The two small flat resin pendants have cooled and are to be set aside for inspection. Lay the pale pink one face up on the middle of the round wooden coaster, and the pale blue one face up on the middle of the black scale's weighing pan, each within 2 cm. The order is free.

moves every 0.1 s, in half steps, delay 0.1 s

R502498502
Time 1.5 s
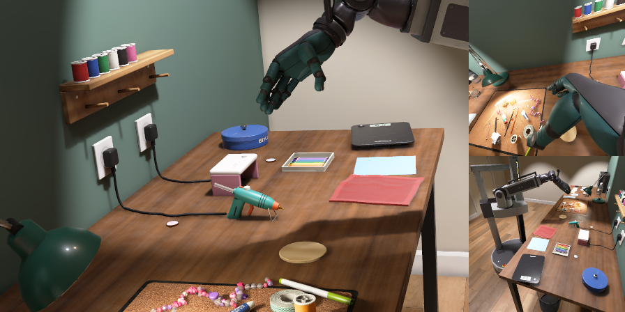C516 R518568570482562424413525542093t515490622i521603619m504605623r487605619l472601598e578539599

Rm500499500
Ri498500500m500485501r500493502l500498501
R500500504i496500500m500461494r500464501l501481507
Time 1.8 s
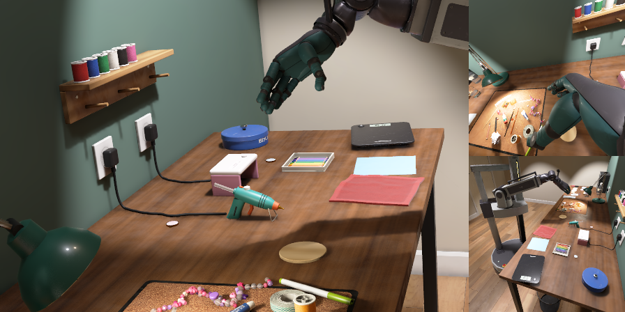C516 R519567570482562424413525542093t515490622i521603619m504604623r487605620l472601598e578539599

Ri495500500m501442477r501442485l504457503
Rm502449466r503439464l509440482
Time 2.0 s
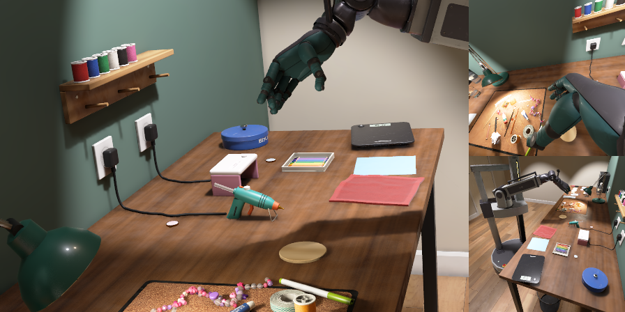C516 R518568570482562424413525542086t515490622i518603619m504578622r487583623l472591603e578539599

Rm502470470r504461462l509451468
Rr503484472l507474470
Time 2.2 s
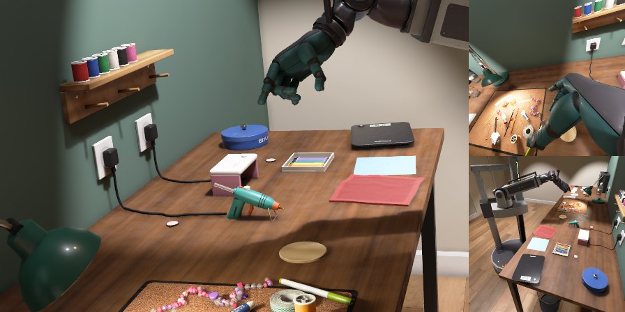C516 R518568570482562424413525542068t515490622i516603619m505542598r490540599l477547596e578539599

Rm501497493r501497489l503492483
Rr500499495
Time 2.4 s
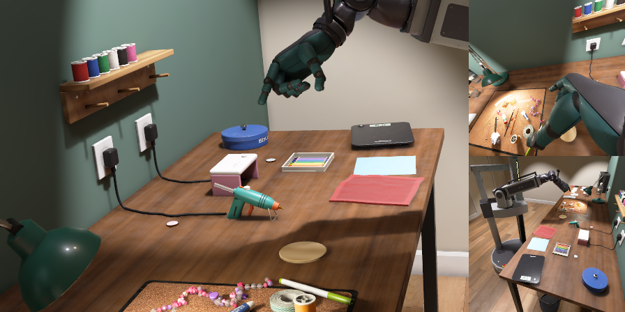C516 R518568570482562424413525542065t515490622i516603619m506537588r491532582l481533575e578539599

R494504508502498500500t500504500i499497501r500499497
R482512518506496500500t500508500i499494502
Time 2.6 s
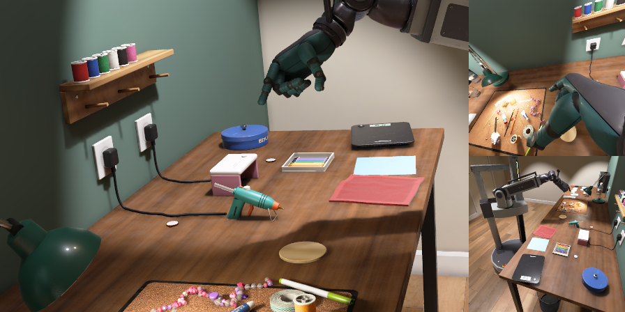C516 R518568570482562424413525541065t515490622i516603619m506537587r491532580l482532572e578539599

R466524532512494500500t500510500i499491503
R450536546520490500500t500510499i500490502
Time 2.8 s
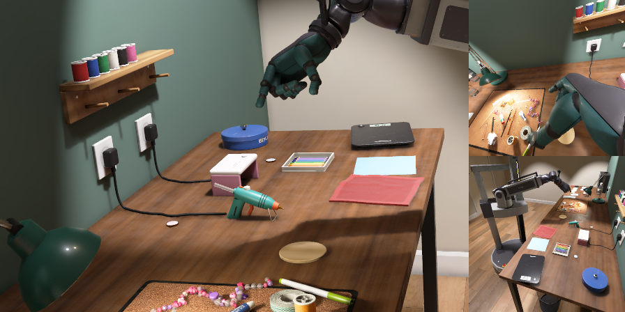C516 R516570572483564425412524540057t515496622i515599620m507537587r491532579l482532571e576540600

R440546555526488500500t500510496i500490497
R433550559530486500500t500511489i500490491
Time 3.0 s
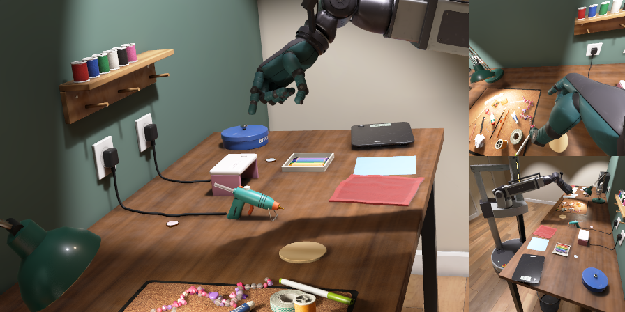C516 R510574577486570430410521538048t515502622i515592621m507537587r491532579l482532571e570541603

R431552561532484500500t500510487i500490486r500500499
R429550561534484502500t501509489i501490487
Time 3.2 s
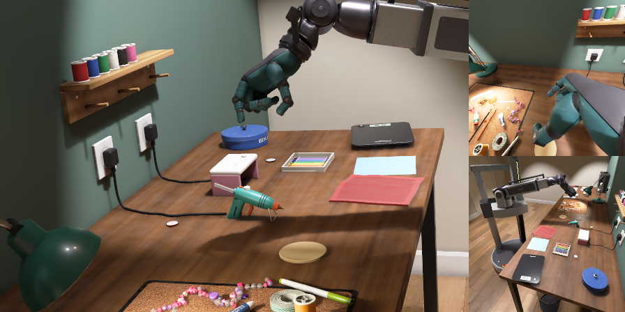C516 R503580583490577437408517535036t515510615i515585616m507537587r491532579l482532571e562543606

R431550559536484502500i501496493
R434548557536484500500t501505497i501496497
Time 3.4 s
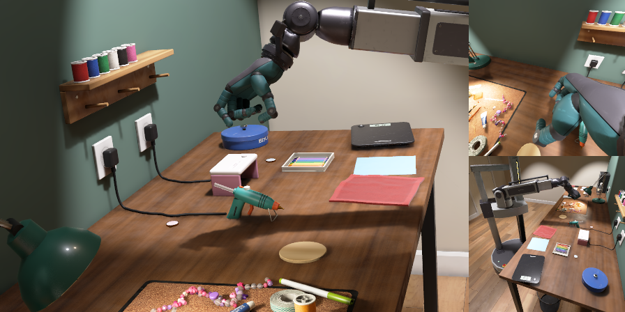C516 R496586590493584447406512531028t516515608i516579607m507537587r491532579l482532571e553545609

R436548557534484500500t500502499i500501500
R436548557534484500500t500507499i501494498m500499498r500499497l501500498
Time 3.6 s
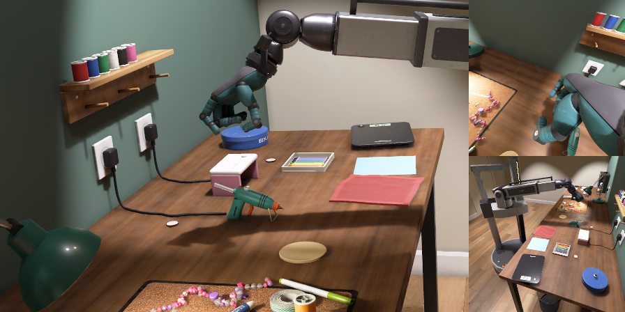C516 R489591596497590457404509526025t516517607i516578606m507537587r491532579l482532571e545548611

R438550555534484502500t500501499i500500499m499500500r500500499l501500500
R436548555534484502500t500501499i500499499m500500501
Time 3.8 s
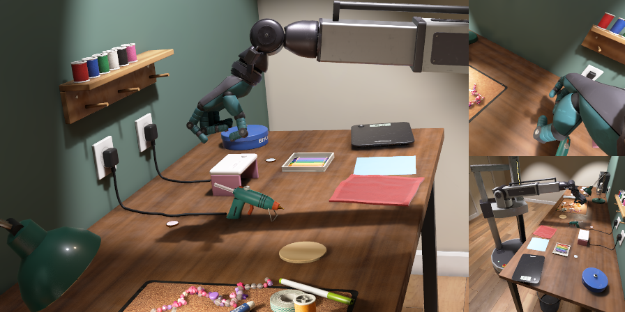C516 R482597602499595468402506521021t516520606i517576605m506536586r491531578l482532570e537550613

R436550555536482502500t501508497i501493497m500499499r500499498l501500499
R434552557536482500500t500500499i500499500m500500501r500499500l500501501
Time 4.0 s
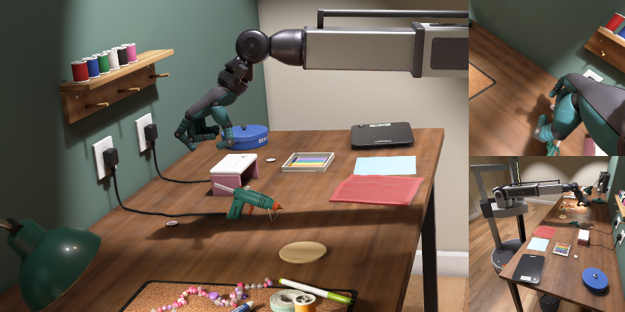C516 R475602608500598480401503515021t516520606i516576605m506536586r491532578l482532570e530554615

R434556557534484500500t501504499i501495499m500500499r500500499l500501500
R431556559532486502500t500496501i500503502m500501501r500500501l500501502
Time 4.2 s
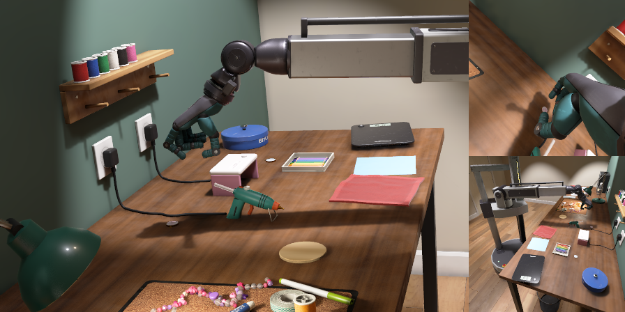C516 R468608614501600493400502509016t517523605i517573604m506536586r491531578l482532570e522557617

R436558557530486502500
R442556554528486502500i499503501
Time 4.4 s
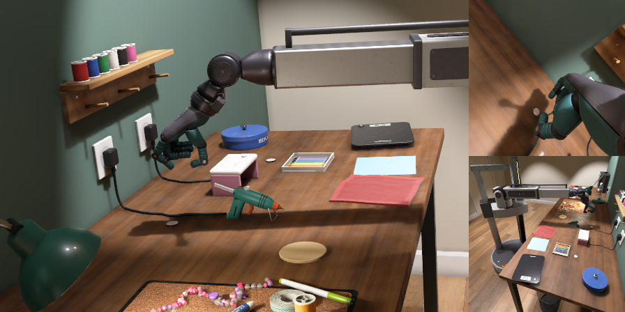C516 R461614621501600504400501504017t517523605i517573605m506536586r491531578l482532570e515562619

R454550544522490502500r500500499
R468540532512494502500
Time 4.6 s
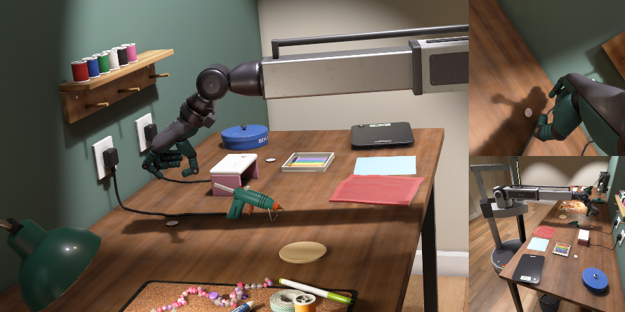C516 R455620626500599514400501498020t517521605i517575605m506536586r491531579l482532571e509568621

R482530520
R492520510
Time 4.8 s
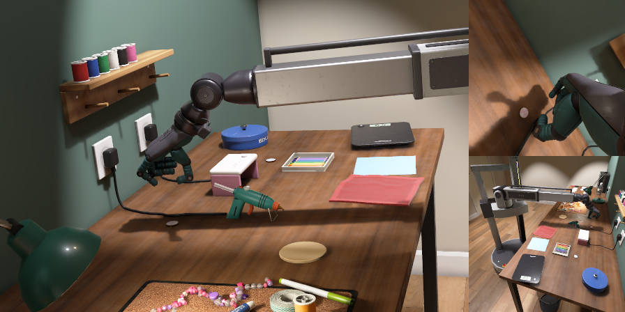C516 R452624629500599517400500497020t517521605i517575605m506536587r491531579l482532571e505572622

R498514506
hold
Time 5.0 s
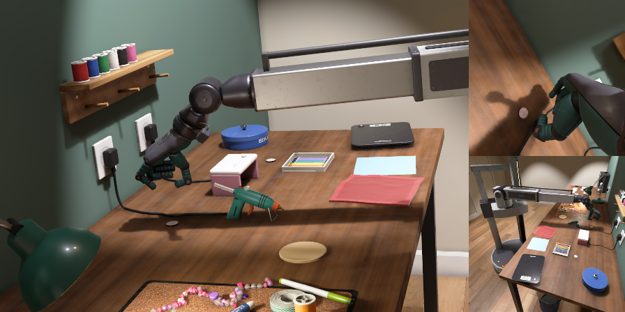C516 R451626630499599517400500497020t517521605i517575605m506536587r491531579l482532571e504574623

R502502502
hold
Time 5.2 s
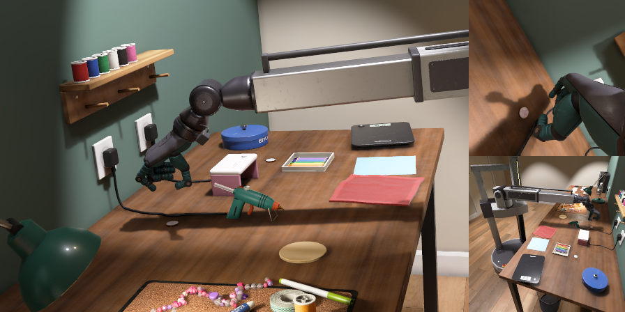C516 R451627630499599517400500497020t517521605i517575605m506536587r491531579l482532571e504575624

hold
R500500502
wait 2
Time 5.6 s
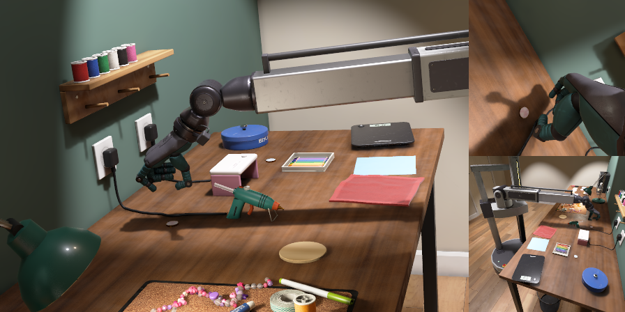C516 R451627630499599517400500497020t517521605i517575605m506536587r491531579l482532571e504575623

R502498504
hold
hold
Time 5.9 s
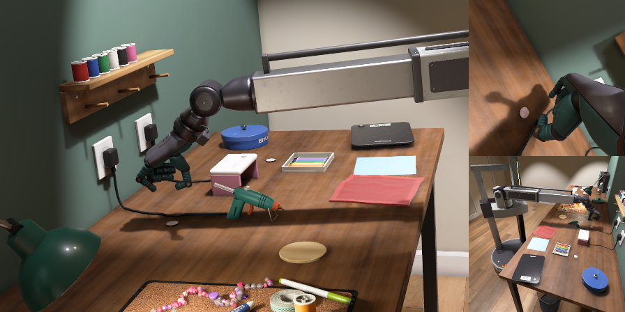C516 R451627630499599517400500497020t517521605i517575605m506536587r491531579l482532571e504575624

R500502502i500499500
R500516504
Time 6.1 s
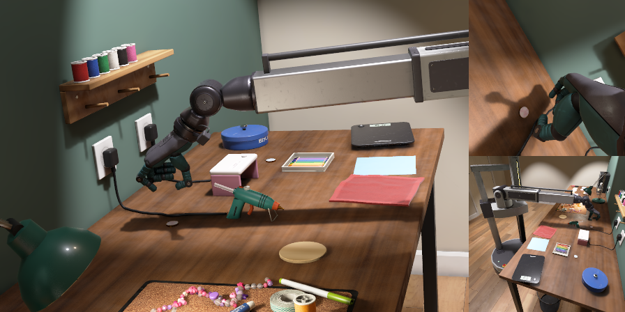C516 R451627630499599517400500497020t517521605i517575605m506536587r491531579l482532571e504575624

R502536504t500506498i501494498m500499499r500500498l501500499
R502556506t500501499i500498500m500500501r500500499l501500500
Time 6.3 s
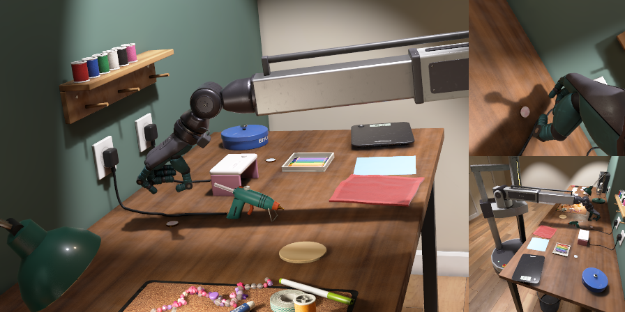C516 R451629630499599517400500497020t517521605i517575605m506536586r491531578l482532571e504576624

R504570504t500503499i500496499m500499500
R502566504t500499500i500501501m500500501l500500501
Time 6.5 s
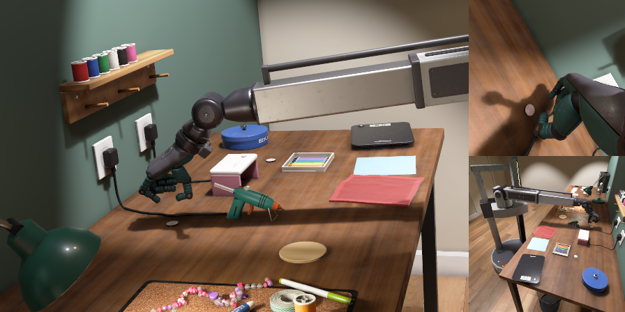C516 R451636630499599517400500497016t517523604i517572605m506536586r491531578l482532570e504581624

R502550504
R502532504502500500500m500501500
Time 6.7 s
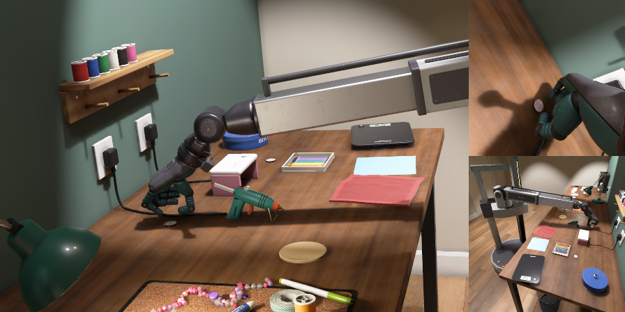C516 R451643630499599517400500497015t517523604i517572605m506536587r491531578l482532570e504588624

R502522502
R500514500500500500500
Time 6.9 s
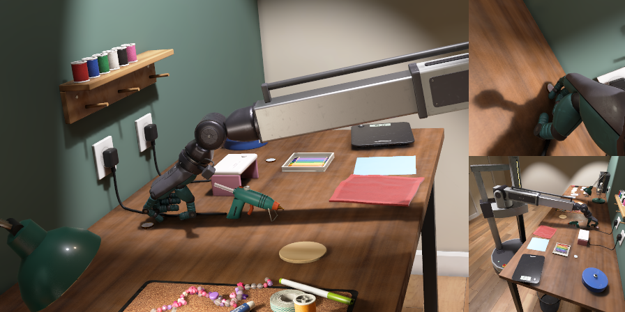C516 R451646631499598518400500497017t517523604i517573605m506536587r491531578l482532570e504591624

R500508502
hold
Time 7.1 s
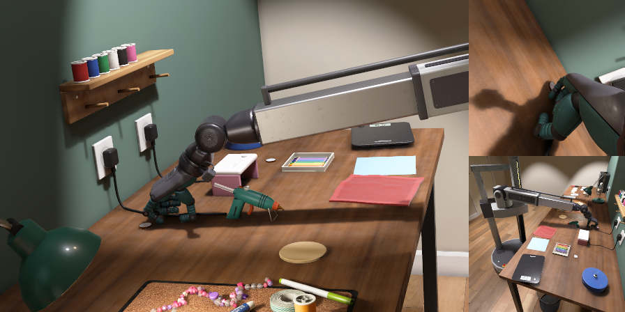C516 R451647631499598518400500497017t517523604i517572605m506536586r491531578l482532570e504592624

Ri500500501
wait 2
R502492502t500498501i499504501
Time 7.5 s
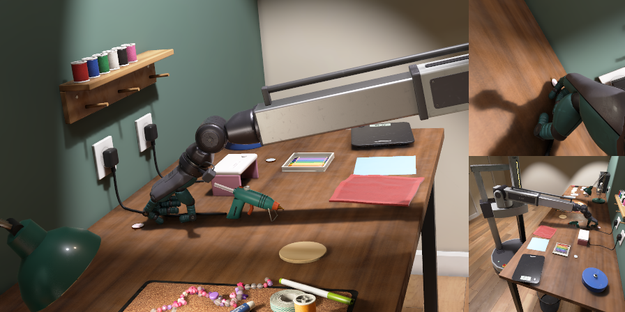C516 R451647631499598517400499497016t517523604i517572604m506536586r491531578l482532570e504593624

R502482502498502498500i499505501
R500476502494508500500
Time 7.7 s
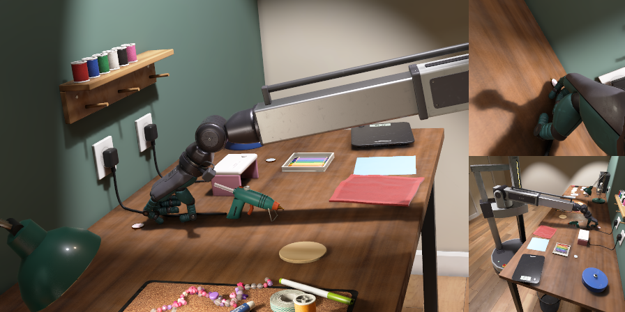C516 R451646631499598517400500497018t517522605i517574605m506536587r491531578l482532570e504592624

R500478504488516500500i500501500
R500478504484520500500i500499500
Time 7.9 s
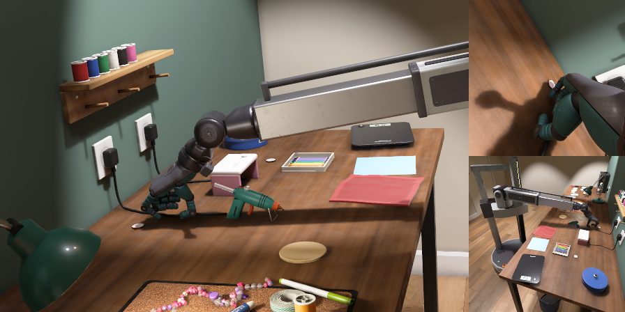C516 R451644631500599515400500501020t517521605i516576605m506537587r491531578l482532570e504590624

R500478506482524502500
R498476506480528504500
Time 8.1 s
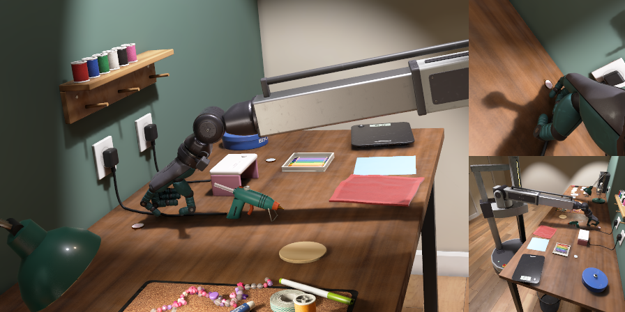C516 R451642631501600509400500508020t517521605i516576605m506537587r491531578l482532570e504588625

R498476508478530504500
R496478510478532504500
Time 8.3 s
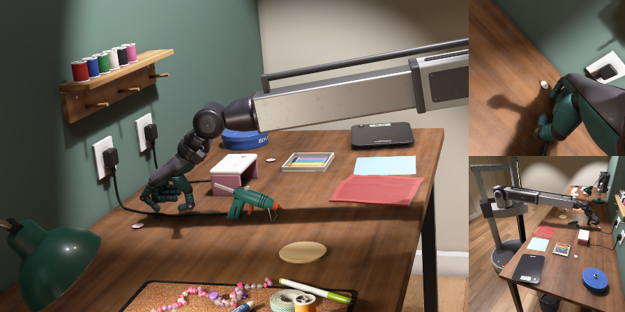C516 R451639631500600501402500519020t517521605i516576605m506537587r491531578l482532570e504586626

R496480512478532506500
R494480512478532508500
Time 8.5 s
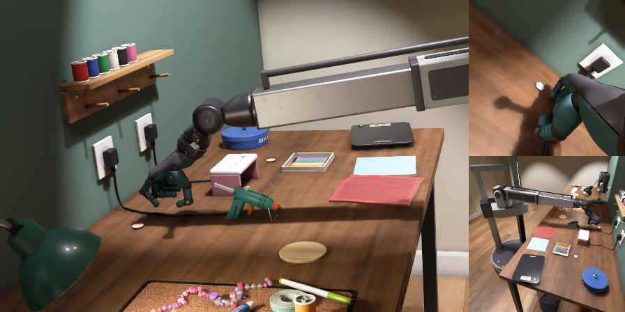C516 R450637632498600493405500531020t517521605i516576605m506537587r491531578l482532570e504584627

R494480512480532510500
R492482512480532512500
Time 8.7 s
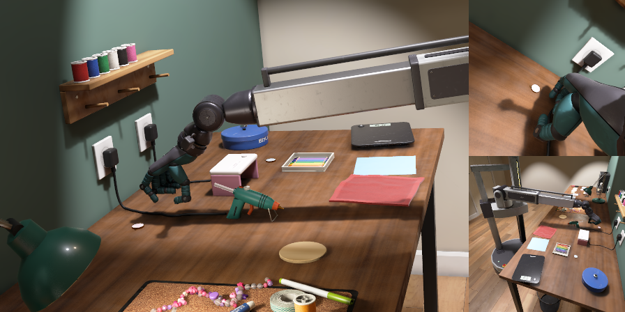C516 R449635632494599486409500542020t517521605i516576605m506537587r491531578l482532570e504583628

R492482512480532512500
R492482514482532512500
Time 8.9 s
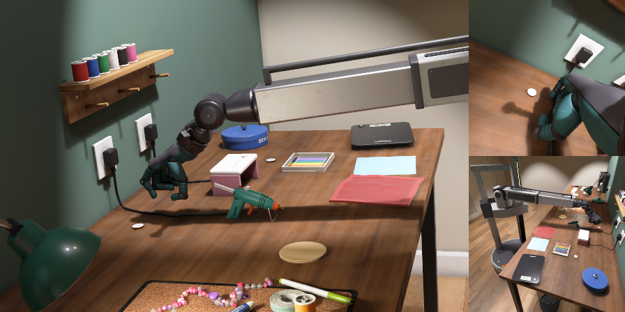C516 R448633633488597480415500552020t517521605i516576605m506537587r491531578l482532570e505582629

R492482516482530514500
R490484516484530514500
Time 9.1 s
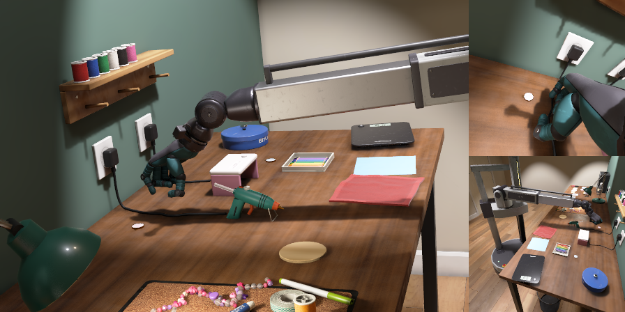C516 R447631634481595475421500561020t517521605i516576605m506537587r491531578l482532570e505582629

R490488516486528514500
R488490514488524514500
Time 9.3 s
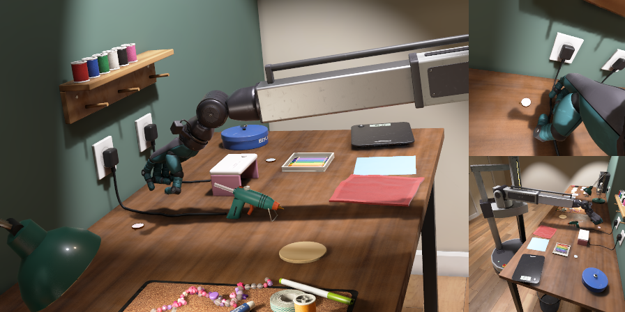C516 R446630636473592472428500570020t517521605i516576605m506537587r491531578l482532570e506582629

R488494512490522512500
R486502510492516508500
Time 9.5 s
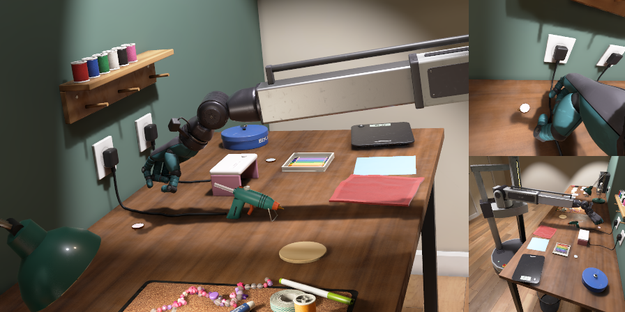C516 R444629637467590471434500575020t517521605i516576605m506537587r491531578l482532570e506582629

R484510506496510506500
R488514504498506504500
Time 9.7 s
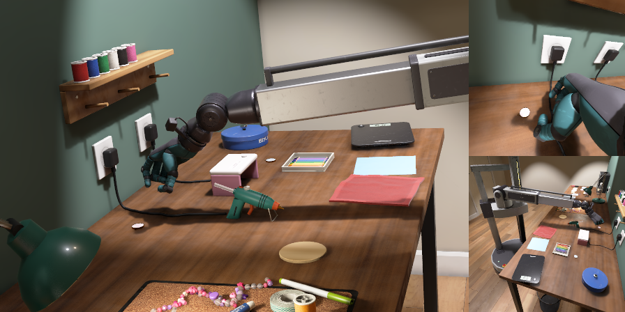C516 R442629637463588470438500579020t517521605i516576605m506537587r491531578l482532570e506583629

R492514500
R496512500
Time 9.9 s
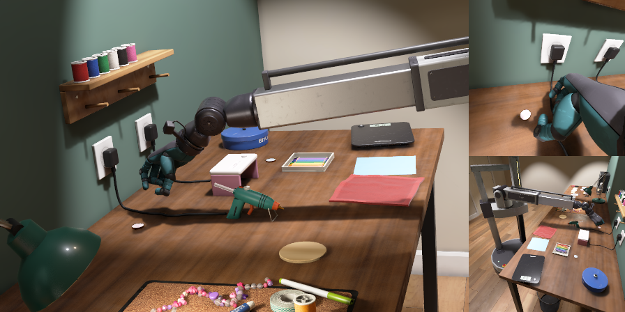C516 R441631638461587471440500580020t517521605i516576605m506537587r491531578l482532570e505585629

R498506500
hold
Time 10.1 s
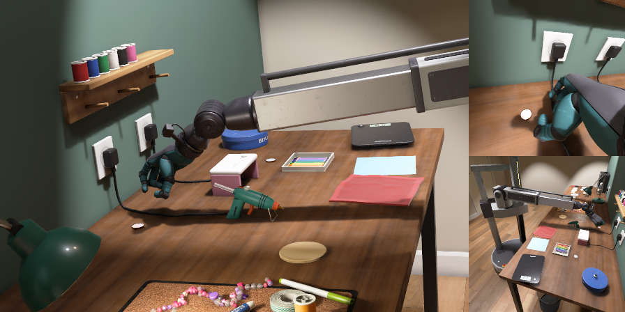C516 R440632637461587471440500580020t517521605i516576605m506537587r491531578l482532570e504586629

hold
R502500502
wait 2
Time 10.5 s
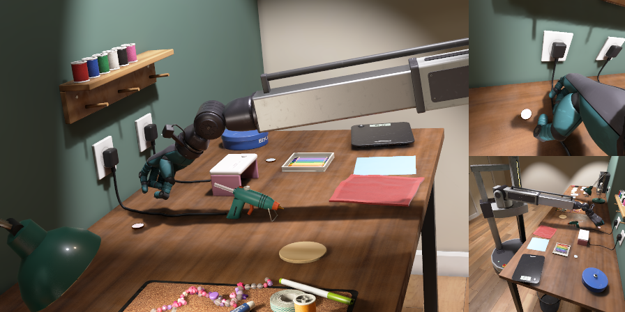C516 R440632637461587471440500580020t517521605i516576605m506537587r491531578l482532570e504586628

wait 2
R500496502e498500500
Re496500498
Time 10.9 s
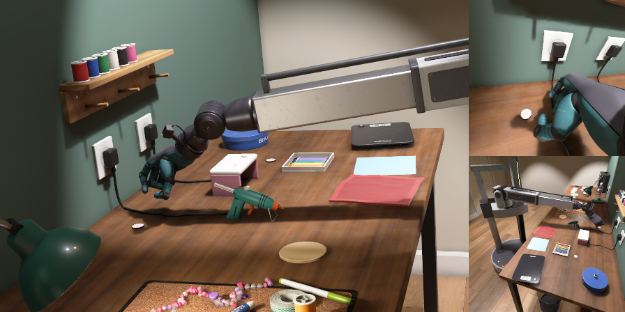C516 R440632637461587471440500580020t517521605i516576605m506537587r491531578l482532570e504587628

Re498502500
Re498504500
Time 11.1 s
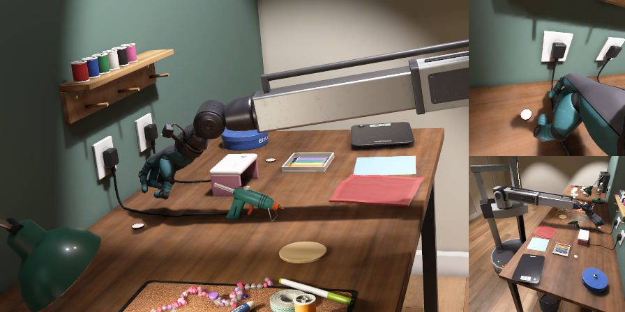C516 R440632637461587471440500580020t517521605i516576605m506537587r491531578l482532570e504587629

Re500506498
Re500506500
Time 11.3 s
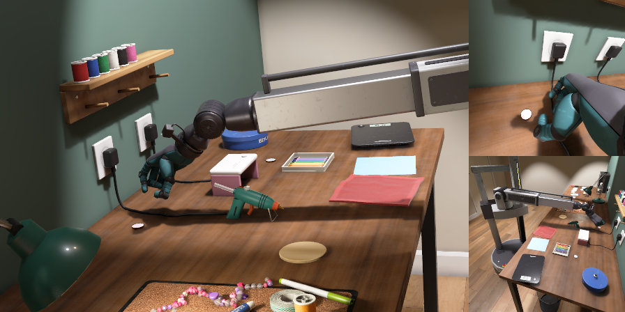C516 R440632637461587471440500580020t517521605i516576605m506537587r491531578l482532570e504587628

Re500504500
Re498506500
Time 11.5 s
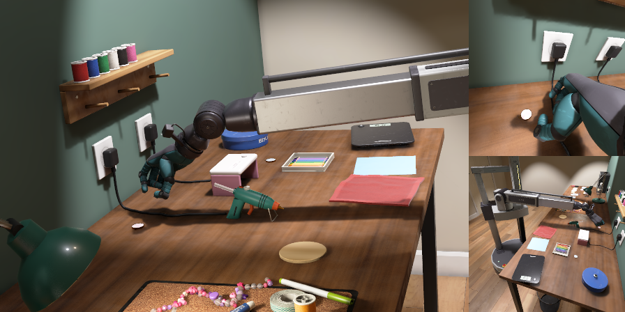C516 R440632637461587471440500580020t517521605i516576605m506537587r491531578l482532570e504587628

Re498506500
R502496500e498504500
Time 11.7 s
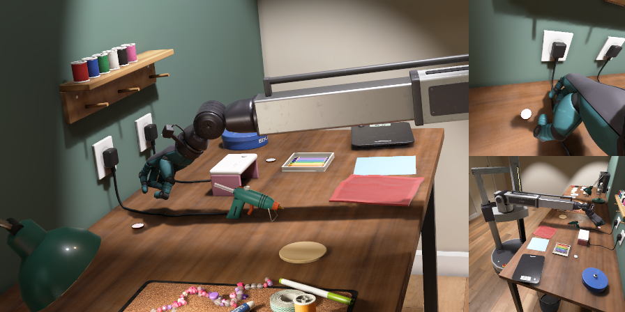C516 R440632637461587471440500580020t517521605i516576605m506537587r491531578l482532570e504588628

Re500506500
Re498508500
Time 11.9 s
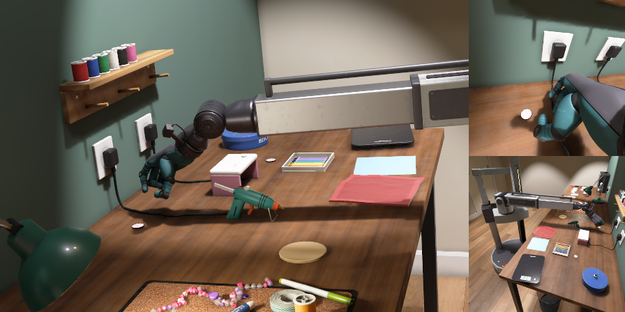C516 R440632637461587471440500580020t517521605i516576605m506537587r491531578l482532570e504588628

R500498502e498506500
Re498508502
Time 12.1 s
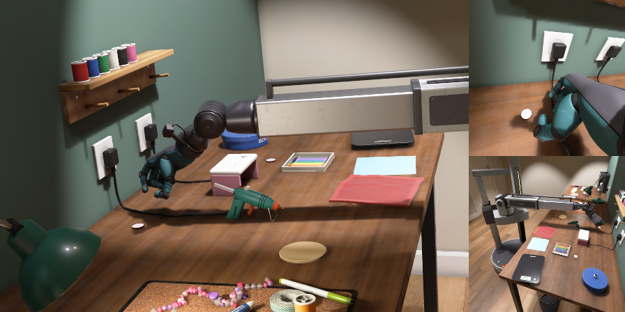C516 R440632637461587471440500580020t517521605i516576605m506537587r491531578l482532570e504589628

R500500502
Re498504500
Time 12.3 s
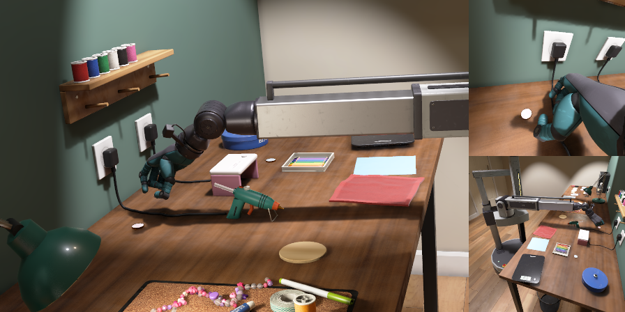C516 R440632637461587471440500580020t517521605i516576605m506537587r491531578l482532570e504590628

Re498504500
hold
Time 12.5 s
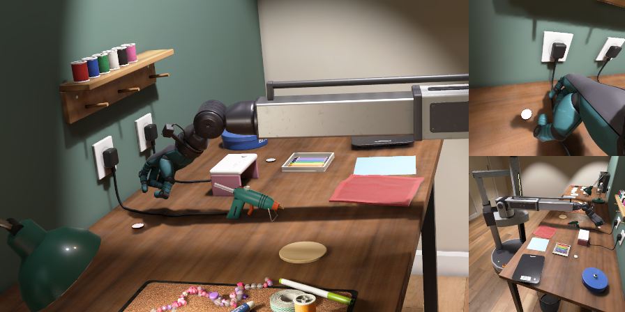C516 R440632637461587471440500580020t517521605i516576605m506537587r491531578l482532570e504590628

hold
hold
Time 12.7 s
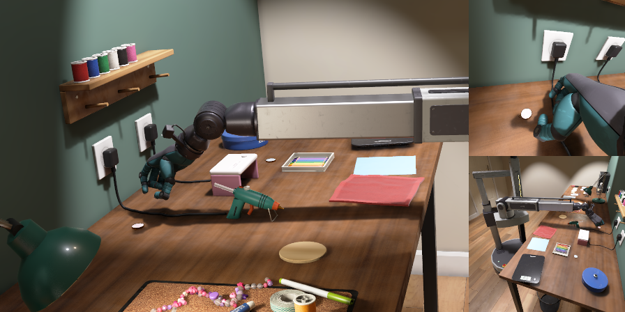C516 R440632637461587471440500580020t517521605i516576605m506537587r491531578l482532570e504590628

hold
R492512494t500501500i500499500
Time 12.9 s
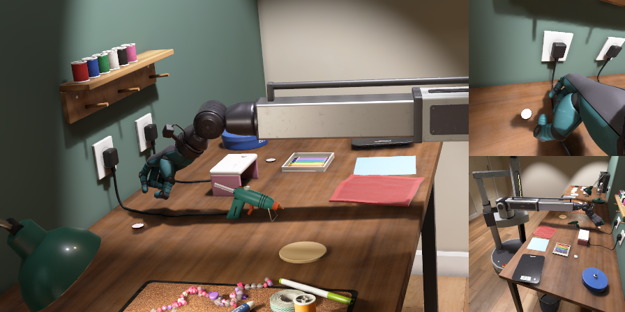C516 R440632637461587471440500580020t517521605i516576605m506537587r491531578l482532570e504590628

R480524484500498500500i500498499
R468540476500496498500t500508498i501492497m500499498r500499497l501500498
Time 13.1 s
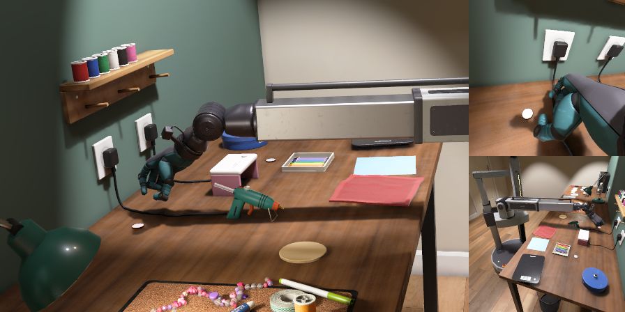C516 R439634636461587471440500580020t517521605i517575605m506537587r491531578l482532570e504591628

R464550472500494498500t500502499i500497500m500500501r500500499l501500500
R472548478502496498500t501505498i501494498m500499499r500500498l501500499
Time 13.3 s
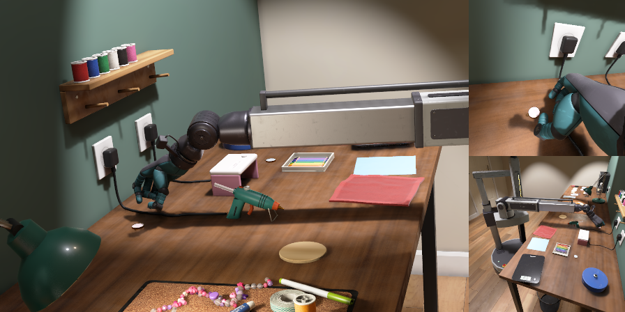C516 R436638633463588470438500579014t517525604i517571604m506536586r491531577l482532569e500594626

R482540486t500498500i499502501m500500501r500500501l500500502
R492528492500498500500t500498500i500502501
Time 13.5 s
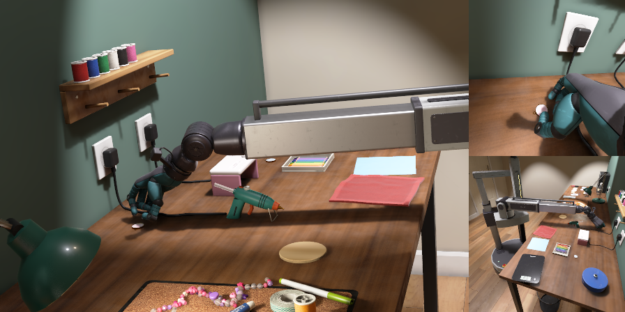C516 R433643631464588471437500578012t517526604i517569604m506536586r492531577l482532569e497598624

R496520496
R500512500
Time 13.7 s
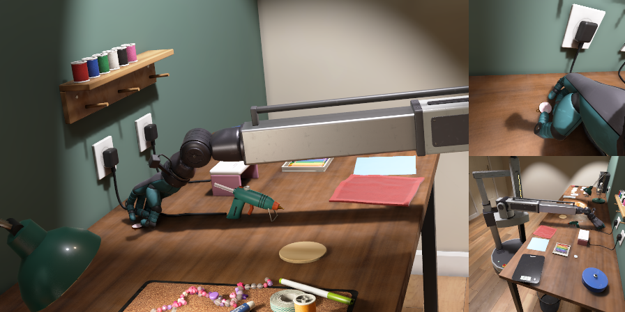C516 R432646630464588470437500577015t517524604i517572605m507536586r492531578l482532570e496601623

R500508502
hold
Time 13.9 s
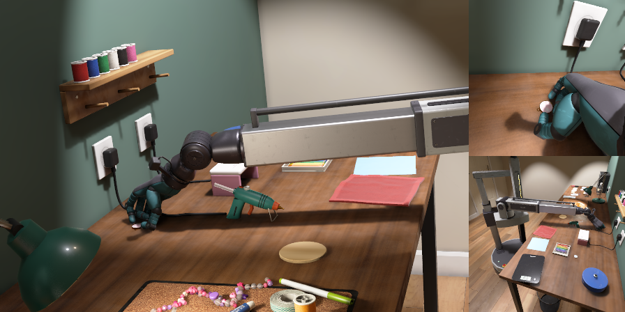C516 R432647630464588470437500577015t517524604i518572605m507536586r492531578l482532571e495602623

R500506502i499501501
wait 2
R500504502
R502500502t500501500i499500501
Rt500505500i500496501
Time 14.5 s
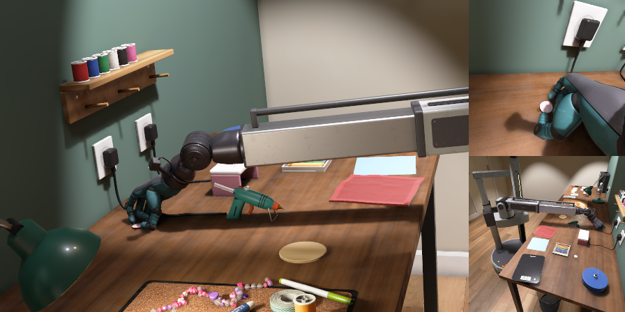C516 R432647630463588470436500577015t517523604i517571604m507536586r492531578l482532571e495603623

hold
Ri501495500
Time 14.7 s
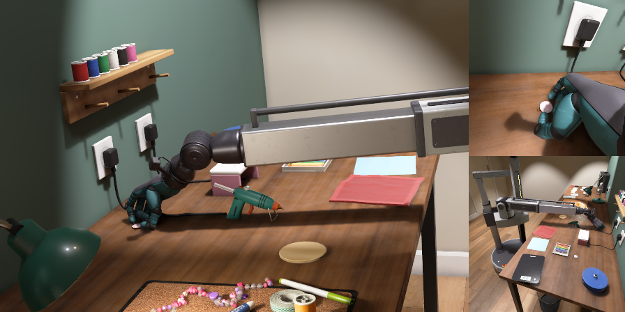C516 R432647630464588470437500577014t517525604i517571605m507536586r492531578l482532571e495602623

R500502500t501503500i501495500
Ri500495500
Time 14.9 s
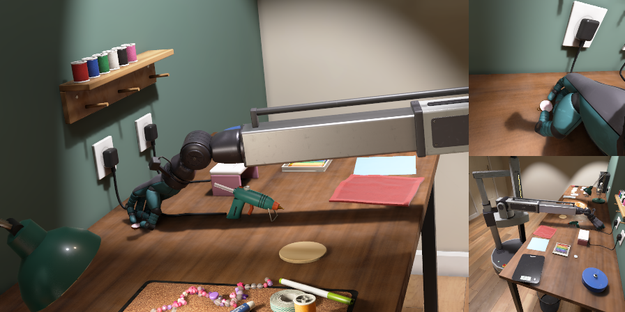C516 R432647630464588470437500577009t517528604i518568605m507536586r492531578l482532571e495602623

Rt500498500i499500500
Rt500500499i500498499m500500498r500500498l501500499
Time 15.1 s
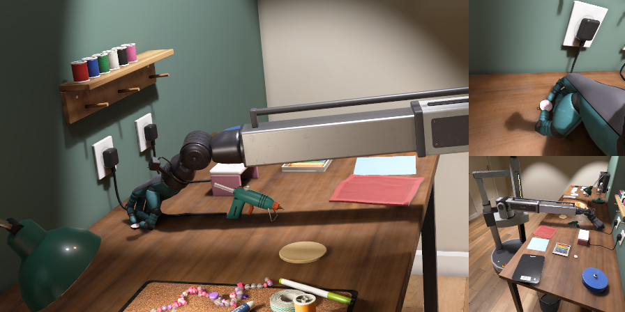C516 R432647630464588470437500577008t518528604i518566605m507536586r492531578l482532571e495602623

Rt500502498i501497498m500498496r500499496l502499496
R502500502t500504499i501496499m500498496
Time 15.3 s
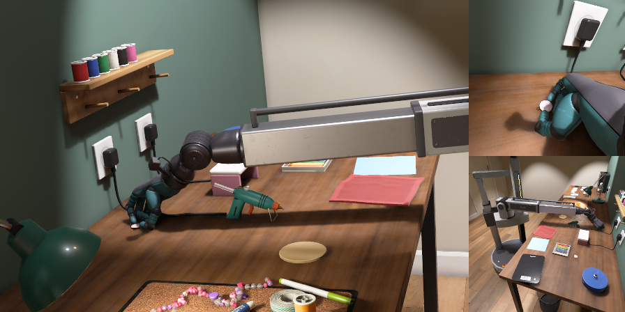C516 R432647630464588470437500577009t517527604i518565605m507536586r492531578l482532570e495602623

R502498502m500498496r500499496l502499496
R500494502t500504499i500496499m500498496r500499496l501499496
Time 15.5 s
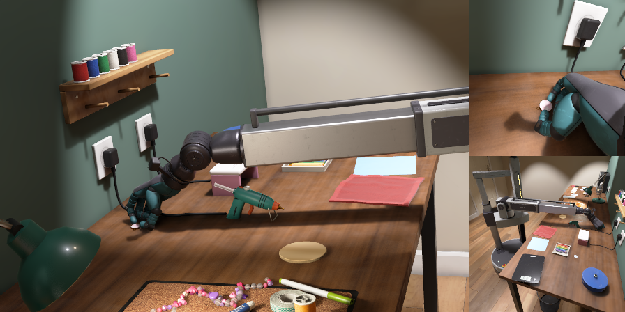C516 R432647630464588470437500577006t518528604i518564604m507534583r492530576l483531567e495602623

R500488502m500499496r500499496
R500482502t500502499i500497499m500499496r500499496l501500498
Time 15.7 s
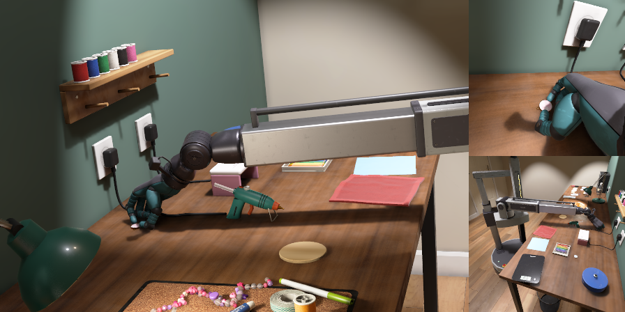C516 R432647630464588470437500577005t518529604i518565605m507533581r492530574l483530565e495602623

R502478502r500500496l500501499
R502476502m500501499r500500497
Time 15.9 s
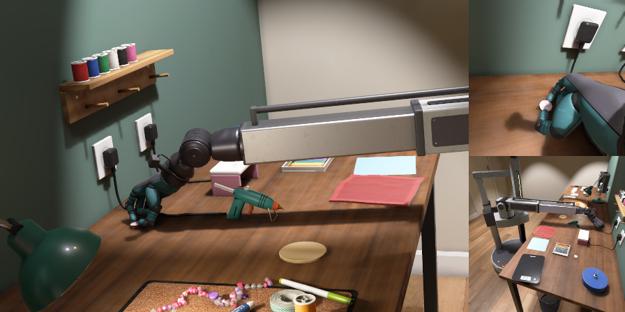C516 R432645630464588470437500577005t518529604i518565605m507533579r492529572l483530563e495601623

R502474502m500501500l500501501
R500482502
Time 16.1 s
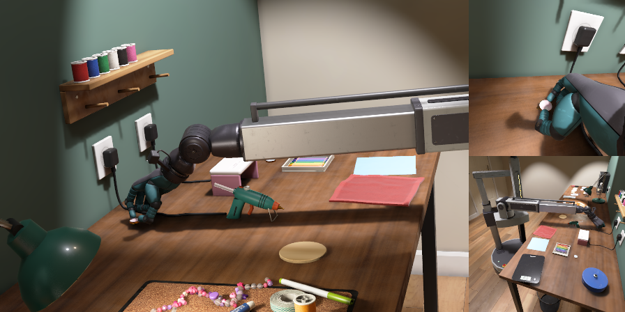C516 R432643630464588470437500577005t518529604i518565605m507533577r492529570l483531562e495599623

hold
hold
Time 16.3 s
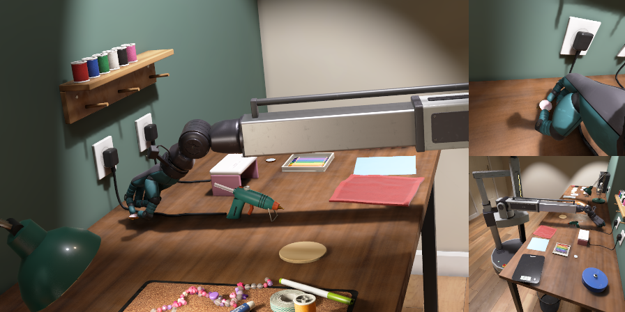C516 R432640630464588470437500577005t518529604i518565605m507533577r492529570l483531562e495597623

hold
R502482502
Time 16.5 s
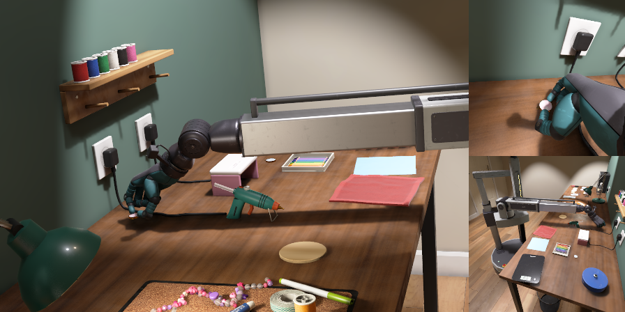C516 R432641630464588470437500577005t518529604i518565605m507533577r492529570l483531562e495597623

R506462498500498500500
R520442490500492500500
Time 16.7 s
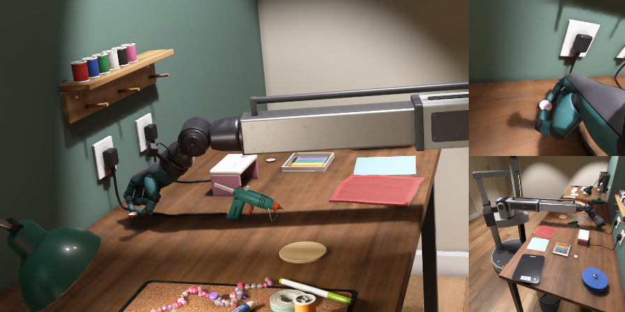C516 R432638630464588470437500577005t518529604i518565605m507533577r492529570l483531562e495596623

R536432478500486500500
R556434464500480500500
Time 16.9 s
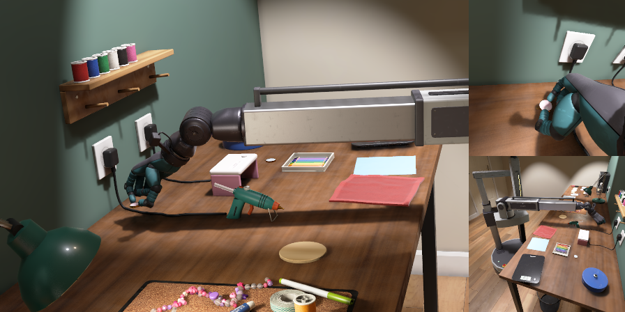C516 R434632628465588469434500575005t518529604i518565605m507533577r492529570l483531562e497591623

R572446453500478500500
R582460447500476500500
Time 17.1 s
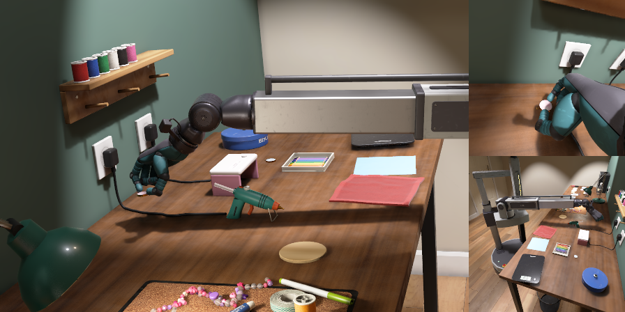C516 R441625624467588467429500570005t518529604i518565605m507533577r492529570l483531562e503585622

R586468445500474498500
R588476445500474498500i501495498
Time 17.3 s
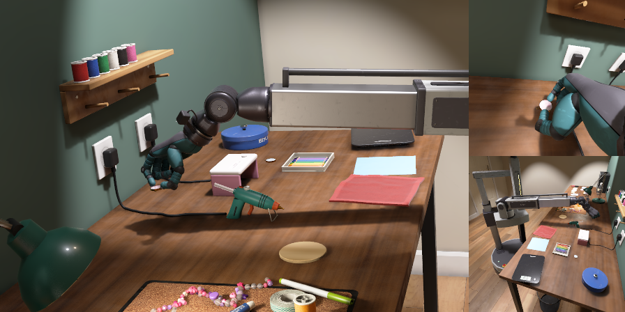C516 R450622618470589465423499564005t518529604i518565605m507533577r492529570l483531562e511581619

R590480445500474498500t499502499m500500499r500500498l501500500
R590484443500472500500i501494497m500500498r500500497l501500499
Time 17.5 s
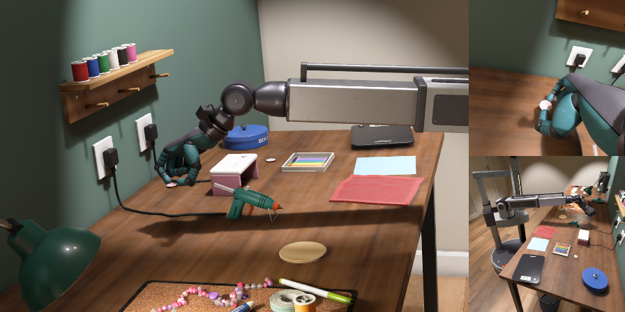C516 R459619612474589462417500556005t518529604i518565605m507533577r492529570l483531562e520579617

R591488441500472500500t499503498m500499497l501500498
R591490441500472498500m500499497r500500496
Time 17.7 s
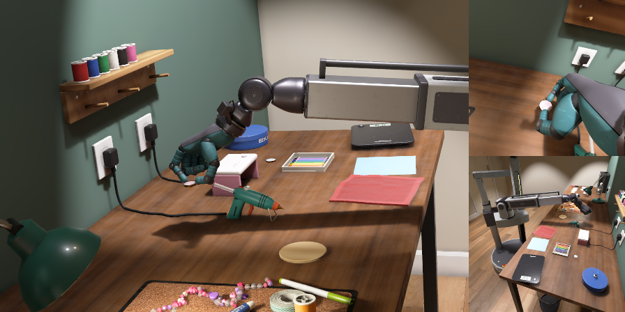C516 R469618606478589460412499548005t518529605i518565605m507533576r492529569l483531561e529578614

R590492443500472498500l501500499
R590496443500470498500m500500498r500500497
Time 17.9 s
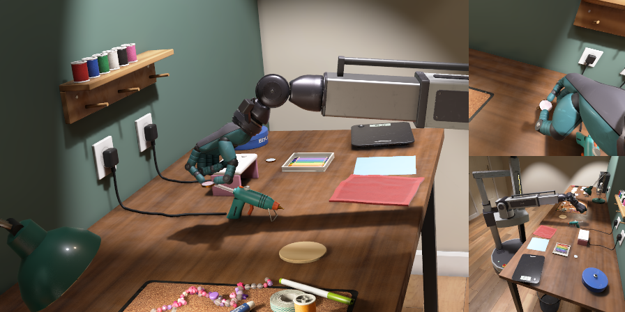C516 R478617599482589459408499539005t518529605i518565605m507533574r492529568l483531560e537577611

R590502443498470498500
R588508443498472498500
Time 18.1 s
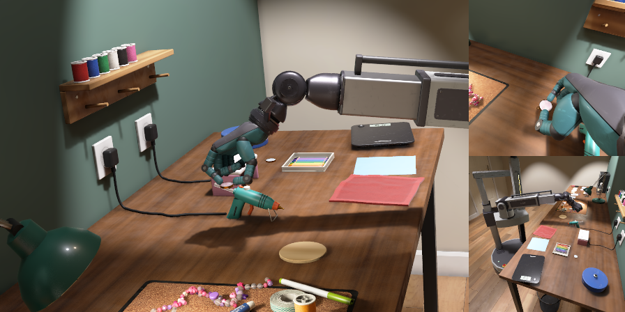C516 R488616593486590458404500529005t518529605i518565605m507533573r492529567l483531559e545576609

R588514443500474500500
R588524443500474500500
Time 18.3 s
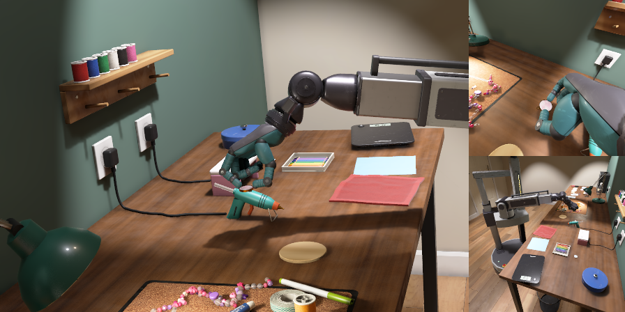C516 R497617587491589456402500520005t518529605i518565605m507533573r492529567l483531559e553577607

R584536447500474498500
R570558455500474498500
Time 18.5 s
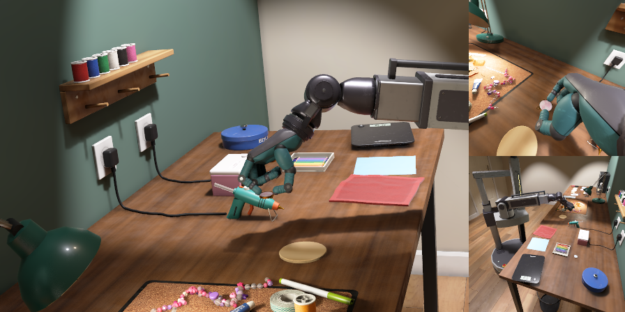C516 R507620581494590456401499511005t518529605i518565605m507533573r492529567l483531559e561579604

R556576462500476498500
R538580476500480498500
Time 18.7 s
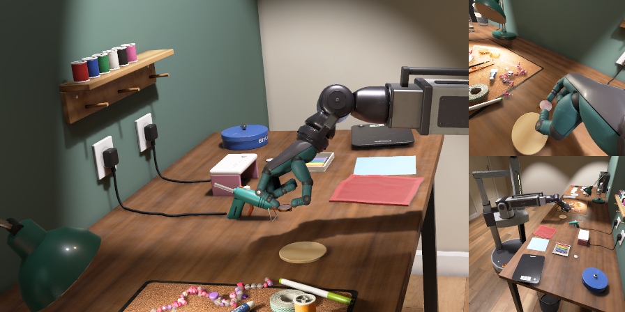C516 R514627576499590456400500502005t518529605i518565605m507533573r492529567l483531559e566584602

R520574488500486500500
R508558498500492500500
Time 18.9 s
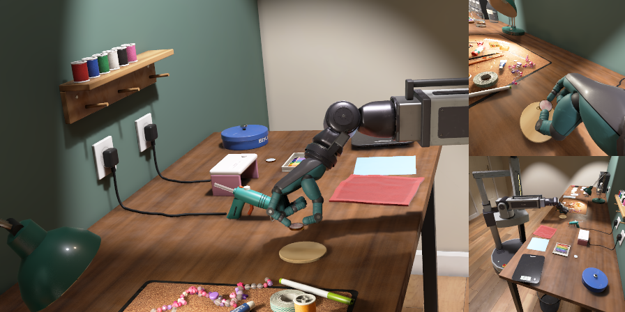C516 R517635574502590456400500496005t518529605i518565605m507533573r492529567l483531559e569591601

R504542502500496500500
R502526502t499502499i501495498r499500498
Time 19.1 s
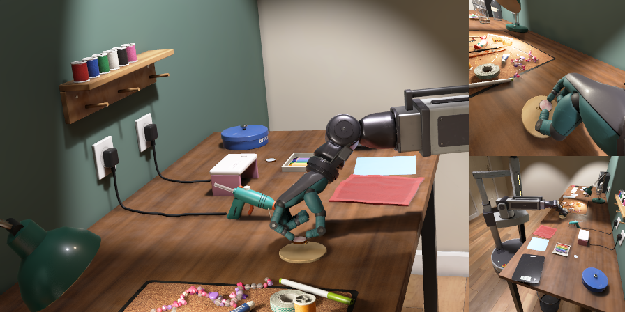C516 R518641574503590456400500493005t518529605i518565605m507533573r492529567l483531559e569596601

R502518502t499501499i501496498m500500502r499500500l500500502
R500510502m500500503r499500501l500500503
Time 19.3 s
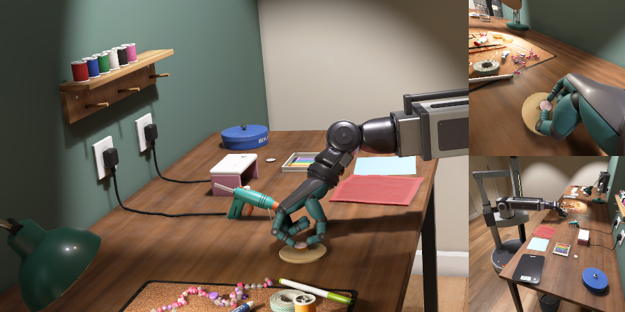C516 R518644573503590456400500493005t518529605i518565605m507533573r492529567l483531559e569599601

R500508502i500497499l500500502
Rt500501500i500499500m500500499r500500499l501500500
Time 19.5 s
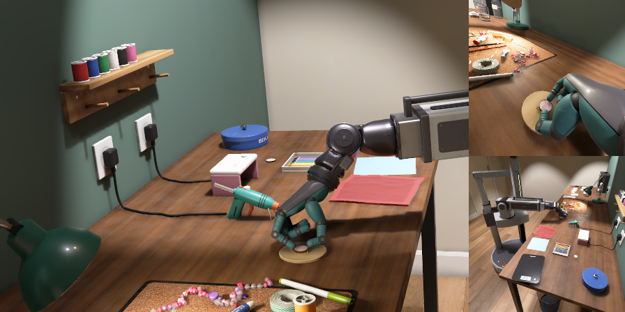C516 R518645573503590456400500493005t517529605i518565605m507533575r492529568l483531561e569600601

Rt500499500i500501500l501500498
Rm500500498
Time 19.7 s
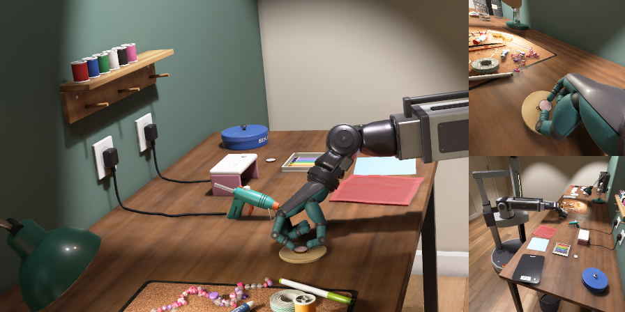C516 R518645573503590456400500493005t517529605i518565605m507533575r492529568l483530560e569600601

Rt500499500i500502501
Rt500498500
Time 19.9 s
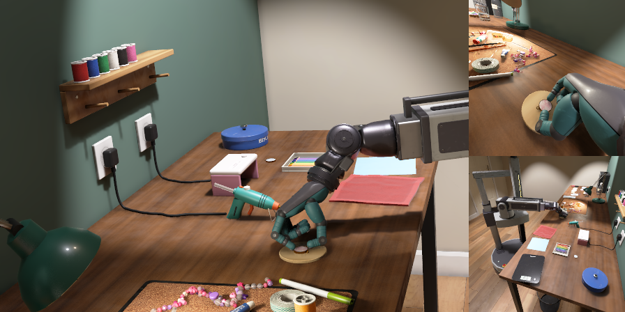C516 R518645573503590456400500493006t517528605i518565605m507533573r492529567l483530559e569600601

Rt500496500i499504501
Rt500495500i499505500
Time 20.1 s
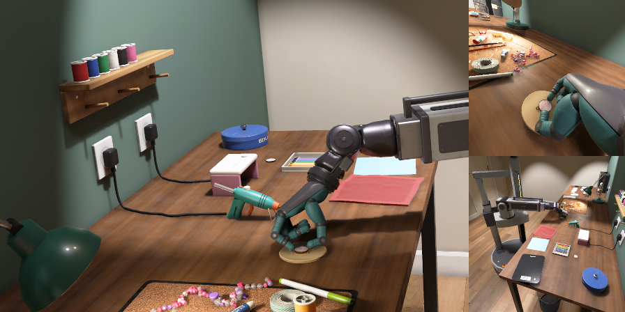C516 R518645573503590456400500493007t517527604i518566605m507533573r492529567l483530559e569600601

Rt500495500i499505500
Rt500499500i499504500
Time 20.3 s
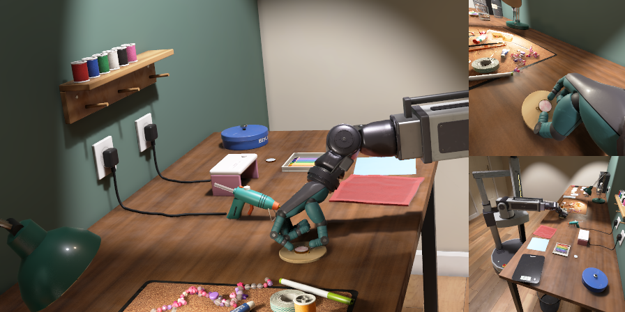C516 R518645573503590457400500493012t517524604i518569605m507533573r492529567l483530559e569600601

Ri499503500
Ri500501500m499504514r499502511l499502512
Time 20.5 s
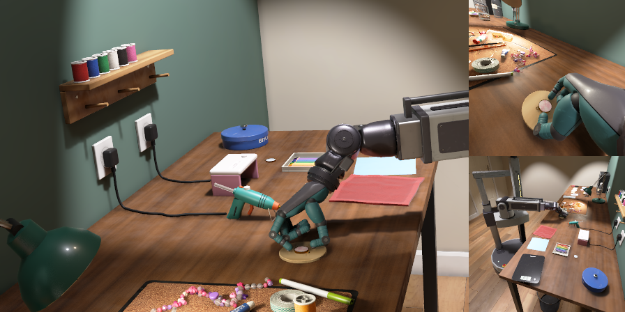C516 R518645573503590456400500493014t517523605i517571605m507533573r492529567l483530559e569600601

Rt499502499i500498500m499503513
Rt500502499i501497499m500502507r500501505l500501507
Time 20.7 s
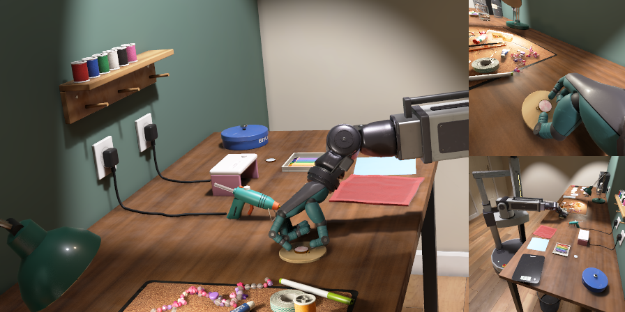C516 R518645573503590457400500493014t517524604i517571605m506534580r492530573l482531565e569600601

Rt500502499m500500498r500500497l501500499
R502496502t500498500i500503500m500501502r500501501l500501502
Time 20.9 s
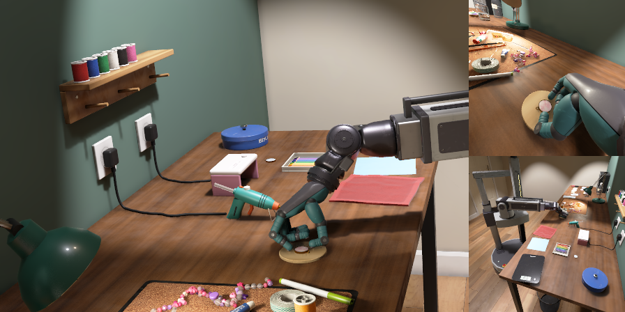C516 R518645573503590457400500493012t517525604i518570605m506535584r492531576l482532569e569600601

R502486502t500495502i499506501m500501503l500501502
R500470504500498500500
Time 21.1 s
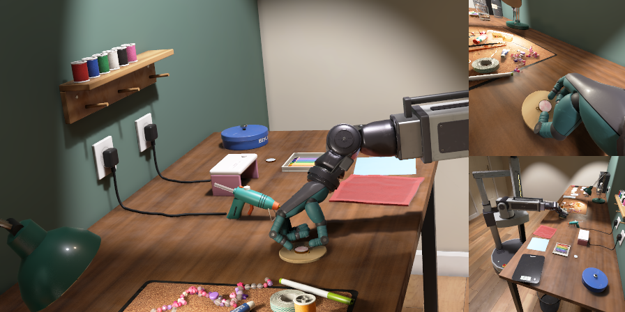C516 R518645573503590456400500493014t517524604i518571605m506535584r491531576l482532568e569600601

R500448512504496500500t499497501r500500501l501500502
R500430524506494500500
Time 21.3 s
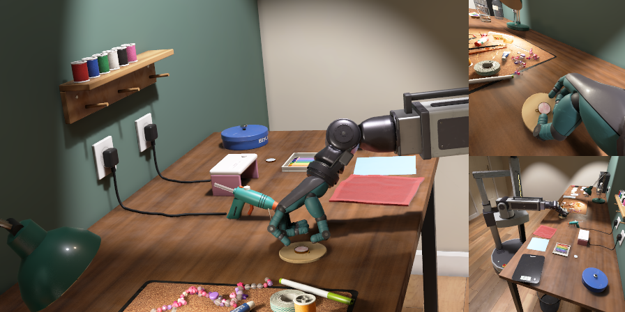C516 R518641574503590457400500492019t517521605i517575605m506536586r491532578l482532570e569598601

R502422548510490500500m500500501
R501424572512488502500
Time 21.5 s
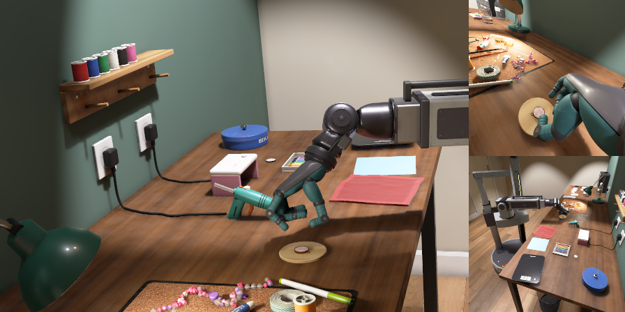C516 R518633577504591460401500490020t516521605i517575605m506536586r491532579l482532571e569592602

R499436592514486502500
R499452602514486502500
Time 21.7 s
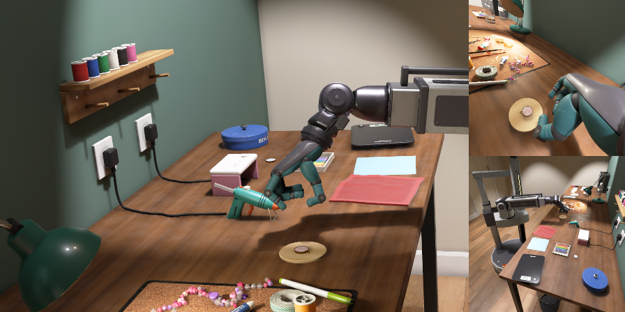C516 R518626585505593464401500485020t516520605i517575605m506536587r491532579l482532571e568585607

R499466608514486502500
R499474612516486504500
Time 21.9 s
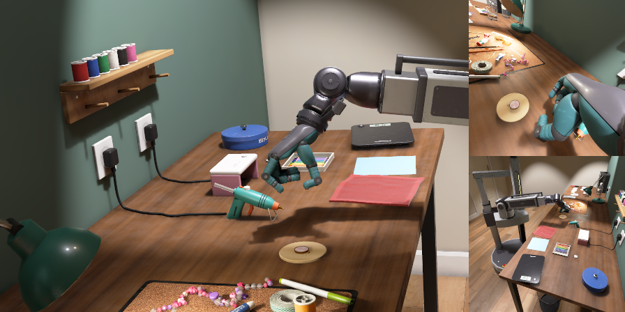C516 R518621596506595469402500480020t516520605i517575605m506536587r491532579l482532571e566579615

R499478614518486504500
R501482614518486504500
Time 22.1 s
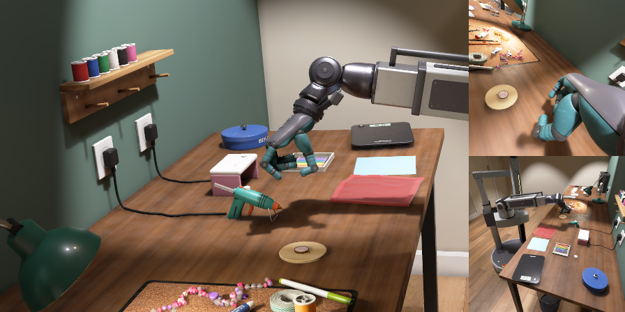C516 R518619608506597475403500475020t516520605i517575605m506536587r491532579l482532571e565576624

R501486616516484504500
R499488616516484506500
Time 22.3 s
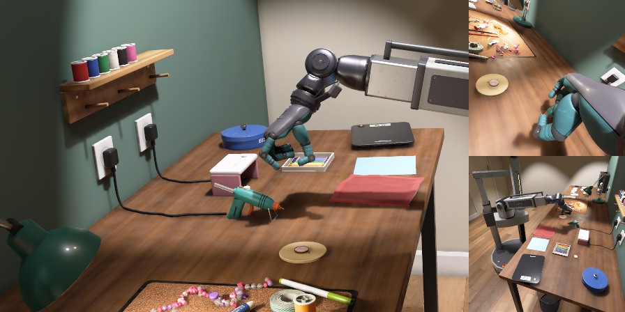C516 R518617620506598481405500470020t516520605i517575605m506536587r491532579l482532571e564574632

R499490614518484506500
R499492614518486506500
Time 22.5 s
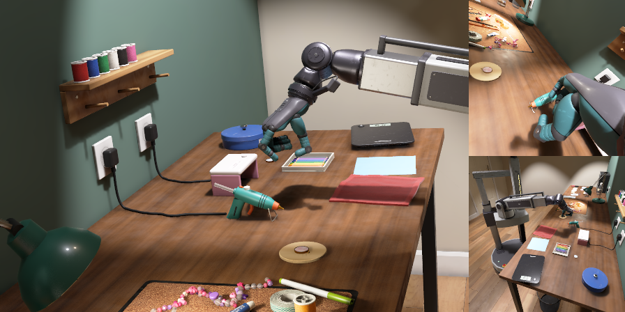C516 R517616632504599487407499464020t516520605i517575605m506536587r491532579l482532571e563572641

R499494614518486506500
R499496616518484508500
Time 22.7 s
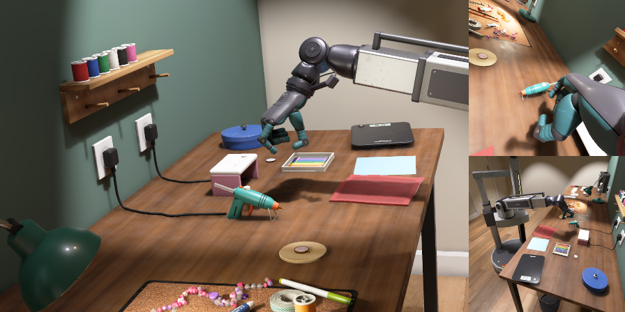C516 R517615644503600493409500459020t516520605i517575605m506536587r491532579l482532571e562571650

R501496616518484508500
R501498616516486508500
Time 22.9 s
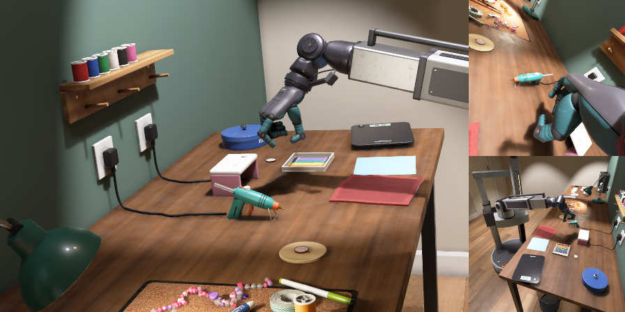C516 R517615656500600500411500454020t516520605i517575605m506536587r491532579l482532571e561570659

R499498614516486508500
R499500614516486508500
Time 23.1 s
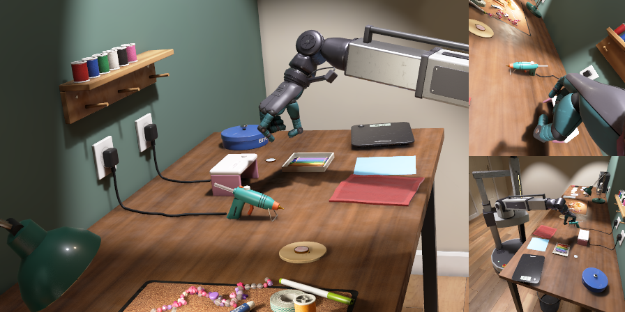C516 R516615668497600505414500449020t516520605i517575605m506536587r491532579l482532571e561569668

R499500616516486508500
R501502616514486510500
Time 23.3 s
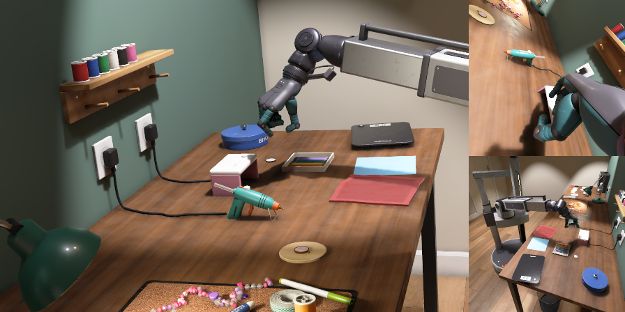C516 R516615680493599510417500444020t516520605i517575605m506536587r491532579l482532571e561569678

R499506614514486510500
R499508614514486510500
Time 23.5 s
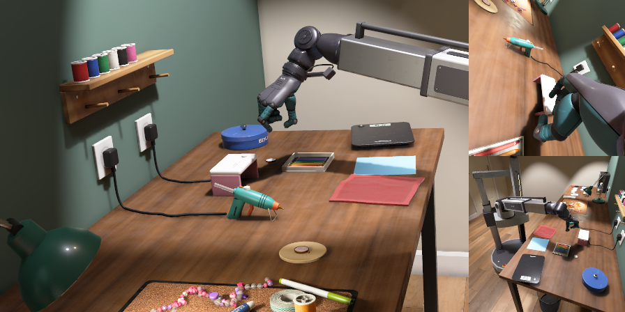C516 R515615692489598514420499440020t516520605i517575605m506536587r491532579l482532571e561569688

R497512614514486510500
R497516614512488510500
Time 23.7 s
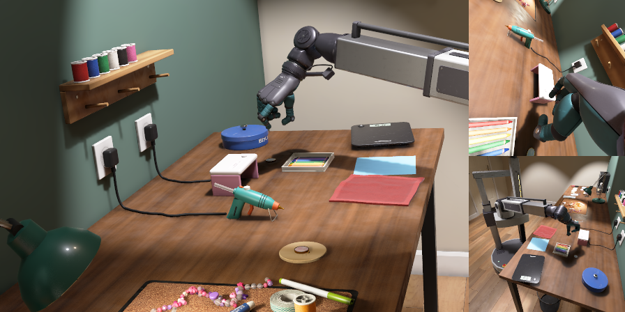C516 R515616705485597518423500436020t516520605i517575605m506536587r491532579l482532571e560570698

R495526608512490508500
R495536596510490508500
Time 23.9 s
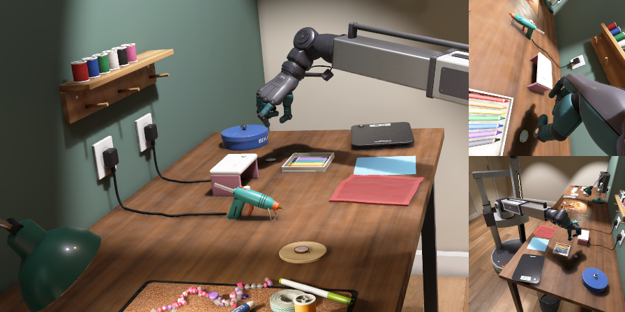C516 R514618716480596521426499432020t516520605i517575605m506536587r491532579l482532571e560572708

R493540570508492506500
R494538544
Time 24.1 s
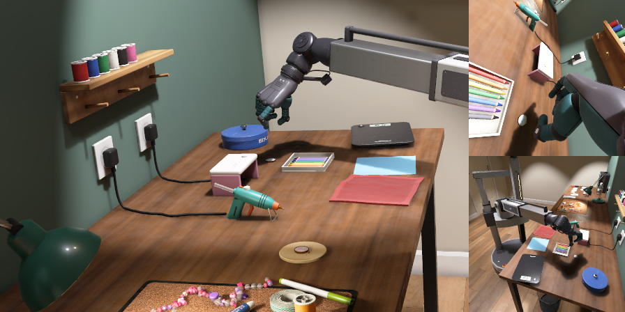C516 R513622726477595523429500430020t516520605i517575605m506536587r491532579l482532571e559575717

R494530522
R498520510
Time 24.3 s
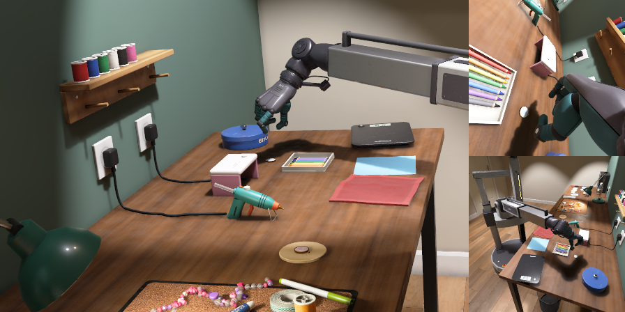C516 R512626729476594524430500429020t516520605i517575605m506536587r491532579l482532571e559579721

R500512504
R500506502
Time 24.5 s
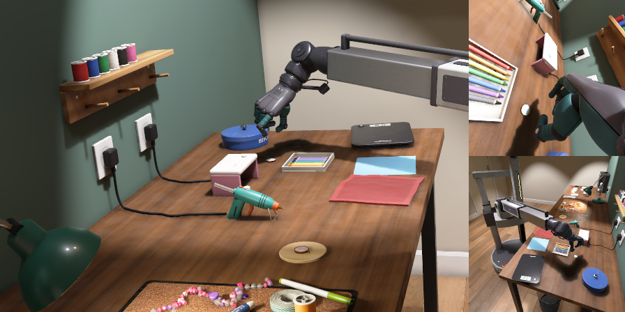C516 R512628730476594524430500429020t516520605i517575605m506536587r491532579l482532571e558581723

R500502502
hold
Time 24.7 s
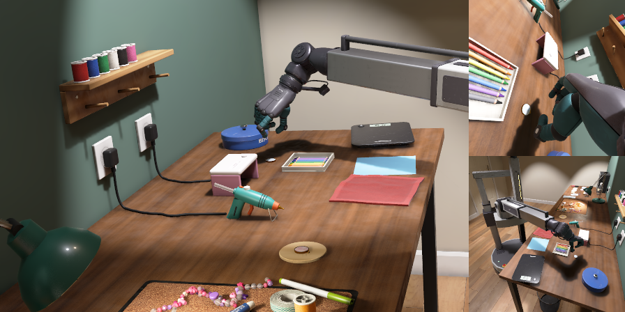C516 R512629730476594524429500429020t516520605i517575605m506536587r491532579l482532571e558582723

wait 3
R502498500
hold
R502498500
hold
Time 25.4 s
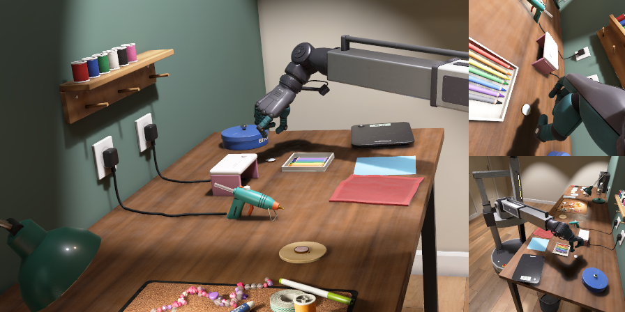C516 R512629730476594524429500429020t516520605i517575605m506536587r491532579l482532571e558582723

hold
R498516504t501503499i500497500
R492534506i500497499m500500499r500499498l500500499
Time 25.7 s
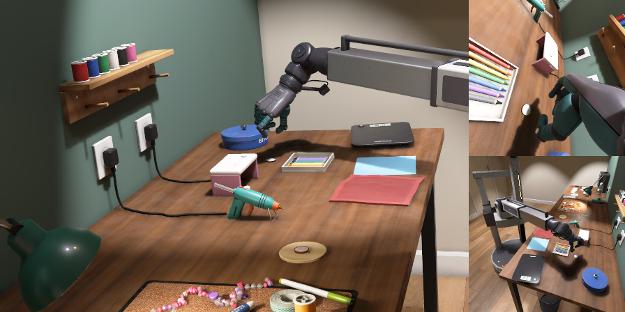C516 R512629730476594524429500429020t516520605i517575605m506536587r491532579l482532571e558582722

R488552508t500501500i500499500m500501500r500500499l500501500
R488560508t500501500i500499500
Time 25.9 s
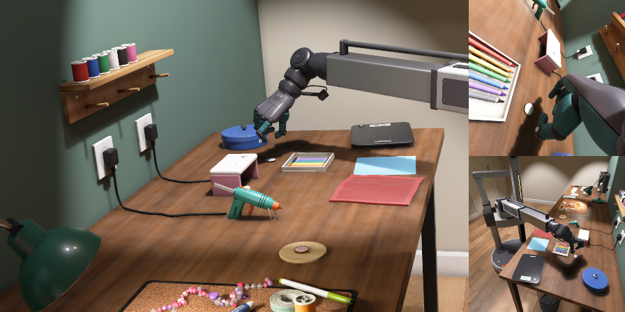C516 R510633731476594524429500429017t517523604i517573605m506536587r491531578l482532570e557585723

R492556506t500503499i500496499m500499498r500499498l501500499
R496544504500500502500t500501500i500499500m500499500r500500499l500500501
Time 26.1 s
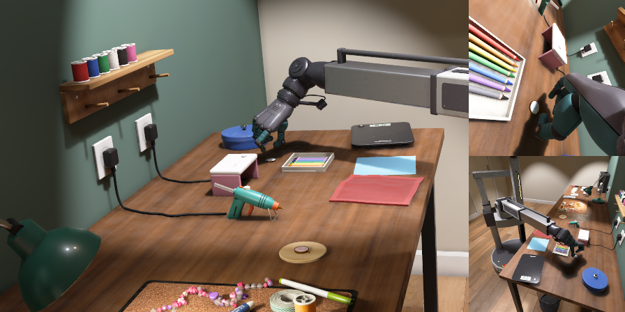C516 R509640731476594524429500429017t517523605i517573605m506537587r491532578l482532570e556590724

R498530502m500500501
R500518502t500499500m500501501
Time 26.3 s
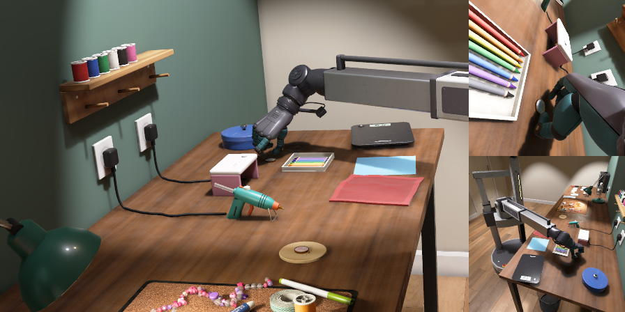C516 R509645731476594524430500429014t517524604i517571605m506536586r491531578l482532570e555595724

R500512502
R502508502
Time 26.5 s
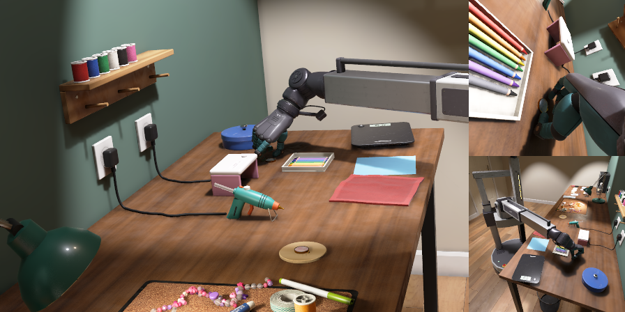C516 R508646732476594524430500429016t517524604i517572605m506536587r491532578l481532571e555596724

R502504502
hold
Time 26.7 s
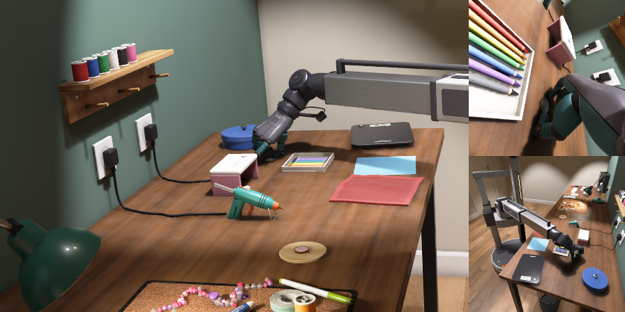C516 R508647732476594524430500429016t517523604i517572605m506536587r491532578l481532571e555597724

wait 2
Rt500502500i500499501
R502500500t501505500i501496501
hold
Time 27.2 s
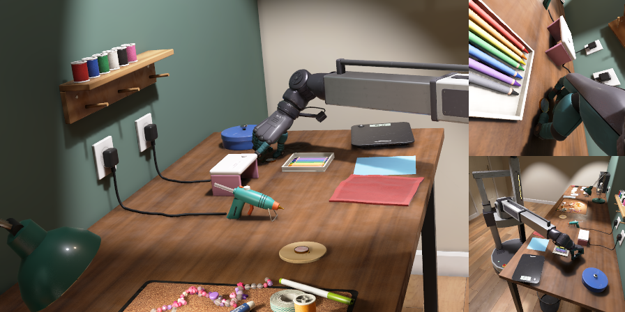C516 R508647732475594524429499429016t517524604i517572605m506536587r491532578l481532571e555597724

R502502502i501495500
Rt500502500i500495499
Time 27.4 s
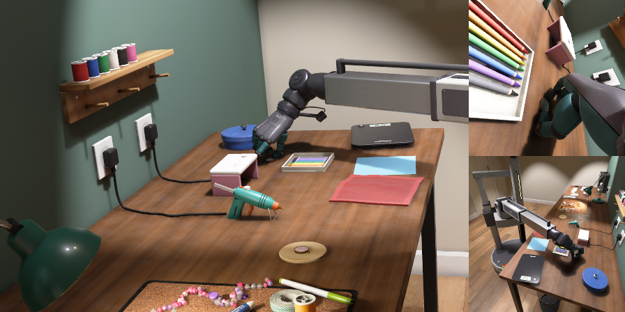C516 R508646731475594524429499429011t517527604i517570606m506536587r491532578l481532571e555597724

Ri500495499
Rt500502500i501495500
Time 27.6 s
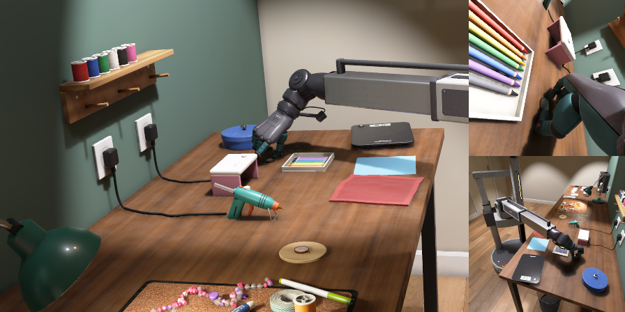C516 R508646731475594524430499429009t518528604i518568605m506536587r491532578l481532571e555597724

Rt500501500i500500501
Rt500500499i500499500m500500499l501500499
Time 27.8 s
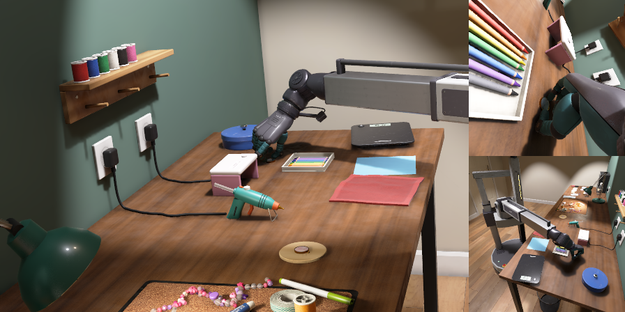C516 R508646731475594524430500429007t518529604i518566605m506536587r491532578l481532571e555597724

Rt500502498i500497498m500498496r500499496l502499497
Rl502499496
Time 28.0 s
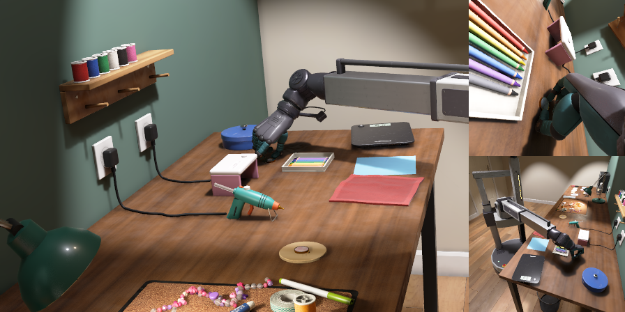C516 R508646732476594524430500429007t517529604i518566605m507536586r491532578l482532570e555597724

Rt501504499i501495499m500498496r500499496l502499496
R502498502m500498496r500499496l502499496
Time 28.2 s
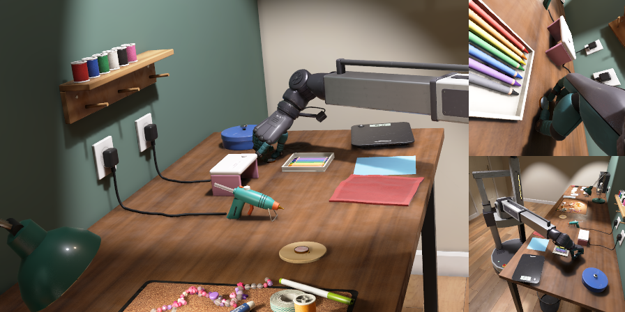C516 R508647732476594524430500429005t518530603i518564604m507535583r492531575l482531567e555597724

R502494500t500504499m500498496r500499496l502500496
R502490502i501496498m500499496r500499496l501500497
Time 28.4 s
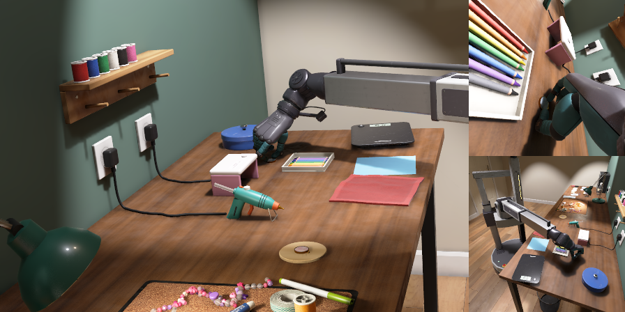C516 R509646732476594524430500429004t518530604i518564605m507534581r492530573l483530565e555597724

R500484502m500499496r500499496l501500498
R500478502t500502499i501497498r500499496l500501498
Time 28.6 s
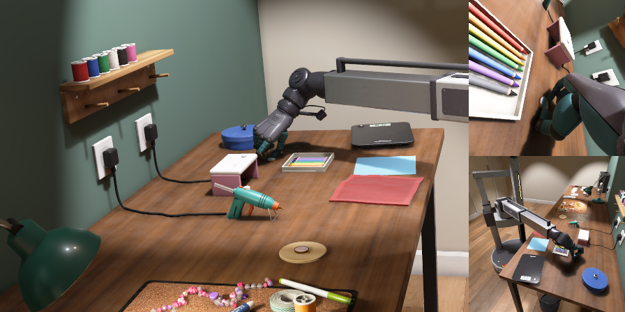C516 R509645732476594524430500429003t518530604i518564605m507533578r492530571l483530562e555596724

R502476500m500500499r500500497l500501500
R502476500r500500499l500501502
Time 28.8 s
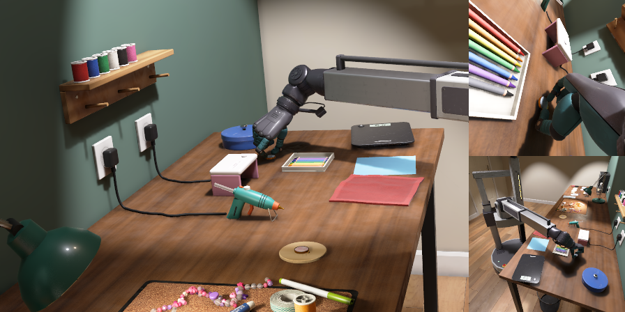C516 R508643732476594524429500429003t518530604i519564605m507532576r492529569l483531561e555595724

R502482500m500501501
hold
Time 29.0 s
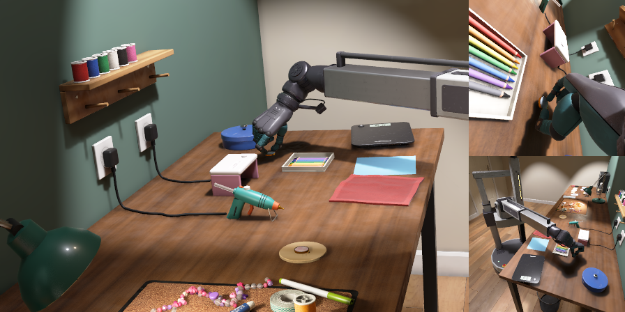C516 R509641732476594524429500429003t518530604i519564605m507533577r492529569l483531562e556592724

hold
hold
R504484502
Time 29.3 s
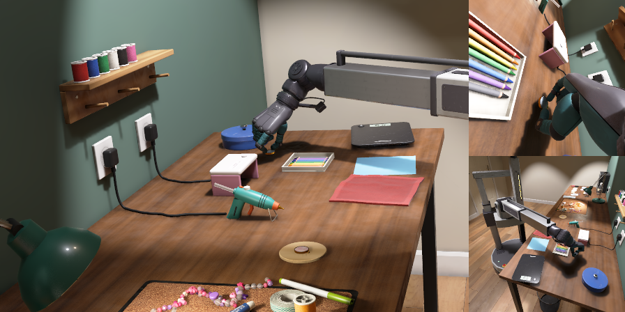C516 R509640732476594524430500429004t518530604i519564605m507533577r492529570l483531562e556592724

R514468506
R540458512502502500500
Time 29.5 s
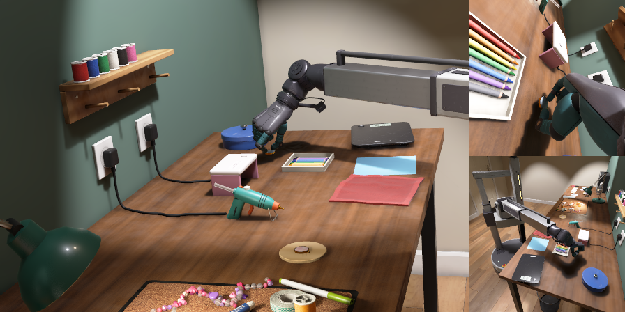C516 R509639732476594524430500429004t518530604i519564605m507533577r492529570l483531562e556591724

R566460519502504502500
R588468525502504502500
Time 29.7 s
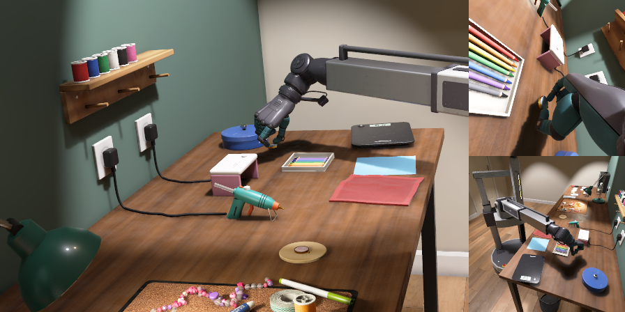C516 R512635733476594525429500429004t518530604i519564605m507533577r492529570l483531562e559587725

R600478529502504502500
R604484533502504502500
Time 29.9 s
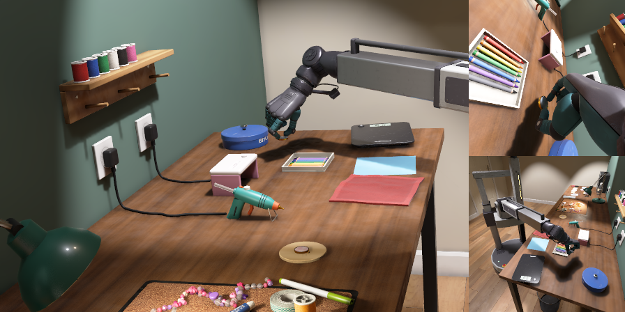C516 R521631735475593526428500430004t518530604i519564605m507533577r492529570l483531562e567584726

R606490531502506502500
R606494531504506502500i500495498
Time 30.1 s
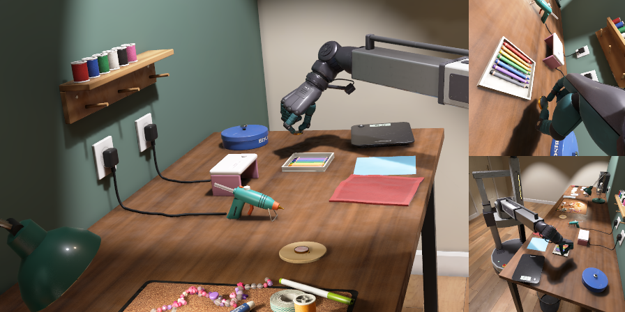C516 R531630738475593527427500432004t518530604i519564605m507533577r492529570l483531562e577583727

R606496531504506502500t499503499m500500499r500500498l501500500
R604498531502506502500m500500498r500500497l501500499
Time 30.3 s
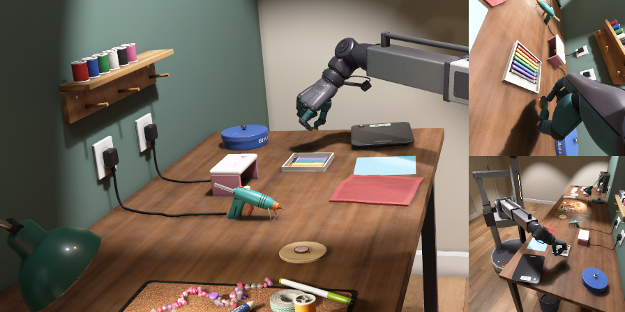C516 R542629742474592528425500433004t518530604i519564605m507533577r492529570l483531562e588583728

R604502531502506502500t500504498i501494497m500500497
R606504531502506502500t500503499i501495498r500500497l501500499
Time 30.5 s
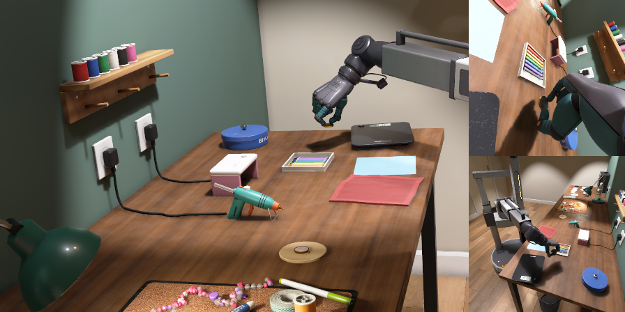C516 R553629745474592530424500435003t518530604i518564605m507533576r492529569l483531562e598583730

R606506531504506500500t500503498r499500497
R602512531504504500500t500504498m500499499l501500499
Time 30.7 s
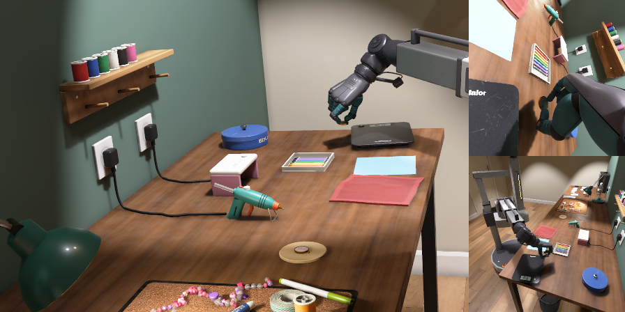C516 R564629748473591531423499437003t518530604i518564605m507533575r492529568l483531561e608583731

R598520529502504500500m500499499r499500497
R584530527502504502500r500500497
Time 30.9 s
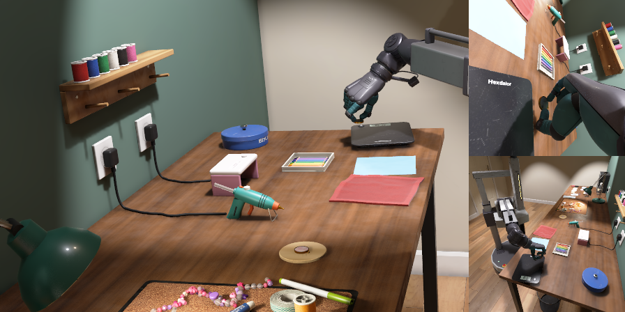C516 R575630751474591533422500438003t518530604i518564605m507533574r492529567l483531560e618584732

R564536521502504500500t500503498r500500498
R538538512t500502499i501496498m500500501r500500499l501500502
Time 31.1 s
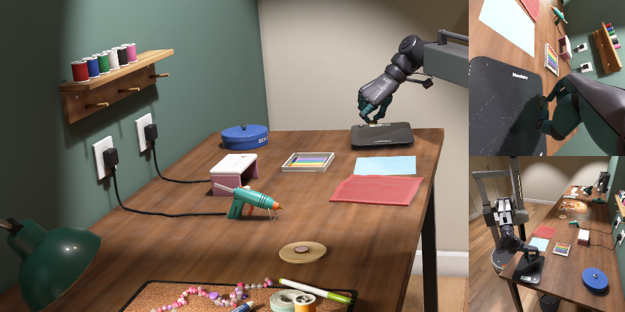C516 R584633754473590534421499439003t518531604i518564605m507533574r492529567l483531559e626587734

R520534506m500501503r500500501l500500503
R508526502r499501502l500500504
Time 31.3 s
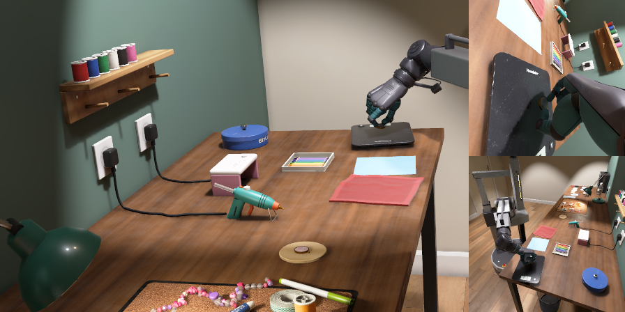C516 R589637756474590535420500440003t518531604i518564605m507532574r492529566l483531559e630591734

R504518502m500501503
R502512502
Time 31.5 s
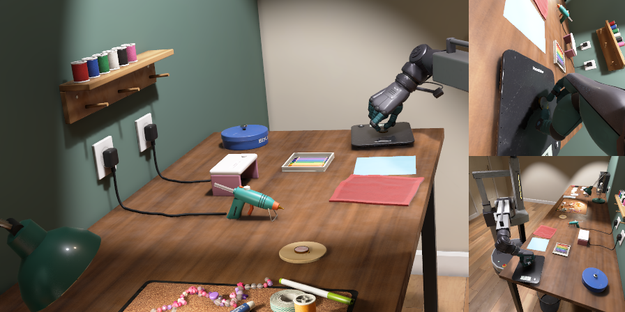C516 R590640756474590535420500440003t518530604i518564605m507533576r492529568l483531561e631593735

R500508502t500501499i500497498
R500504500t500501500i500499500m500500499l501500500
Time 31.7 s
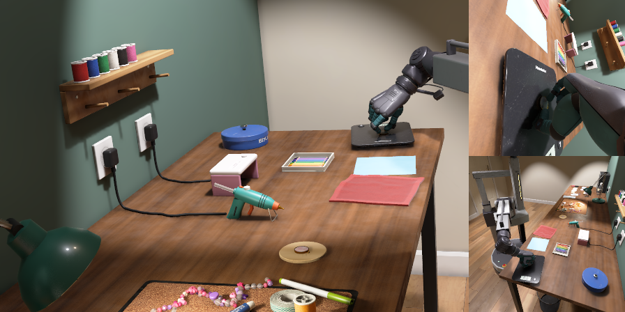C516 R590641756474590535420500440003t518530604i518564605m507534577r492530569l482531562e631594735

Rt500499500i500501501r500500499l500500499
hold
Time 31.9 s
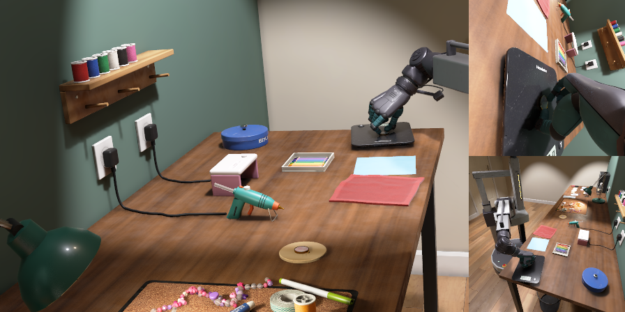C516 R590641756474590535420500440003t518530604i518564604m507534577r492530569l482531562e631594735

Rt500498500i500502501
Ri500503501
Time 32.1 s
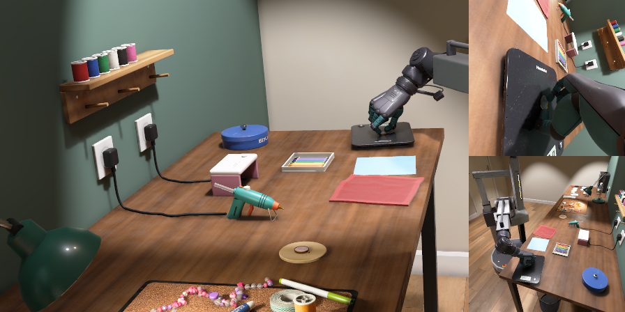C516 R590641756474590535420500440004t518530604i518564605m507534576r492530569l482531561e631594735

Rt500497500i500505501
Rt500496500i499508501m500501503r500500502l500501502
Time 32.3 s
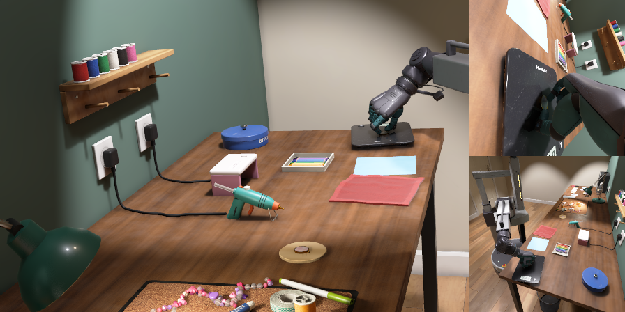C516 R590641756474590535420500440005t518529604i518564605m507534576r492530569l482531561e631594735

Ri499507501m500501507r500501503l500501504
Ri498506501m499502507l500501507
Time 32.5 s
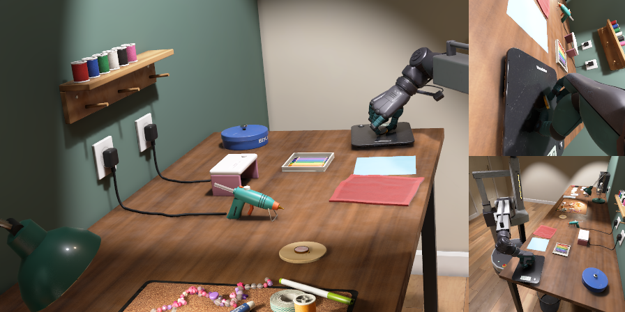C516 R590642756474590535420500440009t518527604i518568605m507534577r492530569l482531561e631594735

Ri499503500m499502507r500501503
Rr500501503l501500504
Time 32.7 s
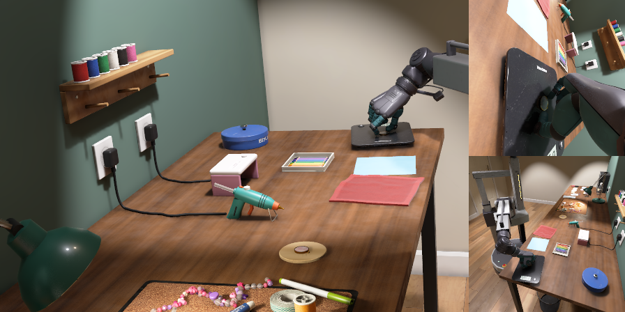C516 R590642756474590535420500440013t518525604i517572605m507535582r492531572l482532565e631594735

Rr500501503l501501504
Ri500499500l500501502
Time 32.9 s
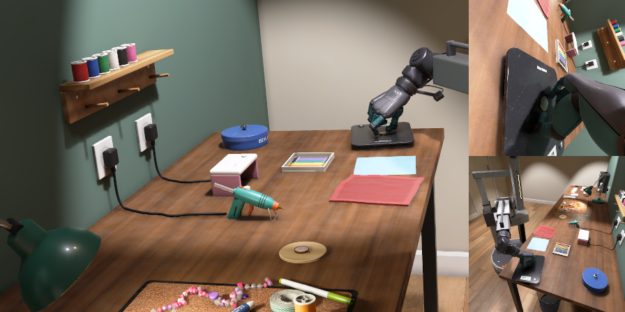C516 R590642756474590535420500440015t518525604i517573605m506536585r492531574l482532567e631594735

Rm500500501r500500502l500501502
R500498502t499497500i499502500
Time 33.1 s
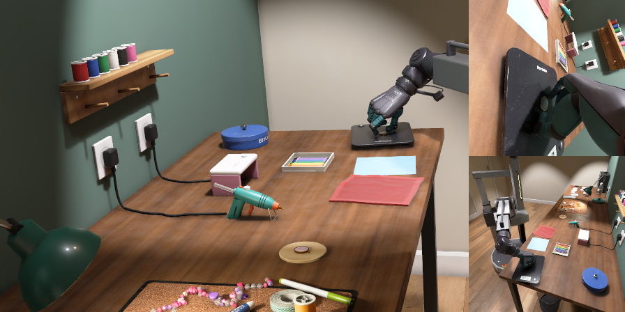C516 R590642756474590535420500440015t518525604i517573605m506536586r492532576l482532569e631595735

R500490500t499494501i499506499
R502476500t498491503i499508502r500499501
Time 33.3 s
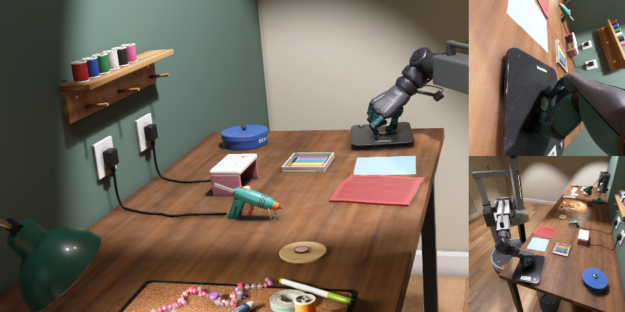C516 R590642756474590535420500440016t518524604i517573605m506536586r492532577l481532570e631594735

R504460496t498489507i498509507
R508444490t498491507i499505508
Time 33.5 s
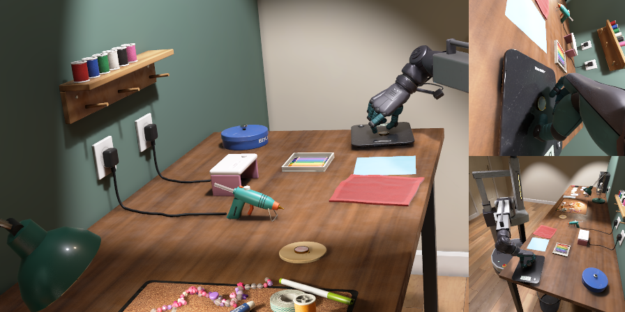C516 R590639756474590535420500440023t517519606i516578605m506536587r492532578l482532570e631592734

R516428480i500504506
R522420472
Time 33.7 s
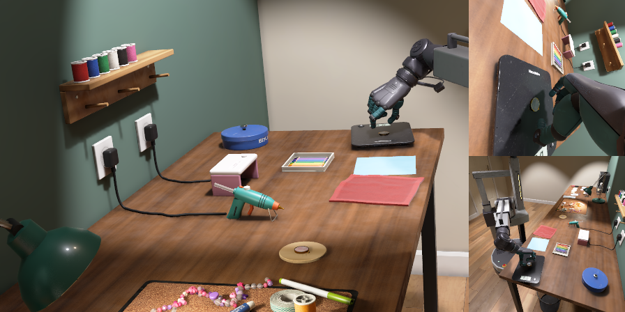C516 R591634755474590535420500440032t515512611i515583611m506536587r492531578l482532570e631588733

R524424468i500501501
R524436468
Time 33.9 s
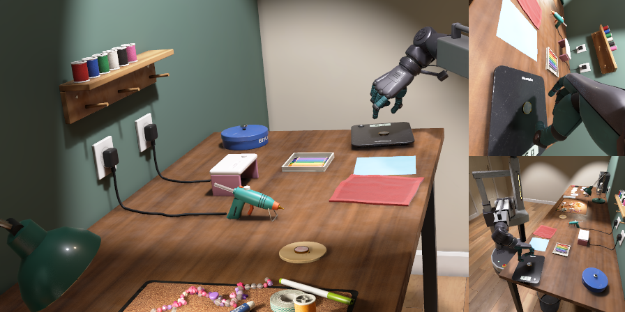C516 R593625752474590535420500440035t515510613i515585614m506536587r492531578l482532570e633581731

R520454474
R514472482
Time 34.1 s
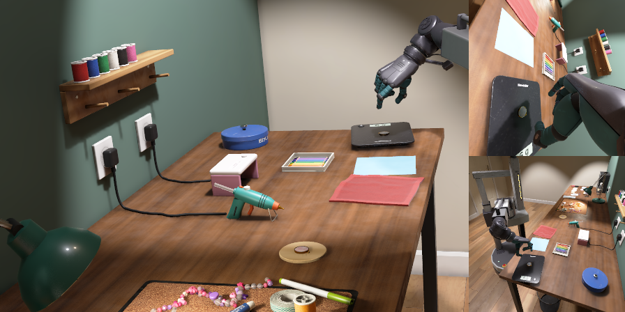C516 R596618749474590535420500440035t515510613i515585614m506536587r492531578l482532570e636575727

R506486492
hold
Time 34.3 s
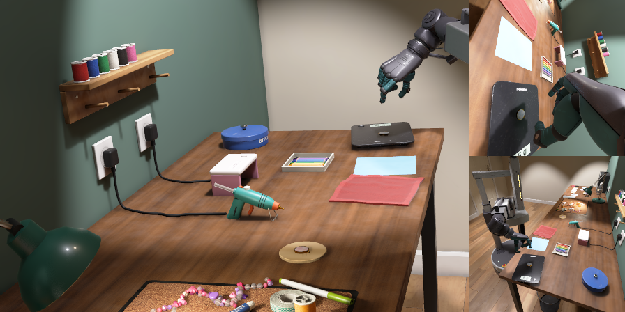C516 R597615746474590535420500440035t515510613i515585614m506536587r492531578l482532570e637572725

hold
hold
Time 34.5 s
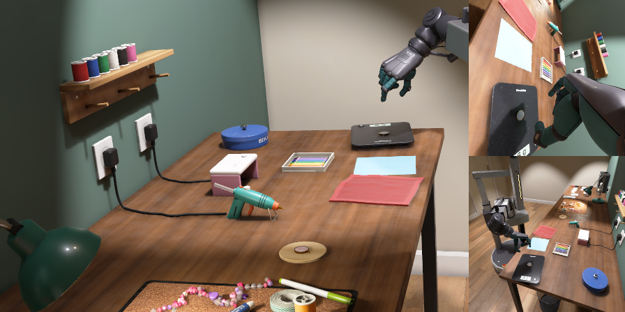C516 R597614746474590535420500440035t515510613i515585614m506536587r492531578l482532570e637571725

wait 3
R500502502
hold
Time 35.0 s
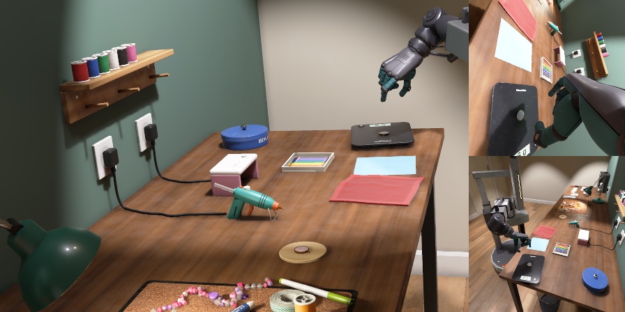C516 R597614746474590535420500440035t515510613i515585614m506536587r492531578l482532570e637571725

hold
hold
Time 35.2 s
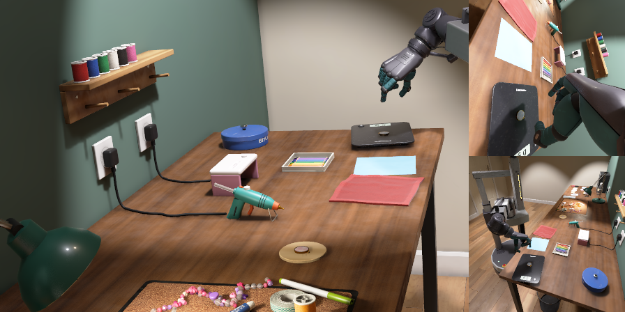C516 R597614746474590535420500440035t515510613i515585614m506536587r492531578l482532570e637572725

hold
hold
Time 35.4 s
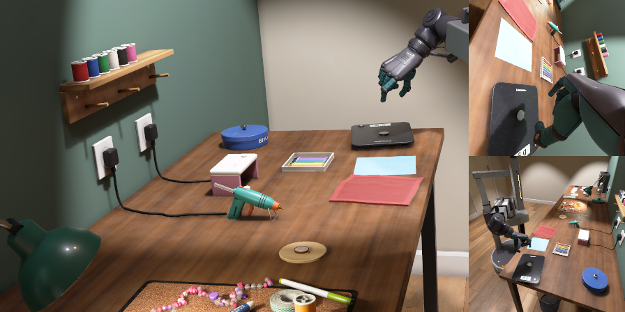C516 R597614746474590535420500440035t515510613i515585614m506536587r492531578l482532570e637572725

hold
hold
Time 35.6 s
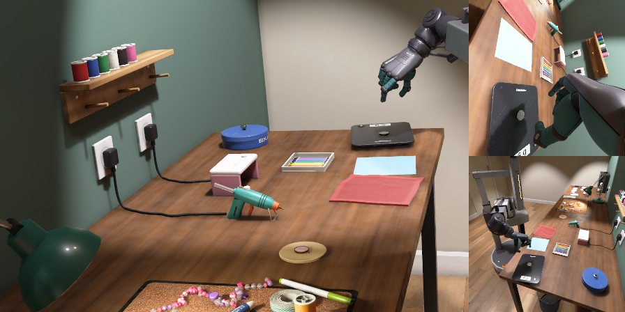C516 R597614746474590535420500440035t515510613i515585614m506536587r492531578l482532570e637572725

hold
hold
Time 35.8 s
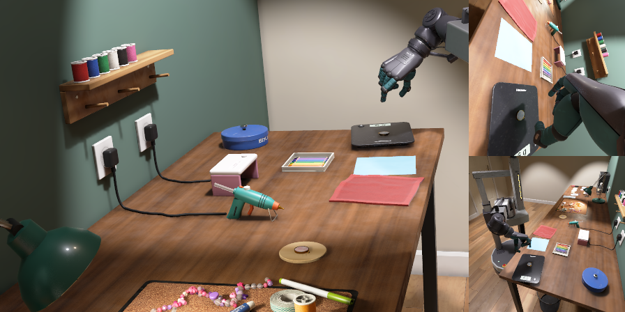C516 R597614746474590535420500440035t515510613i515585614m506536587r492531578l482532570e637572725

done
